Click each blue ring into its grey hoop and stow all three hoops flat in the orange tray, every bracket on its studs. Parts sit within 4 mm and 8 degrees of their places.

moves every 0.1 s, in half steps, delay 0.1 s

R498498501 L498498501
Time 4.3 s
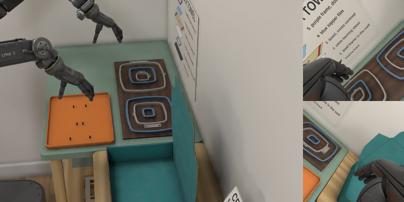C532 R439707601500600500600500505081t513490603i518589604m503590605r489590602l476588586e354655556 L459705701500600500400500496080t513510603i518411604m503410605r489410602l476412586e392654762

B502496497
B508486488
R499500498 L499500498 B515472477
B522460467
B526452460
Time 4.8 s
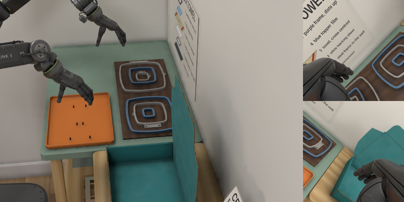C532 R439706590500600499600500500081t513490603i518589604m503590605r489590602l476588586e354655549 L464705688500600499400500500080t513510603i518411604m503410605r489410602l476412586e398654754

B528448457
B527449458
B524455462
B518465470
B512478481
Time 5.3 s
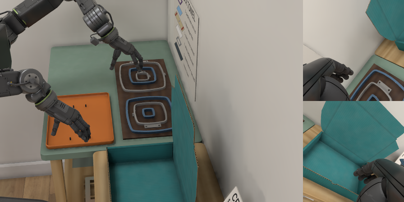C532 R440707546500600501599500486081t513490603i518589604m503590605r489590602l476588586e349655520 L479705640500600501401500515080t513510603i518411604m503410605r489410602l476412586e423654717

hold
hold
hold
hold
hold
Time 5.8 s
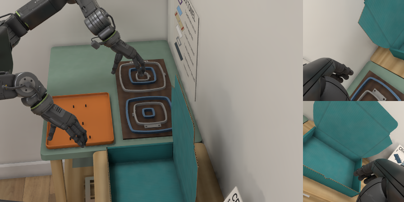C532 R439706542500600500599500483081t513490603i518589604m503590605r489590602l476588586e347654514 L480705635500600500401500517080t513510603i518411604m503410605r489410602l476412586e427654709

hold
hold
hold
hold
hold
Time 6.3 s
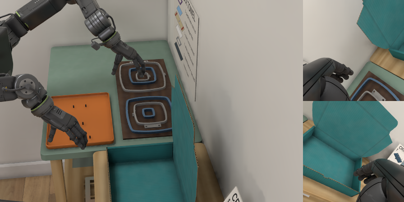C532 R439707541500600500599500483081t513490603i518589604m503590605r489590602l476588586e347655514 L480705634500600500401500517080t513510603i518411604m503410605r489410602l476412586e427654708

hold
hold
Lr500503501
Li501500500m501500500r500520500l501510505
Li502500500r501549484l504536503
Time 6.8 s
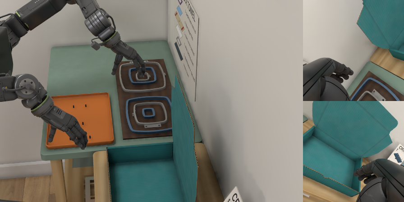C532 R439707541500600500599500483081t513490603i518589604m503590605r489590602l476588586e347655514 L480705634500600500401500517080t513510603i518411604m503410605r489412603l476412586e427654708

Lm502500500r502551462l506553484
Lr502533458l505543462
Ll502519463
Ll500502479
Ll500500495
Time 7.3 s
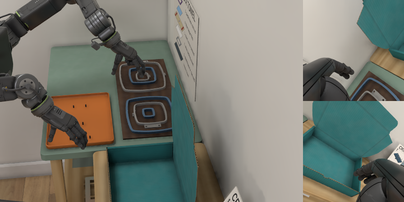C532 R439707541500600500599500483081t513490603i518589604m503590605r489590602l476588586e347655514 L480705634500600500401500517080t513510603i520411604m505410605r492467560l482468555e427654708

L501508506t500497501i500507501m500504500r500499496l500499497
L512532518500496500500t500491501i500512501m500510500
L527564533500490500500t500489501i500514501m500512500
L543598549500484500500t500488500i500512500m500512500r500500499
L554622559500480500500t500489500i500511500m500512500e523556512
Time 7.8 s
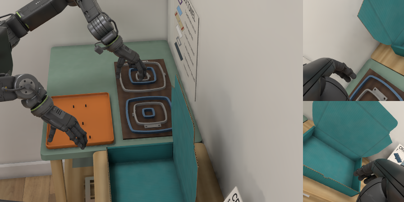C532 R439707541500600500599500483081t513490603i518589604m503590605r489590602l476588586e347655514 L483712637500600500401500514066t513501605i520424606m505421605r492466556l482467550e428657709

L559634565499480498500t500488500i500511500m500512500e524564510
L559638565499480498500t500486500i500512500m500512500e524568505
L559640565499480498500t500488500i500505500m500511500e523572501
L557634565499480498500t500491500i500505500m500505500
L551618559501482497500t500497500m500504500
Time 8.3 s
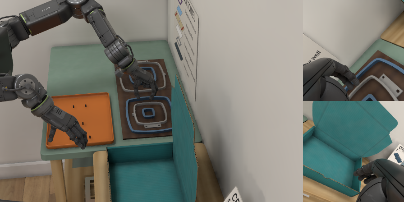C532 R439707541500600500599500483081t513490603i518589604m503590605r489590602l476588586e347655514 L496740650499600500400499499031t513483605i520439606m505439605r492466556l482467550e433670711

L540594547501486497500
L523556529t501489497i500507498m500508498r500500498l501500499
Lt500499500i501500500m500501500r500500499l501500500
Li500499500
Lr500500501
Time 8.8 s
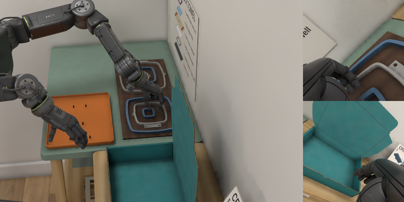C532 R439707541500600500599500483081t513490603i518589604m503590605r489590602l476588586e347655514 L502755657500600500400500491020t513476604i520444605m505444605r492466555l482467550e436680710

hold
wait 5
L499514503500498500500t500495500i500504500m500504500
L499526503t500494500i500505500m500505500
L498530501t500494500i500505500m500505500
L498520501t500495500i500505500m500505500
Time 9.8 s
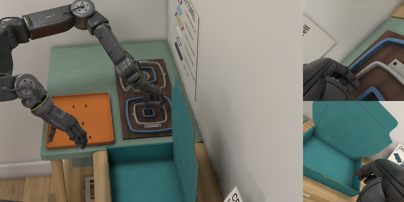C532 R439707541500600500599500483081t513490603i518589604m503590605r489590602l476588586e347655514 L502757657500600500400500491019t513477605i520445605m505445605r492466556l482467550e436682710

L497512502t500495500i500505500m500505500e503520501
Lt500495500i500505500m500505500e500516504
Lt500495500i500505500m500505500
L498500501t500495500i500505500m500505500
Lt500498499i500502499m500501499
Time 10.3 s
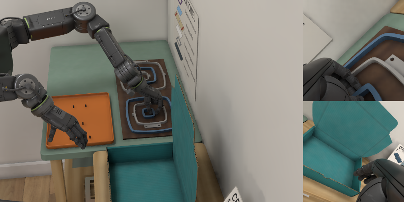C532 R439707541500600500599500483081t513490603i518589604m503590605r489590602l476588586e347655514 L502760657500600500400500490006t513470605i520451606m505452606r492466556l482467550e437685710

L498498501t500492497i499504498m500504498r500500499l500500499
L498496501t501485494i498506497m499506496r500500497l500500498
L498490501t502481492i498508497m499508496
L498484501t502483493m499508496l500500498
L498480501i499509497r500500498l500500498
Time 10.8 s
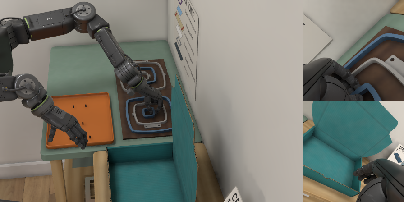C532 R439707541500600500599500483081t513490603i518589604m503590605r489590602l476588586e347655514 L502760657500600500400500490001t512467604i519453605m505453605r492466553l482467548e437685710

L498472501t502485494r500500498
L497466502r500500498l501499498
L497462502r500500498
L497466502
L498478501i498508497r500500498l500500498
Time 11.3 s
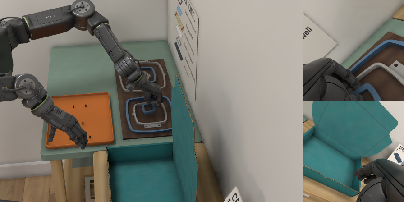C532 R439707541500600500599500483081t513490603i518589604m503590605r489590602l476588586e347655514 L502754657500600500400500490001t512467604i520454605m505454605r492466551l483466546e436682712

L498488501
hold
Lr500499498l500499499
hold
hold
L494500535
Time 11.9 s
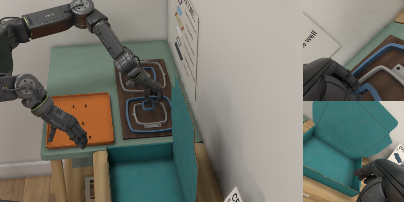C532 R439707541500600500599500483081t513490603i518589604m503590605r489590602l476588586e347655514 L502751657500600500400500490001t512467604i520454605m505454605r492466548l482465543e435681712

L493500573r499499499
L490498618e458498585
L488498646499498498500e448500595
L486498659e433510606
L485500662499498498500e428522602
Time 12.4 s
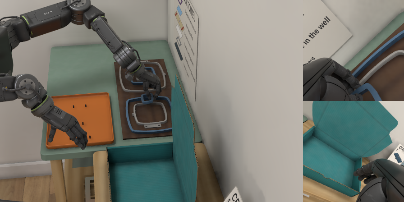C532 R439707541500600500599500483081t513490603i518589604m503590605r489590602l476588586e347655514 L501751673501600500400501490001t512467604i520454605m505454605r491465547l482465543e430681724

L485500662499498498500e421528597
L486500664e422520582
L486500664
L487502658501498497500
L488514639
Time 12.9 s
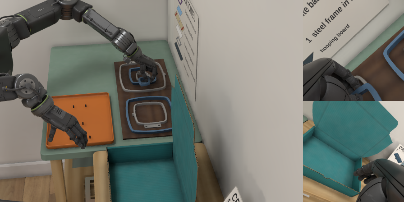C532 R439707541500600500599500483081t513490603i518589604m503590605r489590602l476588586e347655514 L499752708502600499401502489001t512467604i520454605m505454605r491465547l482465543e413685744

L490524613
L492522571
hold
hold
hold
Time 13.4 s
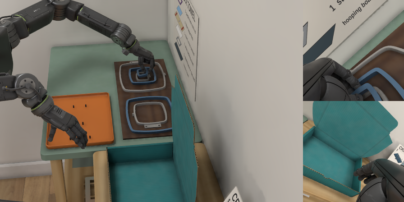C532 R439707541500600500599500483081t513490603i518589604m503590605r489590602l476588586e347655514 L497755729503600499401503488001t512467604i520454605m505454605r491465547l482465543e405688751

hold
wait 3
L499498498t503485494i498509496r500499500
hold
hold
hold
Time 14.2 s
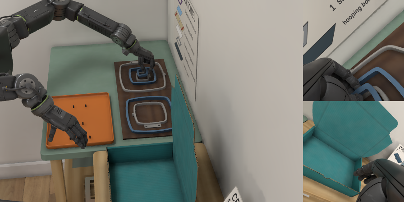C532 R439707541500600500599500483081t513490603i518589604m503590605r489590602l476588586e347655514 L497755729503600500401503488000t513467604i520454605m505454605r491464547l482465543e405688751

L499504498502498499500
L500510500501498497500
L497514499501498497500
L496512500501500497500
L496508500
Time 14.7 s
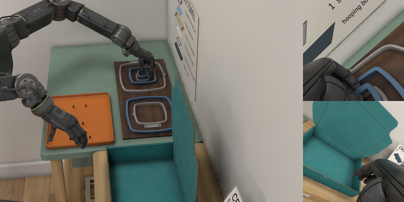C532 R439707541500600500599500483081t513490603i518589604m503590605r489590602l476588586e347655514 L497757729504600500401504487000t513467604i520454605m505454605r491464547l482465543e405689751

L494506501
hold
hold
L497498499
hold
hold
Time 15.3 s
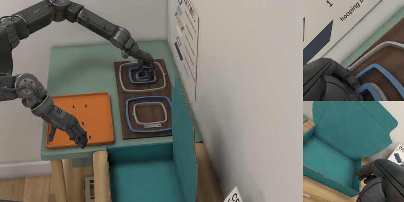C532 R439707541500600500599500483081t513490603i518589604m503590605r489590602l476588586e347655514 L497758729504600500401504488000t513467604i520454605m505454605r491464547l482465543e405689751

L497498499t501492497i499504498m500504498
Lt500501500i500501500m500501500
L496498500i500499500m500499500
Lt500501500i500498500m500498500
L497494499t500501500i500497500m500497500
L497492499t500502500i500497500m500497500
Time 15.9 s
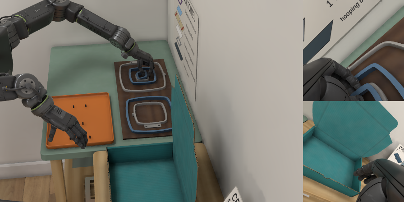C532 R439707541500600500599500483081t513490603i518589604m503590605r489590602l476588586e347655514 L496758729504600500401504488005t513469604i520452605m505452605r491464547l482465543e404689751

L497488499t500508500i500492500m500491500r500502502l500501502
L493486499t500511500i500489500m500489500r500503503l500502503
L482484496498502505500r500501505l501502505
L472484495499506510500r500500504l500500503
L475488496r500500502l500500503
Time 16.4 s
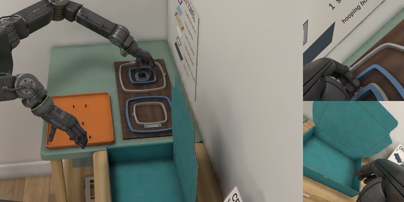C532 R439707541500600500599500483081t513490603i518589604m503590605r489590602l476588586e347655514 L495756729503600500401503488027t512480604i520441605m505441605r491466551l482467547e403689752

Lt500501500r500500502
hold
Lr500500502l501500501
Lr500500502
hold
L497502499
L496510500
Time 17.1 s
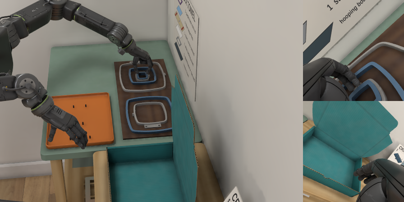C532 R439707541500600500599500483081t513490603i518589604m503590605r489590602l476588586e347655514 L492755729500600500400500490029t512481604i520440605m505440605r491466555l482467550e401689753

L496520500501502502500
L496526500
L497528499
L497530499
L498532501
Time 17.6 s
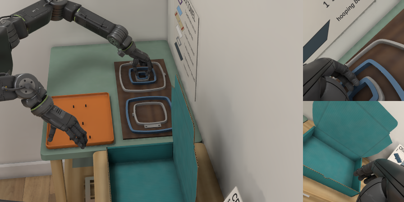C532 R439707541500600500599500483081t513490603i518589604m503590605r489590602l476588586e347655514 L492757729500600500400500491029t512481604i520440605m505440605r491466555l482467550e402689752

L499532503t501499500
L499526503t502492499i500503500m500503500r500500499
L499514503t502484496i500507499m500507498r500500497l500500498
L499502503t503477494i499510498m500510497
L499490503
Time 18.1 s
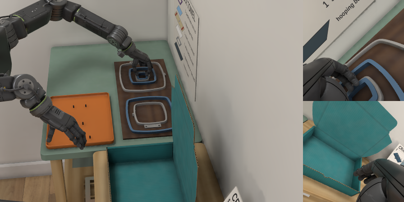C532 R438707541500600500599500483081t513490603i518589604m503590605r489590602l476588586e347655514 L492758728500600500400500491027t511481604i519440605m505442604r492466554l482467549e403690752

L497482502t500512503i501495502m500494502r500500502l500500501
Li502490502r500500502
Li501492502
Lr500500501l500500501
Lr500500501
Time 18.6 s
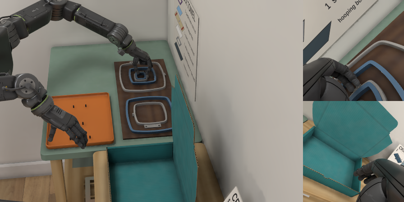C532 R439707541500600500599500483081t513490603i518589604m503590605r489590602l476588586e347655514 L492756729499600500400499491026t513479604i520440605m505441605r492466554l482467549e401689753

hold
hold
hold
L524488505t500499500i500501500
L551484513
L572494517499498498500
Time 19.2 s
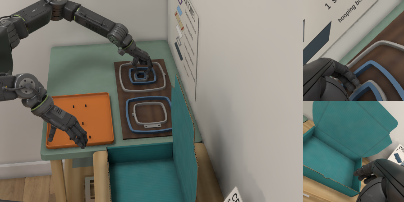C532 R439707541500600500599500483081t513490603i518589604m503590605r489590602l476588586e347655514 L493755729499600500400499491029t513482604i520440605m505440605r492466555l482467550e402689752

L573508516
L551512510
hold
hold
hold
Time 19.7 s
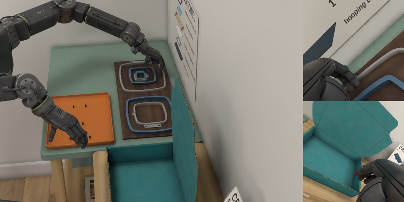C532 R439707541500600500599500483081t513490603i518589604m503590605r489590602l476588586e347655514 L505756732499600499400499490028t513481604i520440605m505440605r492466555l482467550e412689746

L498498501
hold
L500506500502500499500t500496500i500505500m500504500
L500520500
L500526500t500496500i500506500m500504500
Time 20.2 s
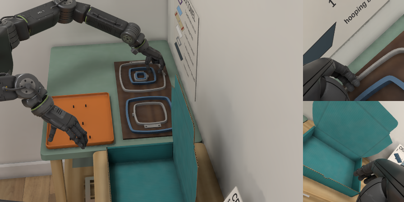C532 R439707541500600500599500483081t513490603i518589604m503590605r489590602l476588586e347655514 L506757732500600500400500490024t513479604i520443606m505442605r492466555l482467550e412690746

L498524501t500496500i500506500m500504500
L498516501i500506500m500504500
Lt499497500i500506500m500504500
L497504499t499496500i500506500m500504500
L497504499500502500500t500496500i500507499m500504500
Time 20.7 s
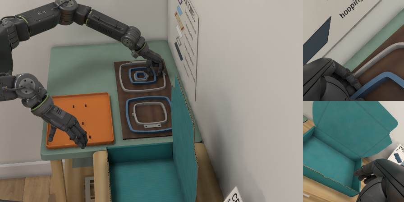C532 R439707541500600500599500483081t513490603i518589604m503590605r489590602l476588586e347655514 L506760732501600500400501490012t513474604i520450606m505448605r492466555l482467550e413691745

Lt500496500i500507499m500504500
Lt500496500m500504500
L496500500t500501500i500501499m500504500
L498498501t500501500m500505500
L498492501499500503500t501492498i498506498m500503499
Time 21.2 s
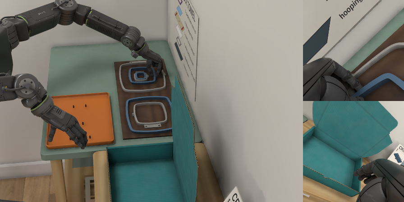C532 R439707541500600500599500483081t513490603i518589604m503590605r489590602l476588586e347655514 L506760732501600500400501491005t512472605i521455606m505453605r492466555l482467550e413691745

L498484501500500504500t503475490i496513495m500509494r500500498l501500499
L497474499500500504500t505462479i495519491m499515490l501500498
L495466498499500507500t506461474i495522488m498517488r500500497
L495464498499500507500t506463476i495523488m498517489l500500498
L495464498500500509500r500500498l500500498
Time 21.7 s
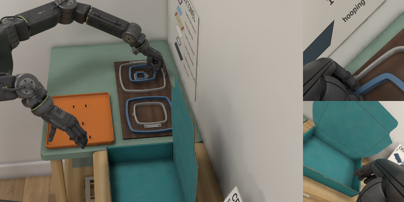C532 R439707541500600500599500483081t513490603i518589604m503590605r489590602l476588586e347655514 L505756732497600500400497491000t512467604i519456605m506455604r492466553l482467548e413690745

L495472498499500507500t507463476i494522488r500500498
Lt508462475i494520489r500500498l501499498
L497490499
Lr500500498l500500498
hold
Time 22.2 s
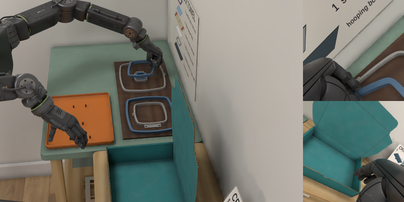C532 R439707541500600500599500483081t513490603i518589604m503590605r489590602l476588586e347655514 L505752732493600500401493491000t511468604i520458605m505455604r492466550l482466545e413688745

hold
Lr500499499l501502501
Lr500499499
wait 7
L503498464500498500500e516492487
L509496426500494500500e529488475
L514494382501492497500e544482460
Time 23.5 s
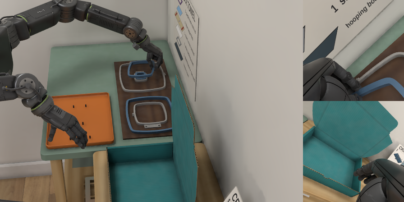C532 R439707541500600500599500483081t513490603i518589604m503590605r489590602l476588586e347655514 L505752729493600499401493491000t511468604i520458605m505455604r492466548l483468545e413688745

L516494356501490497500e552480446
L517494342501490497500
L519494336499488498500
L519492336499488498500
L519494336499488498500e564492400
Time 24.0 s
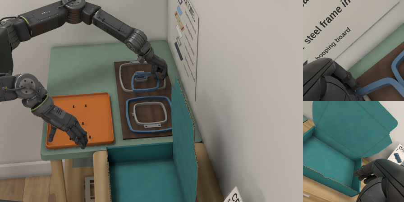C532 R439707541500600500599500483081t513490603i518589604m503590605r489590602l476588586e347655514 L509751698494600499402494483000t511468604i520458605m505455604r492466548l483468545e424685733

L519494336499490498500e563494387
L519498341501490497500e556498379
L515510359501492497500
L512520386499492498500
L507520430
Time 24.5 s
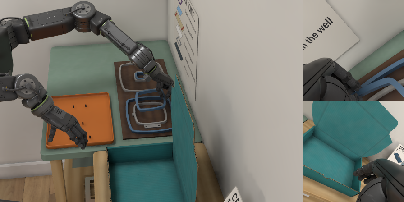C532 R439707541500600500599500483081t513490603i518589604m503590605r489590602l476588586e347655514 L514752665496600499403496475000t511468604i520458605m505455604r492466548l483468545e436684710

L502512467499498498500
hold
hold
L498498501499500498500
hold
hold
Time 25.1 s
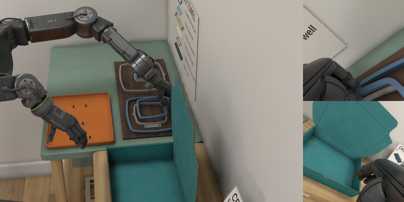C532 R439707541500600500599500483081t513490603i518589604m503590605r489590602l476588586e347655514 L514754659496600499404496474000t511468604i520458605m505455604r492466548l483468545e439686703

hold
hold
L497498504
L497498506
hold
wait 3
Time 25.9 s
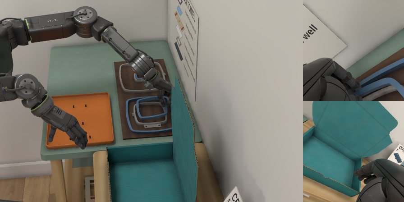C532 R439707541500600500599500483081t513490603i518589604m503590605r489590602l476588586e347655514 L514754659497600499404496474000t511468604i520458605m505455604r492466548l483468545e439686703

L498508501501498502500
L500516500501496502500
L499520498
L497518499
L493512499
L489504501
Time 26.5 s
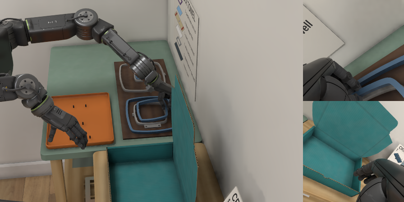C532 R439707541500600500599500483081t513490603i518589604m503590605r489590602l476588586e347655514 L514757659496600499404496472000t511468604i520458605m505455604r492466548l483468545e439688702

L488502502
L488502502499500503500
L488502500
L491502500
L494500501499500503500
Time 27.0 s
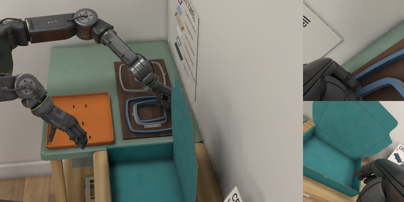C532 R439707541500600500599500483081t513490603i518589604m503590605r489590602l476588586e347655514 L513758659495600499404495472000t511468604i520458605m505455604r492466548l483468545e439688703

hold
hold
hold
Lt506469483i495515492m499513492
L497498502t502489496i498505498m500505498
L497496502t500501500i500499500m500499500
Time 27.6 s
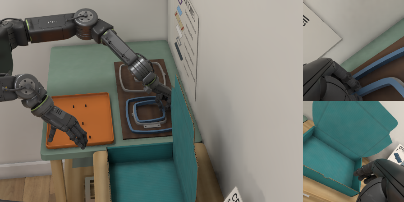C532 R439707541500600500599500483081t513490603i518589604m503590605r489590602l476588586e347655514 L512758659494600499404494472000t511468604i520458605m505455604r492466548l483468545e439688703

L499496503t500501500i500498500m500499500
L499494503t500501500i500498500m500498500
L499492503t500501500i500498500m500498500
L497488502t500504500i500493500m500494500r500500501l500500501
L491486500501502497500t501510500i500487500m500488500r500501503
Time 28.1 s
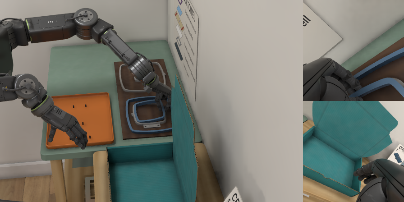C532 R439707541500600500599500483081t513490603i518589604m503590605r489590602l476588586e347655514 L512758659494600499404494472005t511471604i520455605m505453605r492466548l483468545e439688703

L469488497502510495500t501514500i500483500m500484501r500501503l500499503e492480523
L442490495501520490500t501516500i500481500m500482501r500501503e486476545
L425492494502528487500t501517500i500482500m500482500l500500502e479474557
L422494495501528486500t501518500i500482500m500482500r500500502e478480558
L443496497501520490500t501518500i500482500m500482500r500500502l500500501
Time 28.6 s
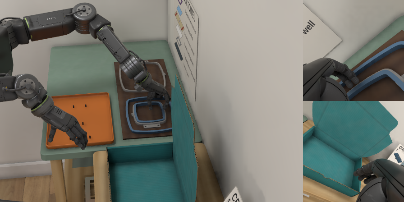C532 R439707541500600500599500483081t513490603i518589604m503590605r489590602l476588586e347655514 L505755658499600500402499481045t512489605i520432606m505431606r492467552l482467548e437684710

Lt500516499i500487500m500485500l500500501
L490500499500504500500i500491498
Lr500500501l500500501
hold
L497498502r500499501
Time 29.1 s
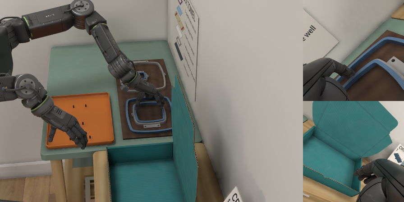C532 R439707541500600500599500483081t513490603i518589604m503590605r489590602l476588586e347655514 L498755658503600500401504490080t512510603i520414605m505410605r492467554l482468550e435682715

hold
hold
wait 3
L497506502
L497514502
L497524502
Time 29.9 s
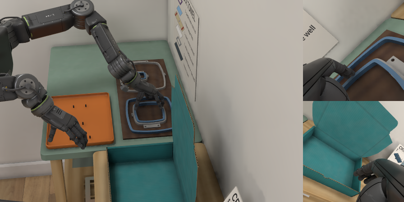C532 R439707541500600500599500483081t513490603i518589604m503590605r489590602l476588586e347655514 L498755658503600500401503490080t512511603i520414605m505410605r492466555l482468550e435683715

L498528501
L498526501
L497528502
L498530501
L499526503t501499501
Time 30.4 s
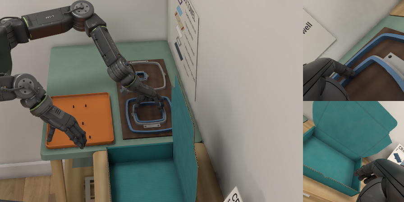C532 R439707541500600500599500483081t513490603i518589604m503590605r489590602l476588586e347655514 L498758658504600500401504490080t512511603i520414605m505409605r492466555l482468550e435685714

L499514503t502498501m501501501
L497502504
L497490504t503498501i500497499
L497480504
L497480502
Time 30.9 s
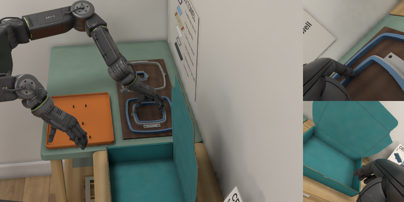C532 R439707541500600500599500483081t513490603i518589604m503590605r489590602l476588586e347655514 L498758658503600501401503490080t513511603i520413605m505410605r492466555l482468550e435685714

hold
Lt499500500
Lt499501500
hold
hold
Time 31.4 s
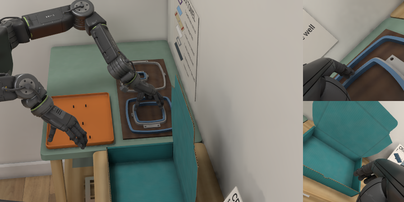C532 R439707541500600500599500483081t513490603i518589604m503590605r489590602l476588586e347655514 L498756658503600500401503490080t513510603i520412605m506410605r492466555l482468550e435684715

L522486502t500494502i500506501m500505500e506494485
L548474500499500503500t500488502i500511501m500511500e509488472
L587476500t500487501i500510500m500511500
L609490499500500504500t500489500i500506499m500512500
L606512498499500503500t500492499i500506499m500512500
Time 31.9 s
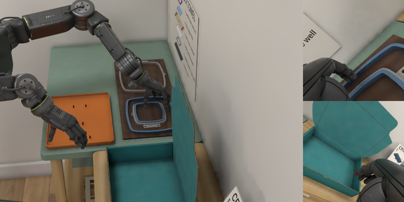C532 R439707541500600500599500483081t513490603i518589604m503590605r489590602l476588586e347655514 L507753658501600500400501490063t513498605i520424606m506421605r492466555l482468550e436682711

L587524500t500491500i500510500m500512500
L553522500t500488500i500510500m500512500
L524512502499500498500t500489500i500511500m500505500
Lt500492500i500505500m500506500
Lt500497500i500505500
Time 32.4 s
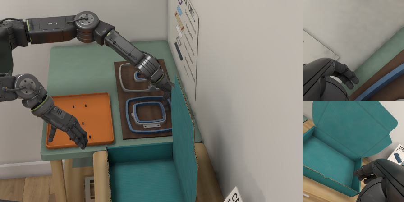C532 R439707541500600500599500483081t513490603i518589604m503590605r489590602l476588586e347655514 L521756657500600500400500490034t513484605i520437606m506437606r492466555l482468550e440690699

Lt500497499i500504499m500503499
Lt501485496i499510498m499508497r500500498l500499499
Lt500499500i500501500m500501500r499500500l500499500
L497502502t499501501i500501501m500501501
L496514500500502500500t499501502i501502501m500502502r500500501
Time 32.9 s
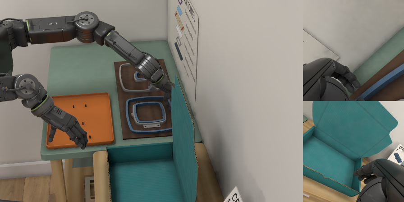C532 R439707541500600500599500483081t513490603i518589604m503590605r489590602l476588586e347655514 L522756657500600500400500490019t513475603i519444605m505443604r492466555l482467549e440690699

L496526500i500505500m500504500
L497526499t500495500i500506500m500505500
L498518501t500494500i500506500m500506500
L498510501t500494500i500506500m500505500
Lt500495500i500506500m500505500
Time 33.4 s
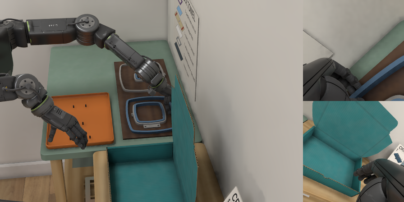C532 R439707541500600500599500483081t513490603i518589604m503590605r489590602l476588586e347655514 L521760657500600500400500491011t513473605i520450606m505449606r492466555l482467550e440692699

L499506503t500493500i500507500m500506500
L499506503t500493499m500505500
L499504503t500497499i500501499m500506500
Lt501486495i498507497m500504497
L499500503501500502500t503471487i496515494m499511493r500500498l501500498
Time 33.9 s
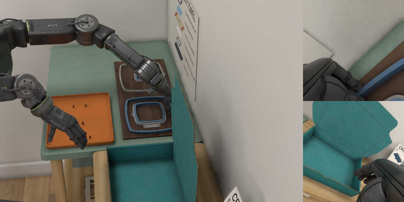C532 R439707541500600500599500483081t513490603i518589604m503590605r489590602l476588586e347655514 L521760657500600500400500491004t512472606i521455606m505455606r492466555l482467550e440693698

L499496503t506458474i494521489m498517488
L499490503500500504500t507458472i492522488m498518488r500500497
L498480501499500507500t508459473l500500498
L496470500498500513500i493520489m498519487r500500498
L496464500498500517500r500500498l500500498
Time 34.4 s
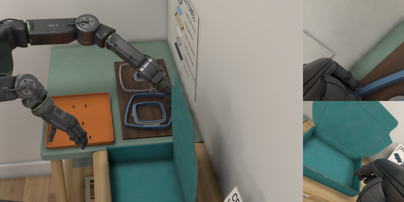C532 R439707541500600500599500483081t513490603i518589604m503590605r489590602l476588586e347655514 L521759657496600500400496491000t510467604i521458605m505455605r492466552l482467547e440692698

L494464501498500517500r500500498l500500498e501486481
L494468501498500517500
L494476501t511459473r500500498l500499498
hold
hold
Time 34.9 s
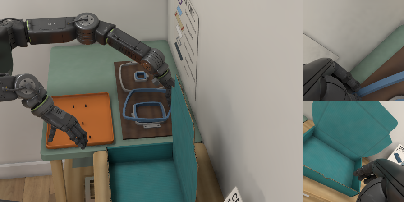C532 R439707541500600500599500483081t513490603i518589604m503590605r489590602l476588586e347654514 L520753657485599499401485491000t510468604i520459605m505455604r492466549l482466544e440690695

Lt511459472r500499499l500499499
hold
hold
Lt511459472l502503502
hold
Lr499500499
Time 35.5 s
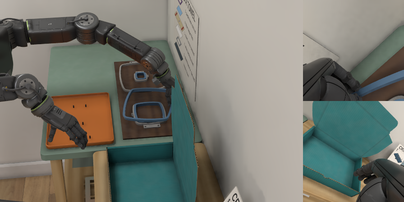C532 R439707541500600500599500483081t513490603i518589604m503590605r489590602l476588586e347655514 L520752657485599499402485491000t510468604i520458605m505455604r492465548l483467544e440689695

hold
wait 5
B499504500
B495516500
B491531499
B487543498
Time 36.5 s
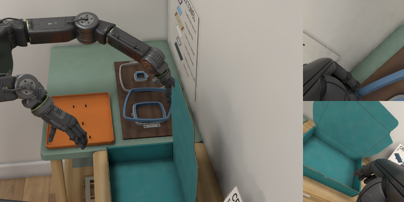C532 R439707542500600501599501483081t513490603i518589604m503590605r489590602l476588586e347654517 L520752658485599499402485491000t510468604i520458605m505455604r491466548l483468545e440689698

B486548499
B487544499
B491532499
B495515499
hold
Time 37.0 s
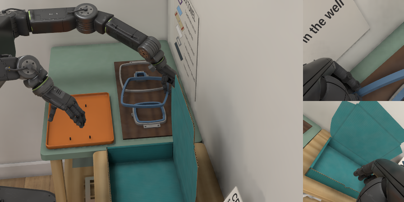C532 R436706567500600500599500483081t513490603i518589604m503590605r489590602l476588586e343654539 L517752682485599498401485492000t511468604i520458605m505455604r491466548l483468545e438689719

hold
hold
hold
hold
hold
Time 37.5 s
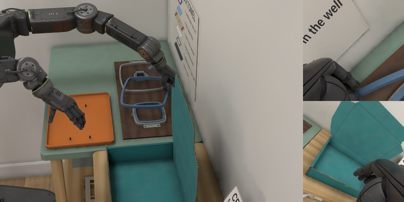C532 R436707565500600500599500483081t513490603i518589604m503590605r489590602l476588586e343655539 L517752681485599499401485492000t511468604i520458605m505455604r491466548l483468545e438689720

hold
hold
hold
hold
L497496531500496500500
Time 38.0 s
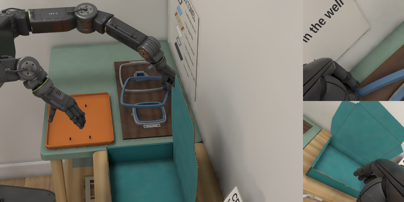C532 R436707565500600500599500483081t513490603i518589604m503590605r489590602l476588586e343655539 L517752681485599499401485492000t511468604i520458605m505455604r491466548l483468545e438689720

L497496564502492499500
L496494603501488497500
L493494627503486496500
L492492642503484496500e476488584
L492492646503482496500e471488580
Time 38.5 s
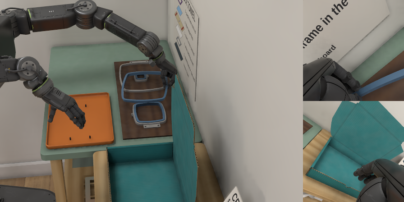C532 R436707566500600500599500483081t513490603i518589604m503590605r489590602l476588586e343655539 L517752695487599499402487486000t511468604i520458605m505455604r491466548l483468545e435688731

L492492646503482496500e470492574
L493498644503482498500e468502566
L494508625503484498500e476506548
L495520597503488498500
L496520559502492499500
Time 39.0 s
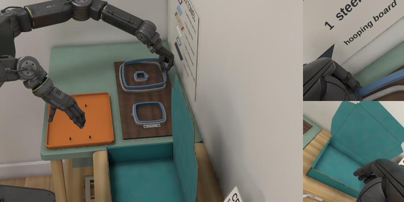C532 R436707566500600500599500483081t513490603i518589604m503590605r489590602l476588586e343654539 L516751725490599499404490473000t511468604i520458605m505455604r491466548l483468545e429687747

hold
hold
hold
hold
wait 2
L496498497
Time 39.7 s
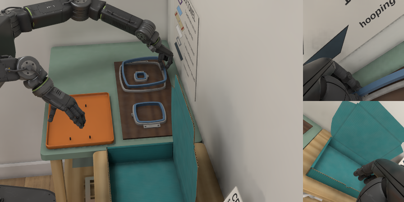C532 R436707566500600500599500483081t513490603i518589604m503590605r489590602l476588586e343655540 L516754733490600500405490470000t511468604i520458605m505455604r491466548l483468545e428688749

hold
hold
hold
L498508501500502500500
L499516503498504501500
L498520501498504501500
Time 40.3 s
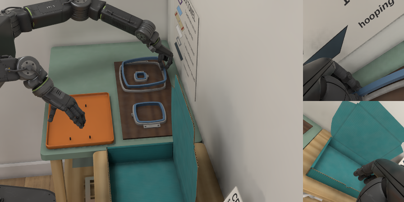C532 R436707566500600500599500483081t513490603i518589604m503590605r489590602l476588586e343655540 L516754732490600500405490470000t511468604i520458605m505455604r491466548l483468545e428688749

L496516500
L493510499
L488504500
L487502501
L488500500
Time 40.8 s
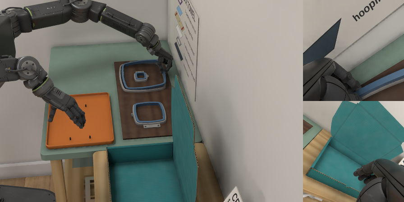C532 R436707566500600500599500483081t513490603i518589604m503590605r489590602l476588586e343655540 L515758732490599499405490472000t511468604i520458605m505455604r491466548l483468545e428690749

L488500500
L490500499
hold
hold
hold
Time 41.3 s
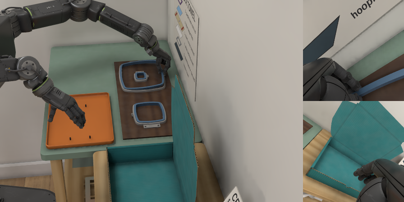C532 R436707566500600500599500483081t513490603i518589604m503590605r489590602l476588586e343655540 L514758732490599499405490472000t511468604i520458605m505455604r491466548l483468545e427690751

L496498500t508467481i495515492m499514491l500500501
Lt503488496i498505498m500505498l500500501
Lt500501500i500499500m500499500l501500500
L498496501t500501500i500499500m500499500l501500500
L500494500t500501500i500498500m500498500
L500492500t500501500i500498500m500498500
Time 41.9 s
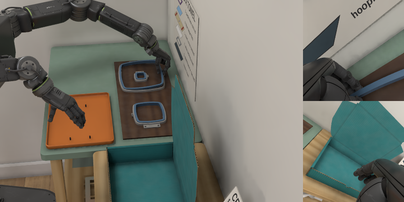C532 R436707566500600500599500483081t513490603i518589604m503590605r489590602l476588586e343655540 L513758732490599499405490472003t510471605i520456606m505454605r491465548l483468545e427690751

L497488499t501504500i501493500m500494500r500500501l500500501
L491486505t502507499i500490500m500491500
L483488528500502496500t502505499m500493500r500501505l500499503
L475492558501502493500t501502500m500497500r500501504
L469494584501504490500l500500502
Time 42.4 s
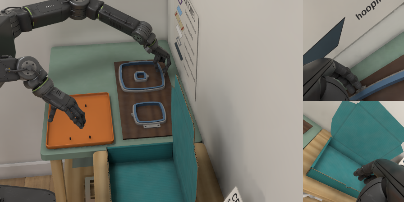C532 R436707566500600500599500483081t513490603i518589604m503590605r489590602l476588586e343655540 L512756734491600499404491472018t512476604i520446605m505445605r491466551l482468547e426689753

L466494595500504488500m500501500r500500502l500500501
L466496595500504488500l500500502e448498559
L468496587500502488500r500500502
L478496558r500500502
L487498530
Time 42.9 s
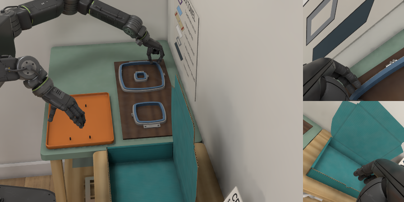C532 R436707566500600500599500483081t513490603i518589604m503590605r489590602l476588586e343655539 L506755753499600500403499474018t512476605i520445605m505445605r492466554l482467550e415688766

Lt501500500
hold
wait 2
R497498499
R498500492503502498500
R495502480507506496500
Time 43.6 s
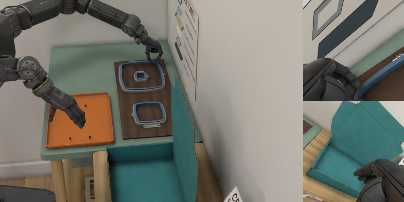C532 R436707566500600500599500483081t513490603i518589604m503590605r489590602l476588586e343655540 L505755756500600500403500474018t513476605i520445605m505445605r492466555l482467550e413689768

R493504463513512495500
R492510449519516494500e471550477
R492518440526518490500e467570473
R495532438533518489500
R500550447538518490500
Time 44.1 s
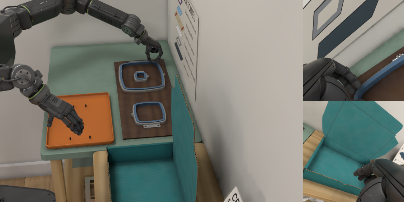C532 R435708558504599511597499475081t513490603i518589604m503590605r489590602l476588586e338663536 L505755756500600500403500474018t513476605i520445605m505445605r492466555l482467550e413688768

R510566465543514492500e494636473
R526582493548508492500e510650481
R547592531551498492500e541662491
R568596577552488494500e575664506
R590584633549474493500e611654523
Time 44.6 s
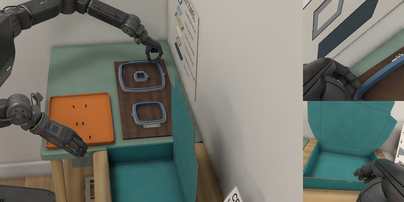C532 R439722553513590542594502466081t513490603i518589604m503590605r489590602l476588586e337692530 L505755755500600500403500474018t513476605i520445605m505445605r492466555l482467550e413688768

R606568686543462494500e648636543
R610544734533450493500e673608564
R602516773521442493500e694572584
R581492801509434491500e703532605
R554472814495428487500e701492622
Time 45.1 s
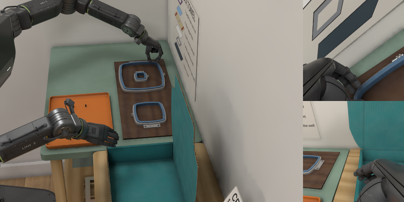C532 R460735593499573568600506496081t513490603i518589604m503590605r489590602l476588586e368719540 L505755755500600500403500474018t513476605i520445605m505445605r492466555l482467550e413688768

R519464810481426483500e688458636
R491464791469428478500e668428645
R466472764460432474500e640408649
R453482728454438471500e612392648
R447494688450446468500e584388643
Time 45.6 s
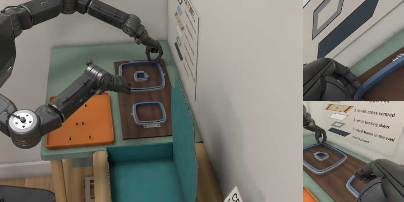C532 R465730656474583549588500547081t513490603i518589604m503590605r489590602l476588586e406711568 L505755756500600500403500474018t513476605i520445605m505445605r492466555l482467550e412688768

R448504648449454466500e558394633
R455510612452462467500e536406622 Le505502497
R464514584456468470500e521418607
R473514559463476475500e510434588
R481512540472482479500e504450569
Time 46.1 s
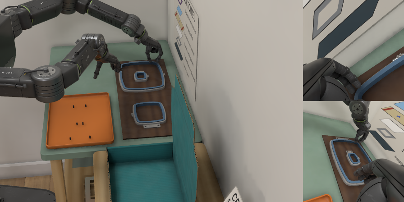C532 R455732687484598508568505574081t513490603i518589604m503590605r489590602l476588586e419689595 L505755756500600500403500474018t513476605i520445605m505445605r492466555l482467550e412689768

R488506523481488486500e500468546
R492502511
hold
R496498500499500498500
hold
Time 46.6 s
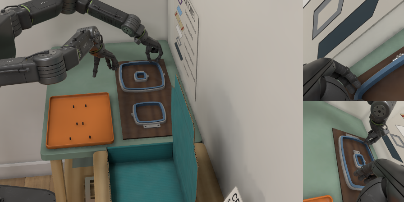C532 R454734692494600493561509578081t513490603i518589604m503590605r489590602l476588586e419682604 L505755756500600500403500474018t513476605i520445605m505445605r492466555l482467550e413688768

hold
hold
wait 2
R495498496
hold
hold
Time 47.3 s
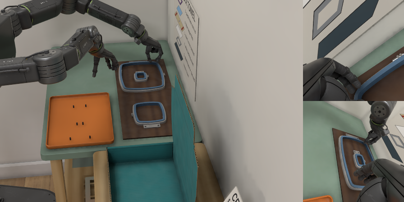C532 R453734692494600493562509578081t513490603i518589604m503590605r489590602l476588586e419682605 L505755756500600500403500474018t513476605i520445605m505445605r492466555l482467550e412688768

hold
R499502498
R508518502e503526510
R523540508e505554520
R537566514e503586530 Le500508500
R546584518e500590541
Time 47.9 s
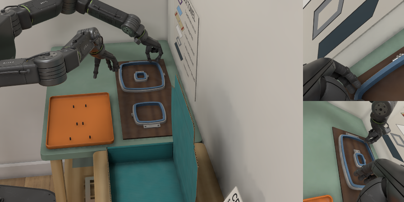C532 R455736692494600493562509578081t513490603i518589604m503590605r489590602l476588586e420685605 L505755756500600500403500474018t513476605i520445605m505445605r492466555l482467550e412689768

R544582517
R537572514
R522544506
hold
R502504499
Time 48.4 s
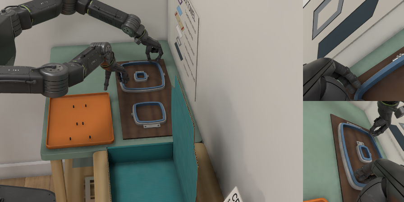C532 R464752696494600492561510578081t513490603i518589604m503590605r489590602l476588586e419699613 L505755756500600500403500474018t513476605i520445605m505445605r492466555l482467550e412689768

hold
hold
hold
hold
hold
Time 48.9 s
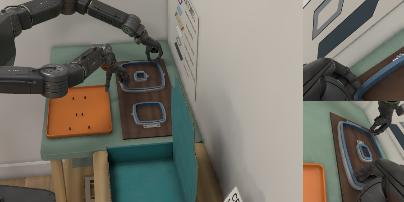C532 R464753696494600493562509578081t513490603i518589604m503590605r489590602l476588586e419700613 L505755756500600500403500474018t513476605i520445605m505445605r492466555l482467550e412689768

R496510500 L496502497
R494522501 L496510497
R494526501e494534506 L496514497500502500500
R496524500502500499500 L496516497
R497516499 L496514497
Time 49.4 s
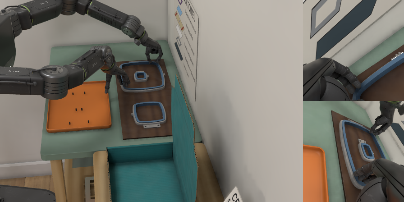C532 R464756696494600493562509578081t513490603i518589604m503590605r489590602l476588586e419702614 L505757756500600500403500474018t513476605i520445605m505445605r492466555l482467550e412690768

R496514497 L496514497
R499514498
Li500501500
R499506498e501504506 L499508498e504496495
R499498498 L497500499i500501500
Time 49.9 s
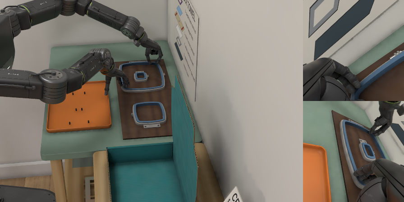C532 R464757696496600495562507578081t513490603i518589604m503589604r489590602l476588586e418705613 L505758756501600500403501475018t513476605i520445605m505446605r492466555l482467550e413690768

R499490498m501500502 L497490499
R499482498 L497484499
R496482497m500501501 L496482497
hold
Rm499500499
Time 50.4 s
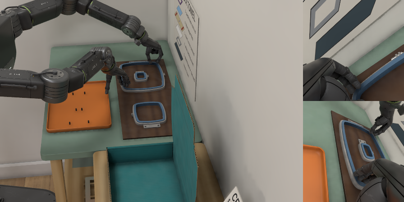C532 R464755696495600494562508578081t513490603i518589604m504590606r489590602l476588586e419704613 L506756756500600500403500475018t513476605i520446605m505446605r492466555l482467550e412689768

L497496499
Li500499500
hold
R494488485500502500500 L496490497
R488468463500508500500 L496476497
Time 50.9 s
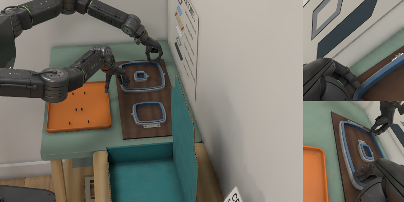C532 R464755696495600493562509578081t513490603i518589604m503590605r489590602l476588586e419703613 L505756756500600500403500475018t513476605i520446605m505446605r492466555l482467550e412689768

R479448429501516497500 L496470497
R469436396503526496500
R462438370503532496500e489466369
R458448354503536498500e475466356
R456458348502538499500
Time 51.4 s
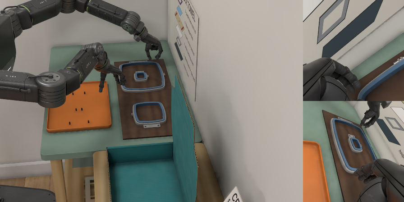C532 R460745681496600495571506570081t513490603i518589604m503590605r489590602l476588586e419698595 L505752756500600500403500475018t513476605i520445605m505446605r492466555l482467550e412688769

R454464344502538499500
R454466344502538499500
R454466344502538499500e428478371
R454466344501538497500e418458381
R456466344501538497500e406456385
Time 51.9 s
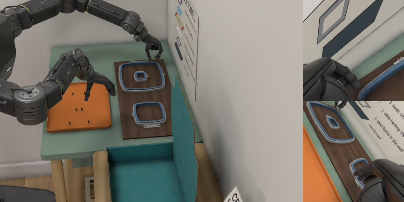C532 R451737649498600499588502548081t513490603i518589604m503590605r489590602l476588586e408694566 L505752756500600500403500475018t513476605i520445605m505446605r492466555l482467550e412688769

R459468356501536497500e403468401 Le505498497
R462474375502532499500e408480416
R472484408500524500500e432494444 L497500499
R484490447
hold
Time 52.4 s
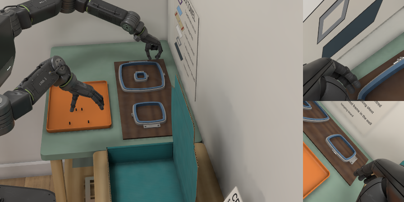C532 R443731621500600501597499525081t513490603i518589604m503590605r489590602l476588586e389688545 L505752755500600500403500475018t513476605i520445605m505446605r492466555l482467550e412688769

R496500493
hold
hold
hold
hold
L475492468500504500500t500506499i500495500m500494500
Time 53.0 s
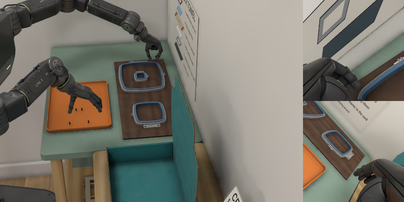C532 R442731618500600500597500523081t513490603i518589604m503590605r489590602l476588586e387688544 L505752756500600500403500475018t513476605i520445605m505446605r492466555l482467550e412687769

L450488434500510500500i500494500
L421490395500518500500t500505500
L405500374500522500500
L409520379500522500500
L424538400500518500500e497504502
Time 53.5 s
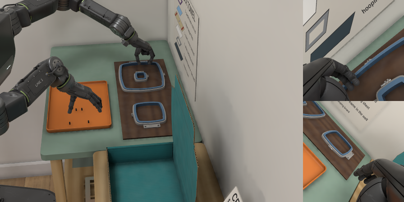C532 R442731618500600500597500523081t513490603i518589604m503590605r489590602l476588586e387688544 L493751739500600500401500485030t513482604i520439605m505440605r492466555l482467550e407686773

L452536438e503504498
L475522468498506501500
hold
hold
hold
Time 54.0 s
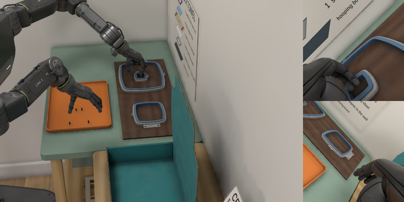C532 R442731618500600500597500523081t513490603i518589604m503590605r489590602l476588586e387688544 L485756728500600500400500491030t513482605i520439605m505440605r492466555l482467550e406687773

hold
L497510499500502500500t500494500i500504500m500504500
L497522499
L496526500t500494500i500504500m500504500
L497518499t500495500i500504500m500504500
L497510499t500496500i500504500m500504500
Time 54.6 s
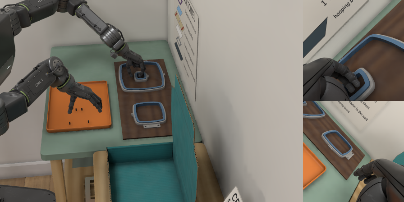C532 R442731618500600500597500523081t513490603i518589604m503590605r489590602l476588586e387688544 L485759728500600500400500492021t513477605i520443605m505443605r492466555l482467550e407688773

L497504499t500496500i500504500m500504500
Lt500495500i500505500m500504500
Lt500495500i500505500m500504500
Lt500494499i500505500m500504500
L501500502t500498499i500501500
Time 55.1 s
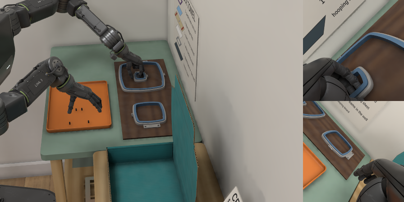C532 R442731618500600500597500523081t513490603i518589604m503590605r489590602l476588586e387688544 L484760728500600500400500492011t512473605i520449605m505449605r492466555l482467550e407689773

L501498502t501492498i499502499m500502499
L500494500500500500500t502484495i499505498m500504498r500499498l500500498
L498488501t502477491i498509496m499507496r500500497l501500498
L497480499t502478491i498510496m499509495
L497470499i498511496m499510495r500500498l501499498
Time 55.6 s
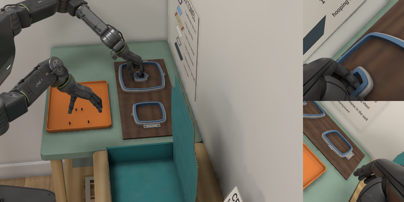C532 R442731618500600500597500523081t513490603i518589604m503590605r489590602l476588586e387688544 L485760728500600500400500492008t513470605i520450605m505450605r492466553l482467549e407689773

L499464498i499512496r500500498l501500498
L500462500i499512496r500500498l500500498
L500466500r500500498l500500498
L497478499r500500498l500500498
L499488498r500500498
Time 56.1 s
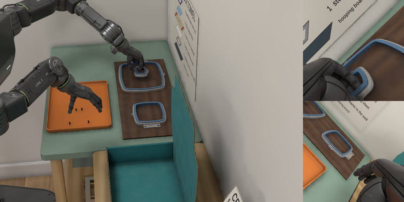C532 R442731618500600500597500523081t513490603i518589604m503590605r489590602l476588586e387688544 L485753728500600500400500492007t512470604i520450605m505450605r492466550l482467546e406687774

Lr500499498l500499498
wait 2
Lr500499499l500499499
Ll501501502
Ll501501502
hold
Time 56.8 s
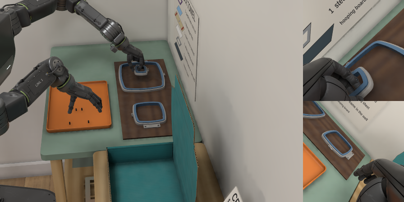C532 R442731618500600500597500523081t513490603i518589604m503590605r489590602l476588586e387688544 L485752728500600500400500492007t512470604i520450605m505450605r492465547l482466544e406687774

Ll501501501
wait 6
L482498492500522500500
L467498482500546500500
L450496473499570498500
L443496468499584498500e460500522
L439498465499592498500e463500520
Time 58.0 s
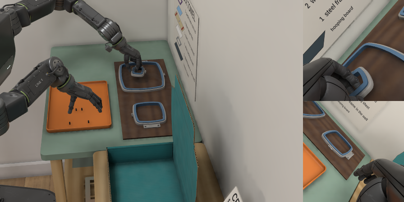C532 R442731618500600500597500523081t513490603i518589604m503590605r489590602l476588586e387688544 L481752726500600500401500513007t512470604i520450605m505450605r492465547l483468545e402687776

L440498462499594498500e475496512
L443498459497596499500
L444498458497596499500
L446498457497596499500
L448498456497596499500
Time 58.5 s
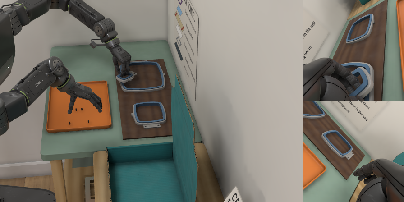C532 R442731618500600500597500523081t513490603i518589604m503590605r489590602l476588586e387688544 L469752718500600500431500572007t512470604i520450605m505450605r492465547l483468545e397687779

L450498452496596500500
L449498450497596502500
L450498448497596502500
L449498446498596501500e556500462
L449498441498596501500e563496453
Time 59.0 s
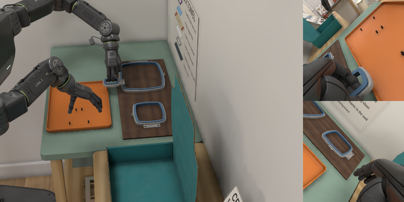C532 R442731618500600500597500523081t513490603i518589604m503590605r489590602l476588586e387688544 L459752709500600498493502600007t512470604i520450605m505450605r492465547l483468545e403688776

L448498440499596503500e568496446
L449498437499596503500e572498437
L448498435499596503500e569498434
L448498435499596503500e572500423
L444498433499594503500e570486415
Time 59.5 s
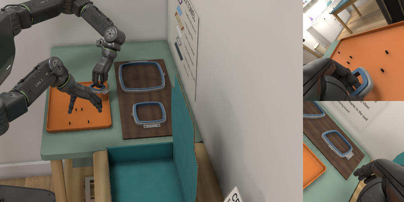C532 R442731618500600500597500523081t513490603i518589604m503590605r489590602l476588586e387688544 L448752696498600498559502581007t512470604i520450605m505450605r492465547l483468545e416688765

L443500431499594503500e572464398
L442504434499592503500e567454390
L451518445501578502500e554468399
L460530458501558502500e539492421
L475526475500534500500
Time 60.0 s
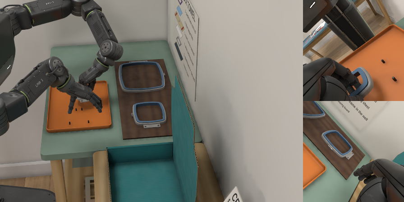C532 R442731618500600500597500523081t513490603i518589604m503590605r489590602l476588586e387688544 L437753682496600500597504526007t512470604i520450605m505450605r492465547l483468545e430682745

L487514489
hold
L498500501
hold
hold
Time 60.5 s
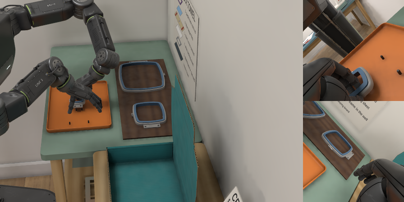C532 R442731618500600500597500523081t513490603i518589604m503590605r489590602l476588586e387688544 L434757679496600501599504511007t512470604i520450605m505450605r492465547l483468545e432682739

hold
L501502502501496502500
L501504502501494502500
L501506502
L501506502
L498506501
L498506501
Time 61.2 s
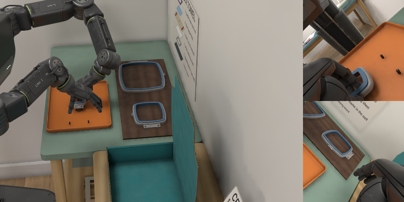C532 R442731618500600500597500523081t513490603i518589604m503590605r489590602l476588586e387688544 L434758680495600501599505514007t512470604i520450605m505450605r492465547l483468545e432683739

L498508501
L498510501
L498512501
L498512501
hold
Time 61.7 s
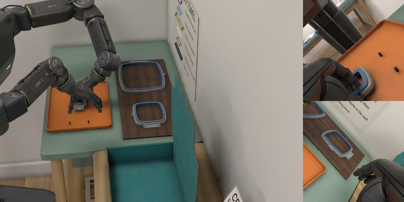C532 R442731618500600500597500523081t513490603i518589604m503590605r489590602l476588586e387688544 L434760680495600501599505514007t512470604i520450605m505450605r492465547l483468545e433684739

hold
hold
hold
L497500499t501489497i499506498m500505498
Lt500499500i500501500m500501500
Lt500501500i500499500m500499500
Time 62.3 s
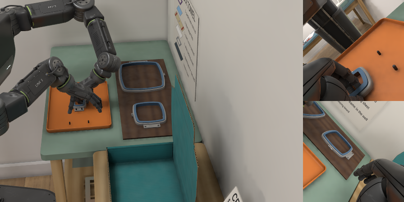C532 R442731618500600500597500523081t513490603i518589604m503590605r489590602l476588586e387688544 L434761680495600501599505514008t512470605i520450605m505450605r492465547l483468545e433685739

L498498501t500501500i500498500m500498500
L498492501t500502499i500498499m500498499
L498482501t500503500i500498500m500498500
L498466501t500508500i500494500m500494500r500501503l500500501
L498456501t500507500m500495500e497472502
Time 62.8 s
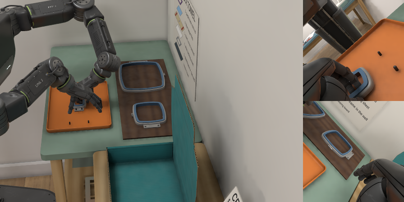C532 R442731618500600500597500523081t513490603i518589604m503590605r489590602l476588586e387688544 L434760680495600501599505514013t512473604i521447605m505447605r492465547l483468545e433685739

L498464501t500505500i499496500m500497500r500502504l500499503e497476502
Lr500501505l500500503e498488501
hold
hold
Ll500500501
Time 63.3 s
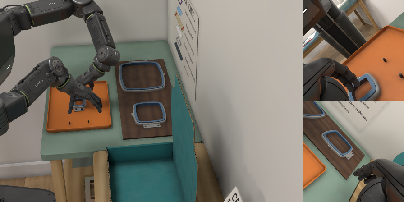C532 R442731618500600500597500523081t513490603i518589604m503590605r489590602l476588586e387688544 L434754680495600501599505514025t512479605i520442606m505442605r492467554l482468549e432681740

Lr500499501
L511492496502486499500t500504500i500496500m500496500
L534482490502462499500
L559476483502430499500e493496516
L583480477501402497500e489494522
L599488472501384497500e490508524
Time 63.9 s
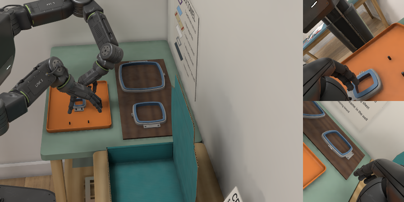C532 R442731618500600500597500523081t513490603i518589604m503590605r489590602l476588586e387688544 L439752678495600501595504532032t512483605i520438606m505438605r492466555l482468550e431681742

L608494472501376497500e490518526
L610498471501374497500e491512521
L611500470500372496500e493506516
L610498468500372496500
L610498468500372496500
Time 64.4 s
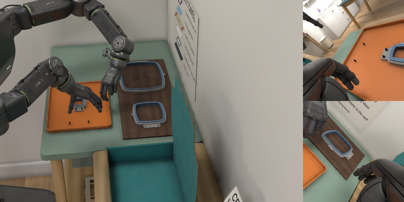C532 R442731618500600500597500523081t513490603i518589604m503590605r489590602l476588586e387688544 L461751672496600500536502593033t512483605i520438606m505438605r492466555l482468550e429682746

L608498467502372495500e513458461
L606498468503374496500e519444435
L604498465500378496500e523424393
L602496466500382496500e520410351
L602496469502384495500e517434342
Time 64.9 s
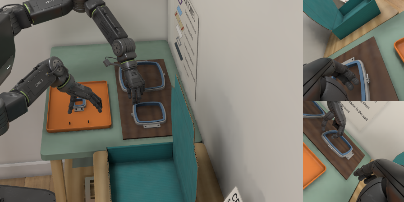C532 R442731618500600500597500523081t513490603i518589604m503590605r489590602l476588586e387688544 L485751665497600500447499585033t512483605i520438606m505438605r492466555l482468550e432673737

L606496468503380496500e519492361
L606506468502380495500e524556388
L596524471502392495500e525596401
L575536479503412494500e517608415
L544530489503446496500
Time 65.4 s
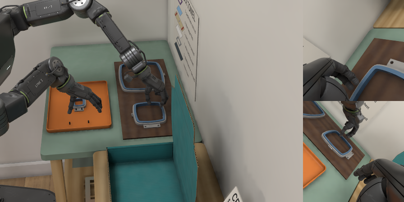C532 R442731618500600500597500523081t513490603i518589604m503590605r489590602l476588586e387688544 L506752658498600499401498517033t512483605i520438606m505438605r492466555l482468550e436673710

hold
L503504501501492497500
hold
hold
hold
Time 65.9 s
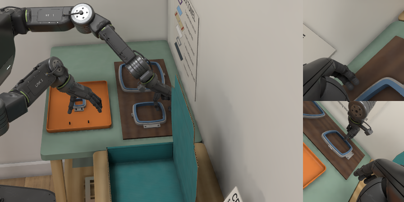C532 R442731618500600500597500523081t513490603i518589604m503590605r489590602l476588586e387688544 L512756657499600500400499493033t512483605i520438606m505438605r492466555l482468550e437683703

hold
hold
L497498504
hold
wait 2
L497512502t501495500i500505500m500504500e501520502
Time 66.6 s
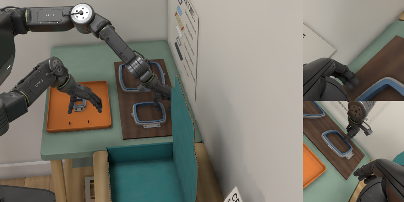C532 R442731618500600500597500523081t513490603i518589604m503590605r489590602l476588586e386688544 L512756657500600500400500493033t512483605i520438606m505438605r492466555l482468550e437683703

L496524500499500498500t501494500i500506500m500505500e501532506
L496526500t500494500i500506500m500505500e504536503
L498520501t500495500i500506500m500505500e500530504
L498510501t500496500i500506500m500505500e502522499
L498504501t500496500i500506500m500505500e501518502
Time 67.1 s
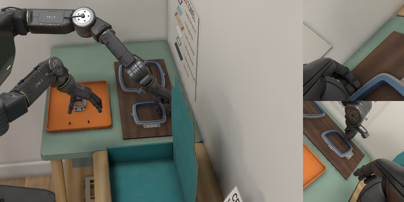C532 R442731618500600500597500523081t513490603i518589604m503590605r489590602l476588586e387688544 L512760657500600500400500493019t512477605i520446606m505445605r492466555l482468550e438687704

Lt500495500i500507500m500505500
Lt500495500i500507500m500505500
Lt500495500i500508499m500505500
L497502502t500500499i500503499m500505500e501510502
L496500500t501490497i499508497m500504498e502512503
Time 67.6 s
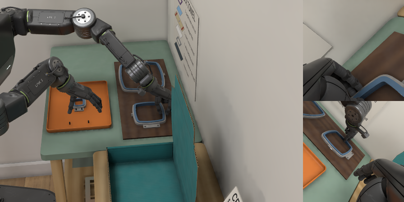C532 R442731618500600500597500523081t513490603i518589604m503590605r489590602l476588586e387688544 L513760657501600500400501493009t512474605i521452607m505451606r492466555l482468550e438688705

L497496502t503474489i496515494m500510494r499500498l500499498
L497488502t506460478i495521490m499516489l501500498
L497480502501500502500t507458474i495523488m498518488r500500498l501500498
L496470500i495523488m498518489r500500498l501500498
L494464501499500503500r500500498
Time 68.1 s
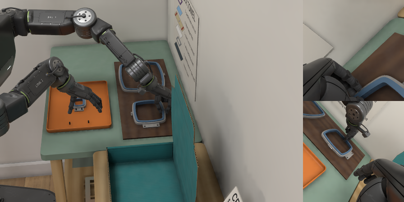C532 R442731618500600500597500523081t513490603i518589604m503590605r489590602l476588586e387688544 L512759657500600500400500493006t513472604i519453606m506453604r492466553l483467548e438689706

L494472501t506459474r500500498l500500498
Lr500500498l500500498
Lt507459474r500500498
Lr500500498l500500498
Lm498519488r500500498l501501500
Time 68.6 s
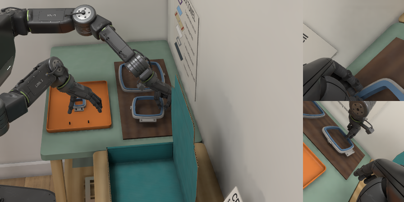C532 R442731618500600500597500523081t513490603i518589604m503590605r489590602l476588586e386688544 L512755657499600500400499493006t511472604i521454606m505452605r492466550l482467545e438686707

Ll501501501
hold
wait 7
L485482497500514500500
L471466493499530503500
L445466487499554503500
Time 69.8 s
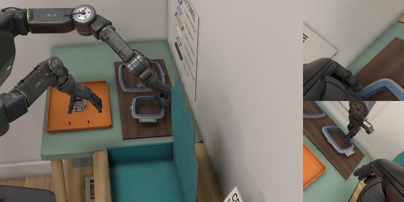C532 R442731618500600500597500523081t513490603i518589604m503590605r489590602l476588586e386688544 L511754657499600500400499494006t511472604i521454606m506452605r492466549l483468545e438686708

L424478483499574503500
L405492482500588500500e491480578
L396496482498592501500e489488575
L389500486498594501500i494521489e485490572
L385500491499594503500e485502568
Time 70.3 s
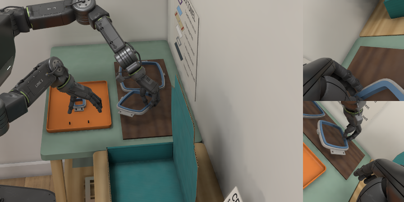C532 R442731618500600500597500523081t513490603i518589604m503590605r489590602l476588586e386688544 L496750653499600501410499544006t511472604i521454606m506452605r492466549l483468545e437680723

L381500496501594502500e485510563
L379500501499594503500e484520562
L378502506499596503500e484526557
L376502512499596503500
L376502519499596503500
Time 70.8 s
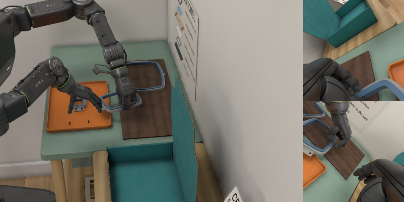C532 R442731618500600500597500523081t513490603i518589604m503590605r489590602l476588586e386688544 L472751652500600502458498591006t511472604i520454606m506453605r492466549l483468545e433682737

L375500526499594503500
L377500534499596503500
L380502539501596502500e488530532
L383502545501596502500e489520525
L388502549501594502500e491514517
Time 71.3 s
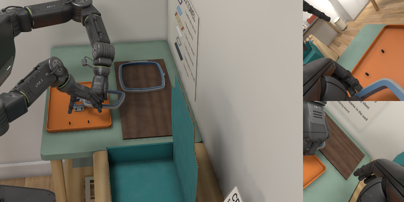C532 R442731618500600500597500523081t513490603i518589604m503590605r489590602l476588586e386688544 L447751658501600502526498597006t511472604i520454606m506453605r492466549l483468545e429689746

L391502554501596502500e493512513
L397502557502596503500
L403502561502596503500
L411506561502592503500e500506500
L427520554501578502500e503498494
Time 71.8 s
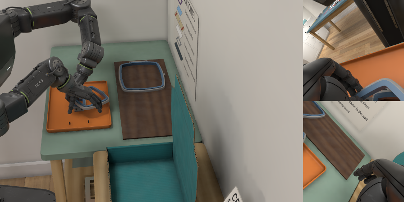C532 R442731618500600500597500523081t513490603i518589604m503590605r489590602l476588586e387688544 L425752669503600501581497558006t511472604i520454606m506453605r492466549l483468545e427692750

L448532543501560502500e508492489
L469528526503536501500
hold
hold
hold
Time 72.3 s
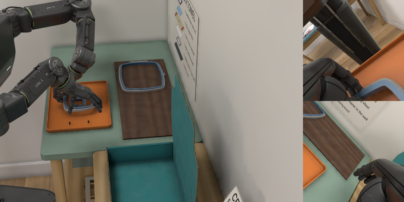C532 R442731618500600500597500523081t513490603i518589604m503590605r489590602l476588586e387688544 L414757677502600500598498522006t511472604i520454606m506453605r492466549l483468545e428691749

L497502499503504501500t508459474
L497504499504506503500e510494485
L497506499e508486486
L498506501e506484490
L498506501e503490494
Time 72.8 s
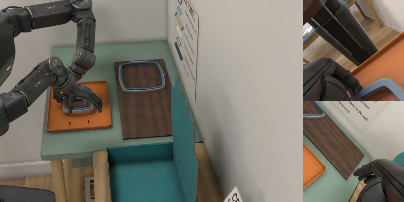C532 R442731618500600500597500523081t513490603i518589604m503590605r489590602l476588586e387688544 L414757677501600502598498519006t511472604i520454606m506453605r492466549l483468545e429690747

L498506501
L500506500
L500508500500500500500
L498508501499500503500
L498508501
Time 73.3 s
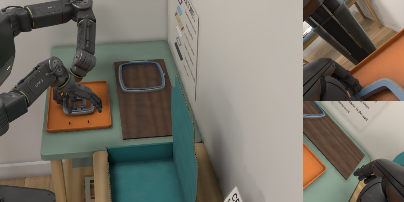C532 R442731618500600500597500523081t513490603i518589604m503590605r489590602l476588586e387688544 L414759677501600502598499519006t511472604i520454606m506453605r492466549l483468545e430689746

hold
hold
hold
hold
L498500501t503477490i498511495m499510495
Lt501500500i500501500m500501500
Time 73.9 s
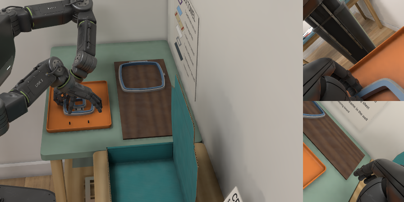C532 R442731618500600500597500523081t513490603i518589604m503590605r489590602l476588586e387688544 L414760677500600502598500519006t511472604i520454606m506453605r492466549l483468545e430690746

Lt500501500i500499500m500499500
L498496501t500501500i499498500m500499500
L498490501t500501499i499498499m500498499
L498480501t500501500i499497500m500497500
L498466501t501505500i500492500m500492500r500500502l500500501
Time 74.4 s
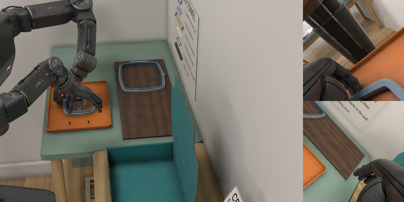C532 R442731618500600500597500523081t513490603i518589604m503590605r489590602l476588586e387688544 L414760677500600502598500519012t511475604i520451606m506450605r492466549l483468545e430690746

L500456500t501503500i500493500m499494500l500500503e498468501
L499464498m499497500r500499504l500500502e500472496
L497480499t501499500r500500503e501480497
Lr500500503l500500501
hold
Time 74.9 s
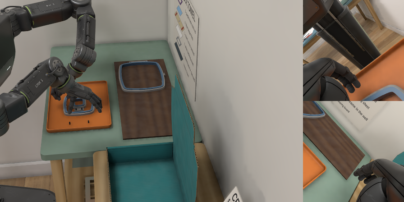C532 R442731618500600500597500523081t513490603i518589604m503590605r489590602l476588586e387688544 L414753677500600502598500518021t512478604i520444606m505444605r492466553l482468548e429685747

Lr500500502l500500501
hold
L515494510500486500500t500505500i500495500m500494500l500500501
L541484528500462500500t500506500i500494500
L577480551500430500500l500499501
L606486571500402500500m500498500e430500596
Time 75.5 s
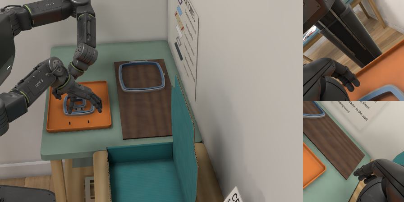C532 R442731618500600500597500523081t513490603i518589604m503590605r489590602l476588586e387688544 L417752679500600502597500526028t512481605i520440606m505440605r492466555l482468549e428685749

L628494586500384500500e419500598
L638498592499374498500e420504586
L641498593501370497500e427508570
L641498593501370497500e440504552
L640500596501370497500e452504538
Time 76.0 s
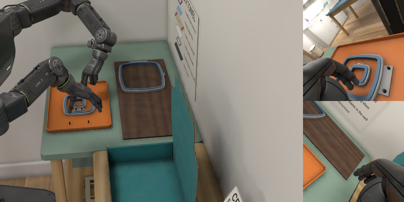C532 R442731618500600500597500523081t513490603i518589604m503590605r489590602l476588586e387688544 L443751695498600501547500588032t512483605i520438606m505438605r492466555l482467550e412686768

L641498593501370497500e464500527
L641498593503370496500e482494512
L641498593503370496500e497490502
L641498593503370496500e513492490
L642496590503370496500e529488477
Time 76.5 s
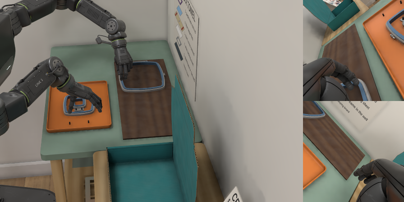C532 R442731618500600500597500523081t513490603i518589604m503590605r489590602l476588586e387688544 L473751715497600500456499590032t512483605i520438606m505438605r492466555l482467550e405685774

L642500590503370496500e546492463
L644502589504370495500
L632512580503380494500
L609528568503400494500e571520431
L575534545503430494500
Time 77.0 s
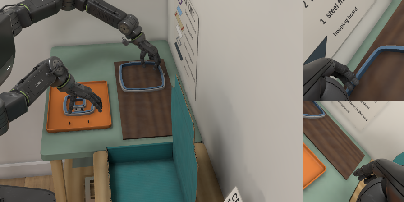C532 R442731618500600500597500523081t513490603i518589604m503590605r489590602l476588586e387688544 L503752735497600499401497517032t512483605i520438606m505438605r492466555l482467550e415684766

L540524523504460495500
hold
hold
hold
hold
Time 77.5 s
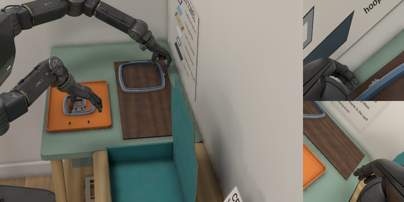C532 R442731618500600500597500523081t513490603i518589604m503590605r489590602l476588586e387688544 L513756741500600500401500485032t512483605i520438606m505438605r492466555l482467550e421687759

hold
hold
L498500497
hold
hold
hold
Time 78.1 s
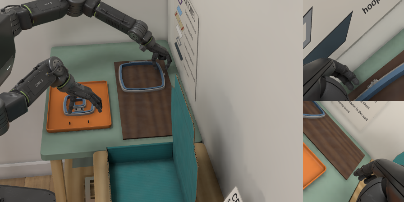C532 R442731618500600500597500523081t513490603i518589604m503590605r489590602l476588586e387688544 L513757740500600500401500485032t512483605i520438606m505438605r492466555l482467550e422687758

L496510500t500496500i500504500m500503500
L497520502498500501500t500494500i500506500m500505500
L497522502i500506500
L498516501t500495500i500506500m500505500
L497510499t500496500i500506500m500505500
Lt500496500i500506500m500505500
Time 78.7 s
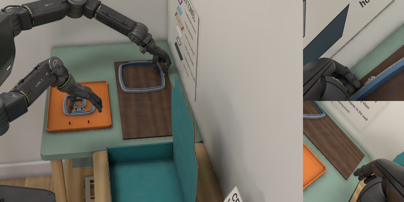C532 R442731618500600500597500523081t513490603i518589604m503590605r489590602l476588586e387688544 L513760741499600500401499485021t513477605i520445606m505443605r492466555l482467550e422689758

Lt500495500i500507500m500505500
Lt500495500i500507499m500505500
Lt500495500i500508499m500505500
L495502498t500499500i500504499m500501500
L495498498t501486495i498508497m500505497
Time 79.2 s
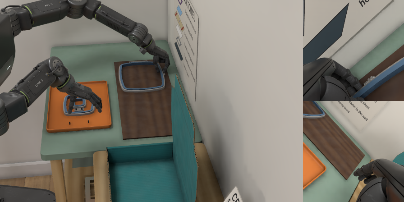C532 R442731618500600500597500523081t513490603i518589604m503590605r489590602l476588586e387688544 L513760741500600500401500485010t513473605i520451606m505450606r492466555l482467550e422689758

L496496500t503471486i496515493m499512493r500500498l500500498
L497488499500500504500t506460475i495522489m499518489l501500498
L497478499498500505500t506461475i496523488m499518489r500500497
L495470496498500508500i496524488m499519489l501500498
L496474497r500500498
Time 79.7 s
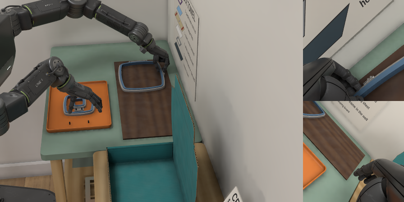C532 R442731618500600500597500523081t513490603i518589604m503590605r489590602l476588586e387688544 L513759741498600499401498485006t513470604i520451606m504451604r492466553l483467548e422689758

L496484497500500504500t506461475i495523488r500500498l500500498
Li495522489m498518490r499500498l500500498
Lt508460474i495521489r499500498
Lr500500498l500500498
Lr500499498l501501500
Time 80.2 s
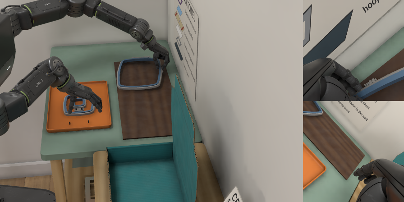C532 R442731618500600500597500523081t513490603i518589604m503590605r489590602l476588586e387688544 L512756741495600499401495485006t511471604i520453606m505452604r492466550l482467545e422688758

Ll501501501
hold
L497498499
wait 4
Li496521489
Lt507460474
hold
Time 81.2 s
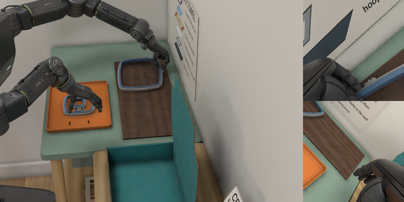C532 R442731618500600500597500523081t513490603i518589604m503590605r489590602l476588586e387688544 L512756741495600499401495485006t512471604i519453606m505452604r492466548l483468545e422688758

hold
hold
hold
hold
L496494500
hold
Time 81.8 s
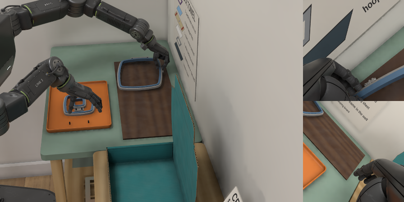C532 R442731618500600500597500523081t513490603i518589604m503590605r489590602l476588586e387688544 L512756741495600499401495485006t511471604i520453605m505452604r492466548l483468545e422688758

hold
hold
L495476487496508505500
L490460469492522511500
L474458430493548513500
L457472394496570509500
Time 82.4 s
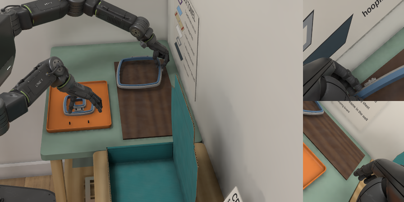C532 R442731618500600500597500523081t513490603i518589604m503590605r489590602l476588586e387688544 L512754739493600498401493489006t511471604i520453605m505452604r492466548l483468545e422687758

L439486369498588505500
L425496361499594503500e497500502
L411498362498596501500
L401500363498596501500
L389498367498598501500
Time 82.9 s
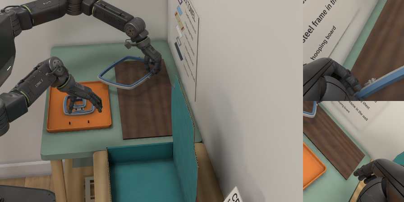C532 R442731618500600500597500523081t513490603i518589604m503590605r489590602l476588586e387688544 L500751714489599503412489546006t511471604i520453605m505452604r492466548l483468545e421686759

L380500372499598503500e509508491
L370500382499598503500e511504487
L363500391499598503500
L358502401499596503500
L354502410499596503500
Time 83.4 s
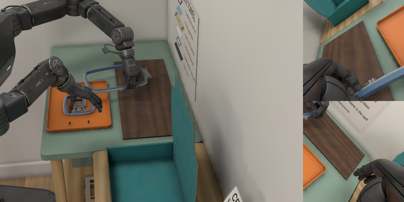C532 R442731618500600500597500523081t513490603i518589604m503590605r489590602l476588586e387688544 L475751688494599510463489592006t511471604i520453605m505452604r492466548l483468545e421687759

L349502422499596503500
L348502433499598503500e520506470
L348502445501598502500
L350500458501598502500
L352502468501596502500
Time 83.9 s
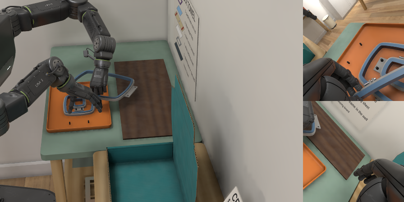C532 R442731618500600500597500523081t513490603i518589604m503590605r489590602l476588586e387688544 L445751672501599512532489594006t511471604i520453605m505452604r492466548l483468545e425689754

L358502479501596502500e528508455
L363502489501596502500e527508450
L375506498501594502500e528506443
L399518504501580502500e524516448
L425532505501562502500e520520457
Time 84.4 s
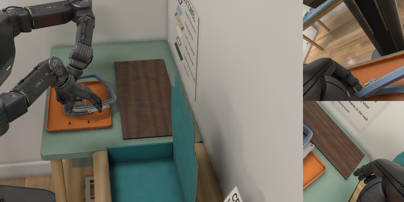C532 R442731618500600500597500523081t513490603i518589604m503590605r489590602l476588586e387688544 L416752668509599508585488551006t511471604i520453605m505452604r492466548l483468545e430691746

L455530505501536502500e512520468
L477518504501518502500e506512483
L492504502e503502496
hold
hold
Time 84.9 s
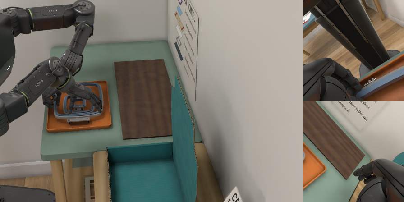C532 R442731618500600500597500523081t513490603i518589604m503590605r489590602l476588586e387688544 L406757668510599506596489525006t511471604i520453605m505452604r492466548l483468545e432693740

hold
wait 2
L501500502
hold
Li495521489
L498500501
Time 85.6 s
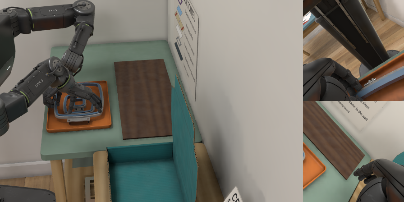C532 R442731618500600500597500523081t513490603i518589604m503590605r489590602l476588586e387688544 L407757669509599506596489525006t511471604i520453605m505452604r492466548l483468545e432693740

hold
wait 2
L498500501499498498500
L498502501498498497500
L498504501m499519489
L498504501499498498500
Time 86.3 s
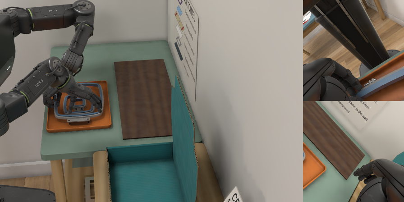C532 R442731618500600500597500523081t513490603i518589604m503590605r489590602l476588586e387688544 L407757669510599506596489526006t511471604i520453605m505452604r492466548l483468545e432694740

L498506501
L498506501
L498506501500500500500
L498504501499500503500
L500502500500500504500t508460474
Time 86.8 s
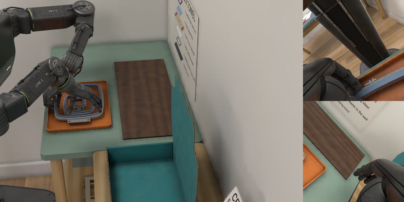C532 R442731618500600500597500523081t513490603i518589604m503590605r489590602l476588586e387688544 L407759669510599505596489527006t511471604i520453605m505452604r492466548l483468545e432694741

L500502500500500504500
hold
L498500501
L498498501500500500500
hold
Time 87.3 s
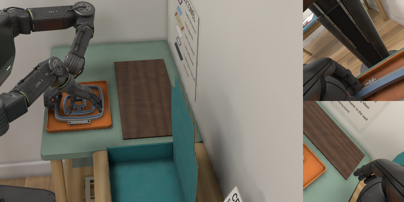C532 R442731618500600500597500523081t513490603i518589604m503590605r489590602l476588586e387688544 L407759669507600505596492527006t511471604i520453605m505452604r492466548l483468545e432695741

Li495521489
hold
L498498501t504477490i497511495m499510495
Lt501500500i501500500m500501500
L498496501t500501500i501499500m500499500
L498494501t500501500i501498500m500498500
L498492501t500501500i500498500m500498500
L498486501i500497500m500497500
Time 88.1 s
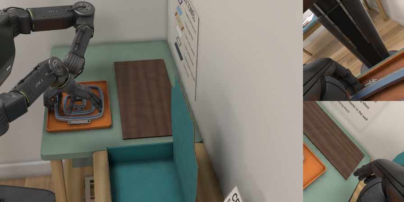C532 R442731618500600500597500523081t513490603i518589604m503590605r489590602l476588586e387688544 L407759669507600505596492527011t511474605i521451606m505450605r492466548l483468545e432695741

L498474501t501507499i500492500m500492500r500500502l500500501
L498460501t501509499i500489499m500489500r500500503l500500503
L514442504t501507500i500491500m500492501l500500502
L539428513t501503500m500497500e493426513
L569414521r500500502l500500501e488392511
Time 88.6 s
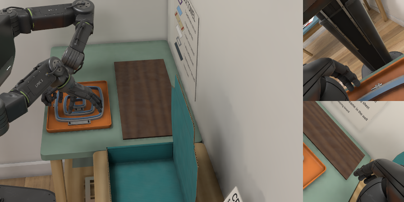C532 R442731618500600500597500523081t513490603i518589604m503590605r489590602l476588586e387688544 L407753669507600505596492527029t512482604i520441605m505439605r492466551l482468548e432692742

L588402526e481370506
L590400525i499500500l500500501e476382502
L582408523r500500502e478412498
L560430517l500499501e484442495
L534460511e493470495
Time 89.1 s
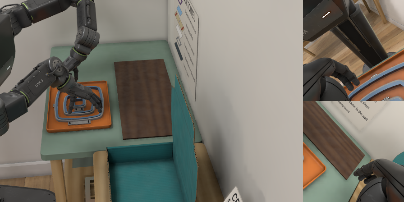C532 R442731618500600500597500523081t513490603i518589604m503590605r489590602l476588586e387688544 L424733674507600505596492527030t512482604i520439606m505439605r492466553l482468549e428670744

Lr500500501e497486495
Ll500500501
hold
hold
hold
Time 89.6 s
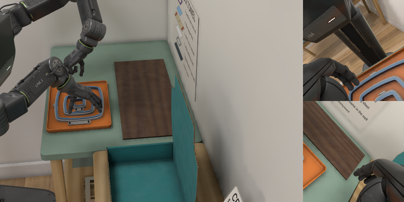C532 R442731618500600500597500523081t513490603i518589604m503590605r489590602l476588586e387688544 L428728675507600505596492527030t512482604i520439606m505439605r492466555l482467550e426666744

hold
hold
hold
hold
hold
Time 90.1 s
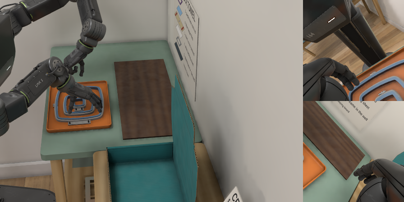C532 R442731618500600500597500523081t513490603i518589604m503590605r489590602l476588586e387688544 L428729675507600505596492527030t512482604i520439606m505439605r492466555l482467550e426666744

hold
hold
hold
hold
hold
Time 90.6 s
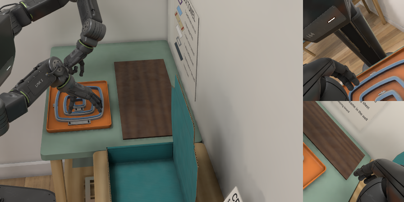C532 R442731618500600500597500523081t513490603i518589604m503590605r489590602l476588586e387688544 L428729675507600505596492527030t512482604i520439606m505439605r492466555l482467550e426666744

done
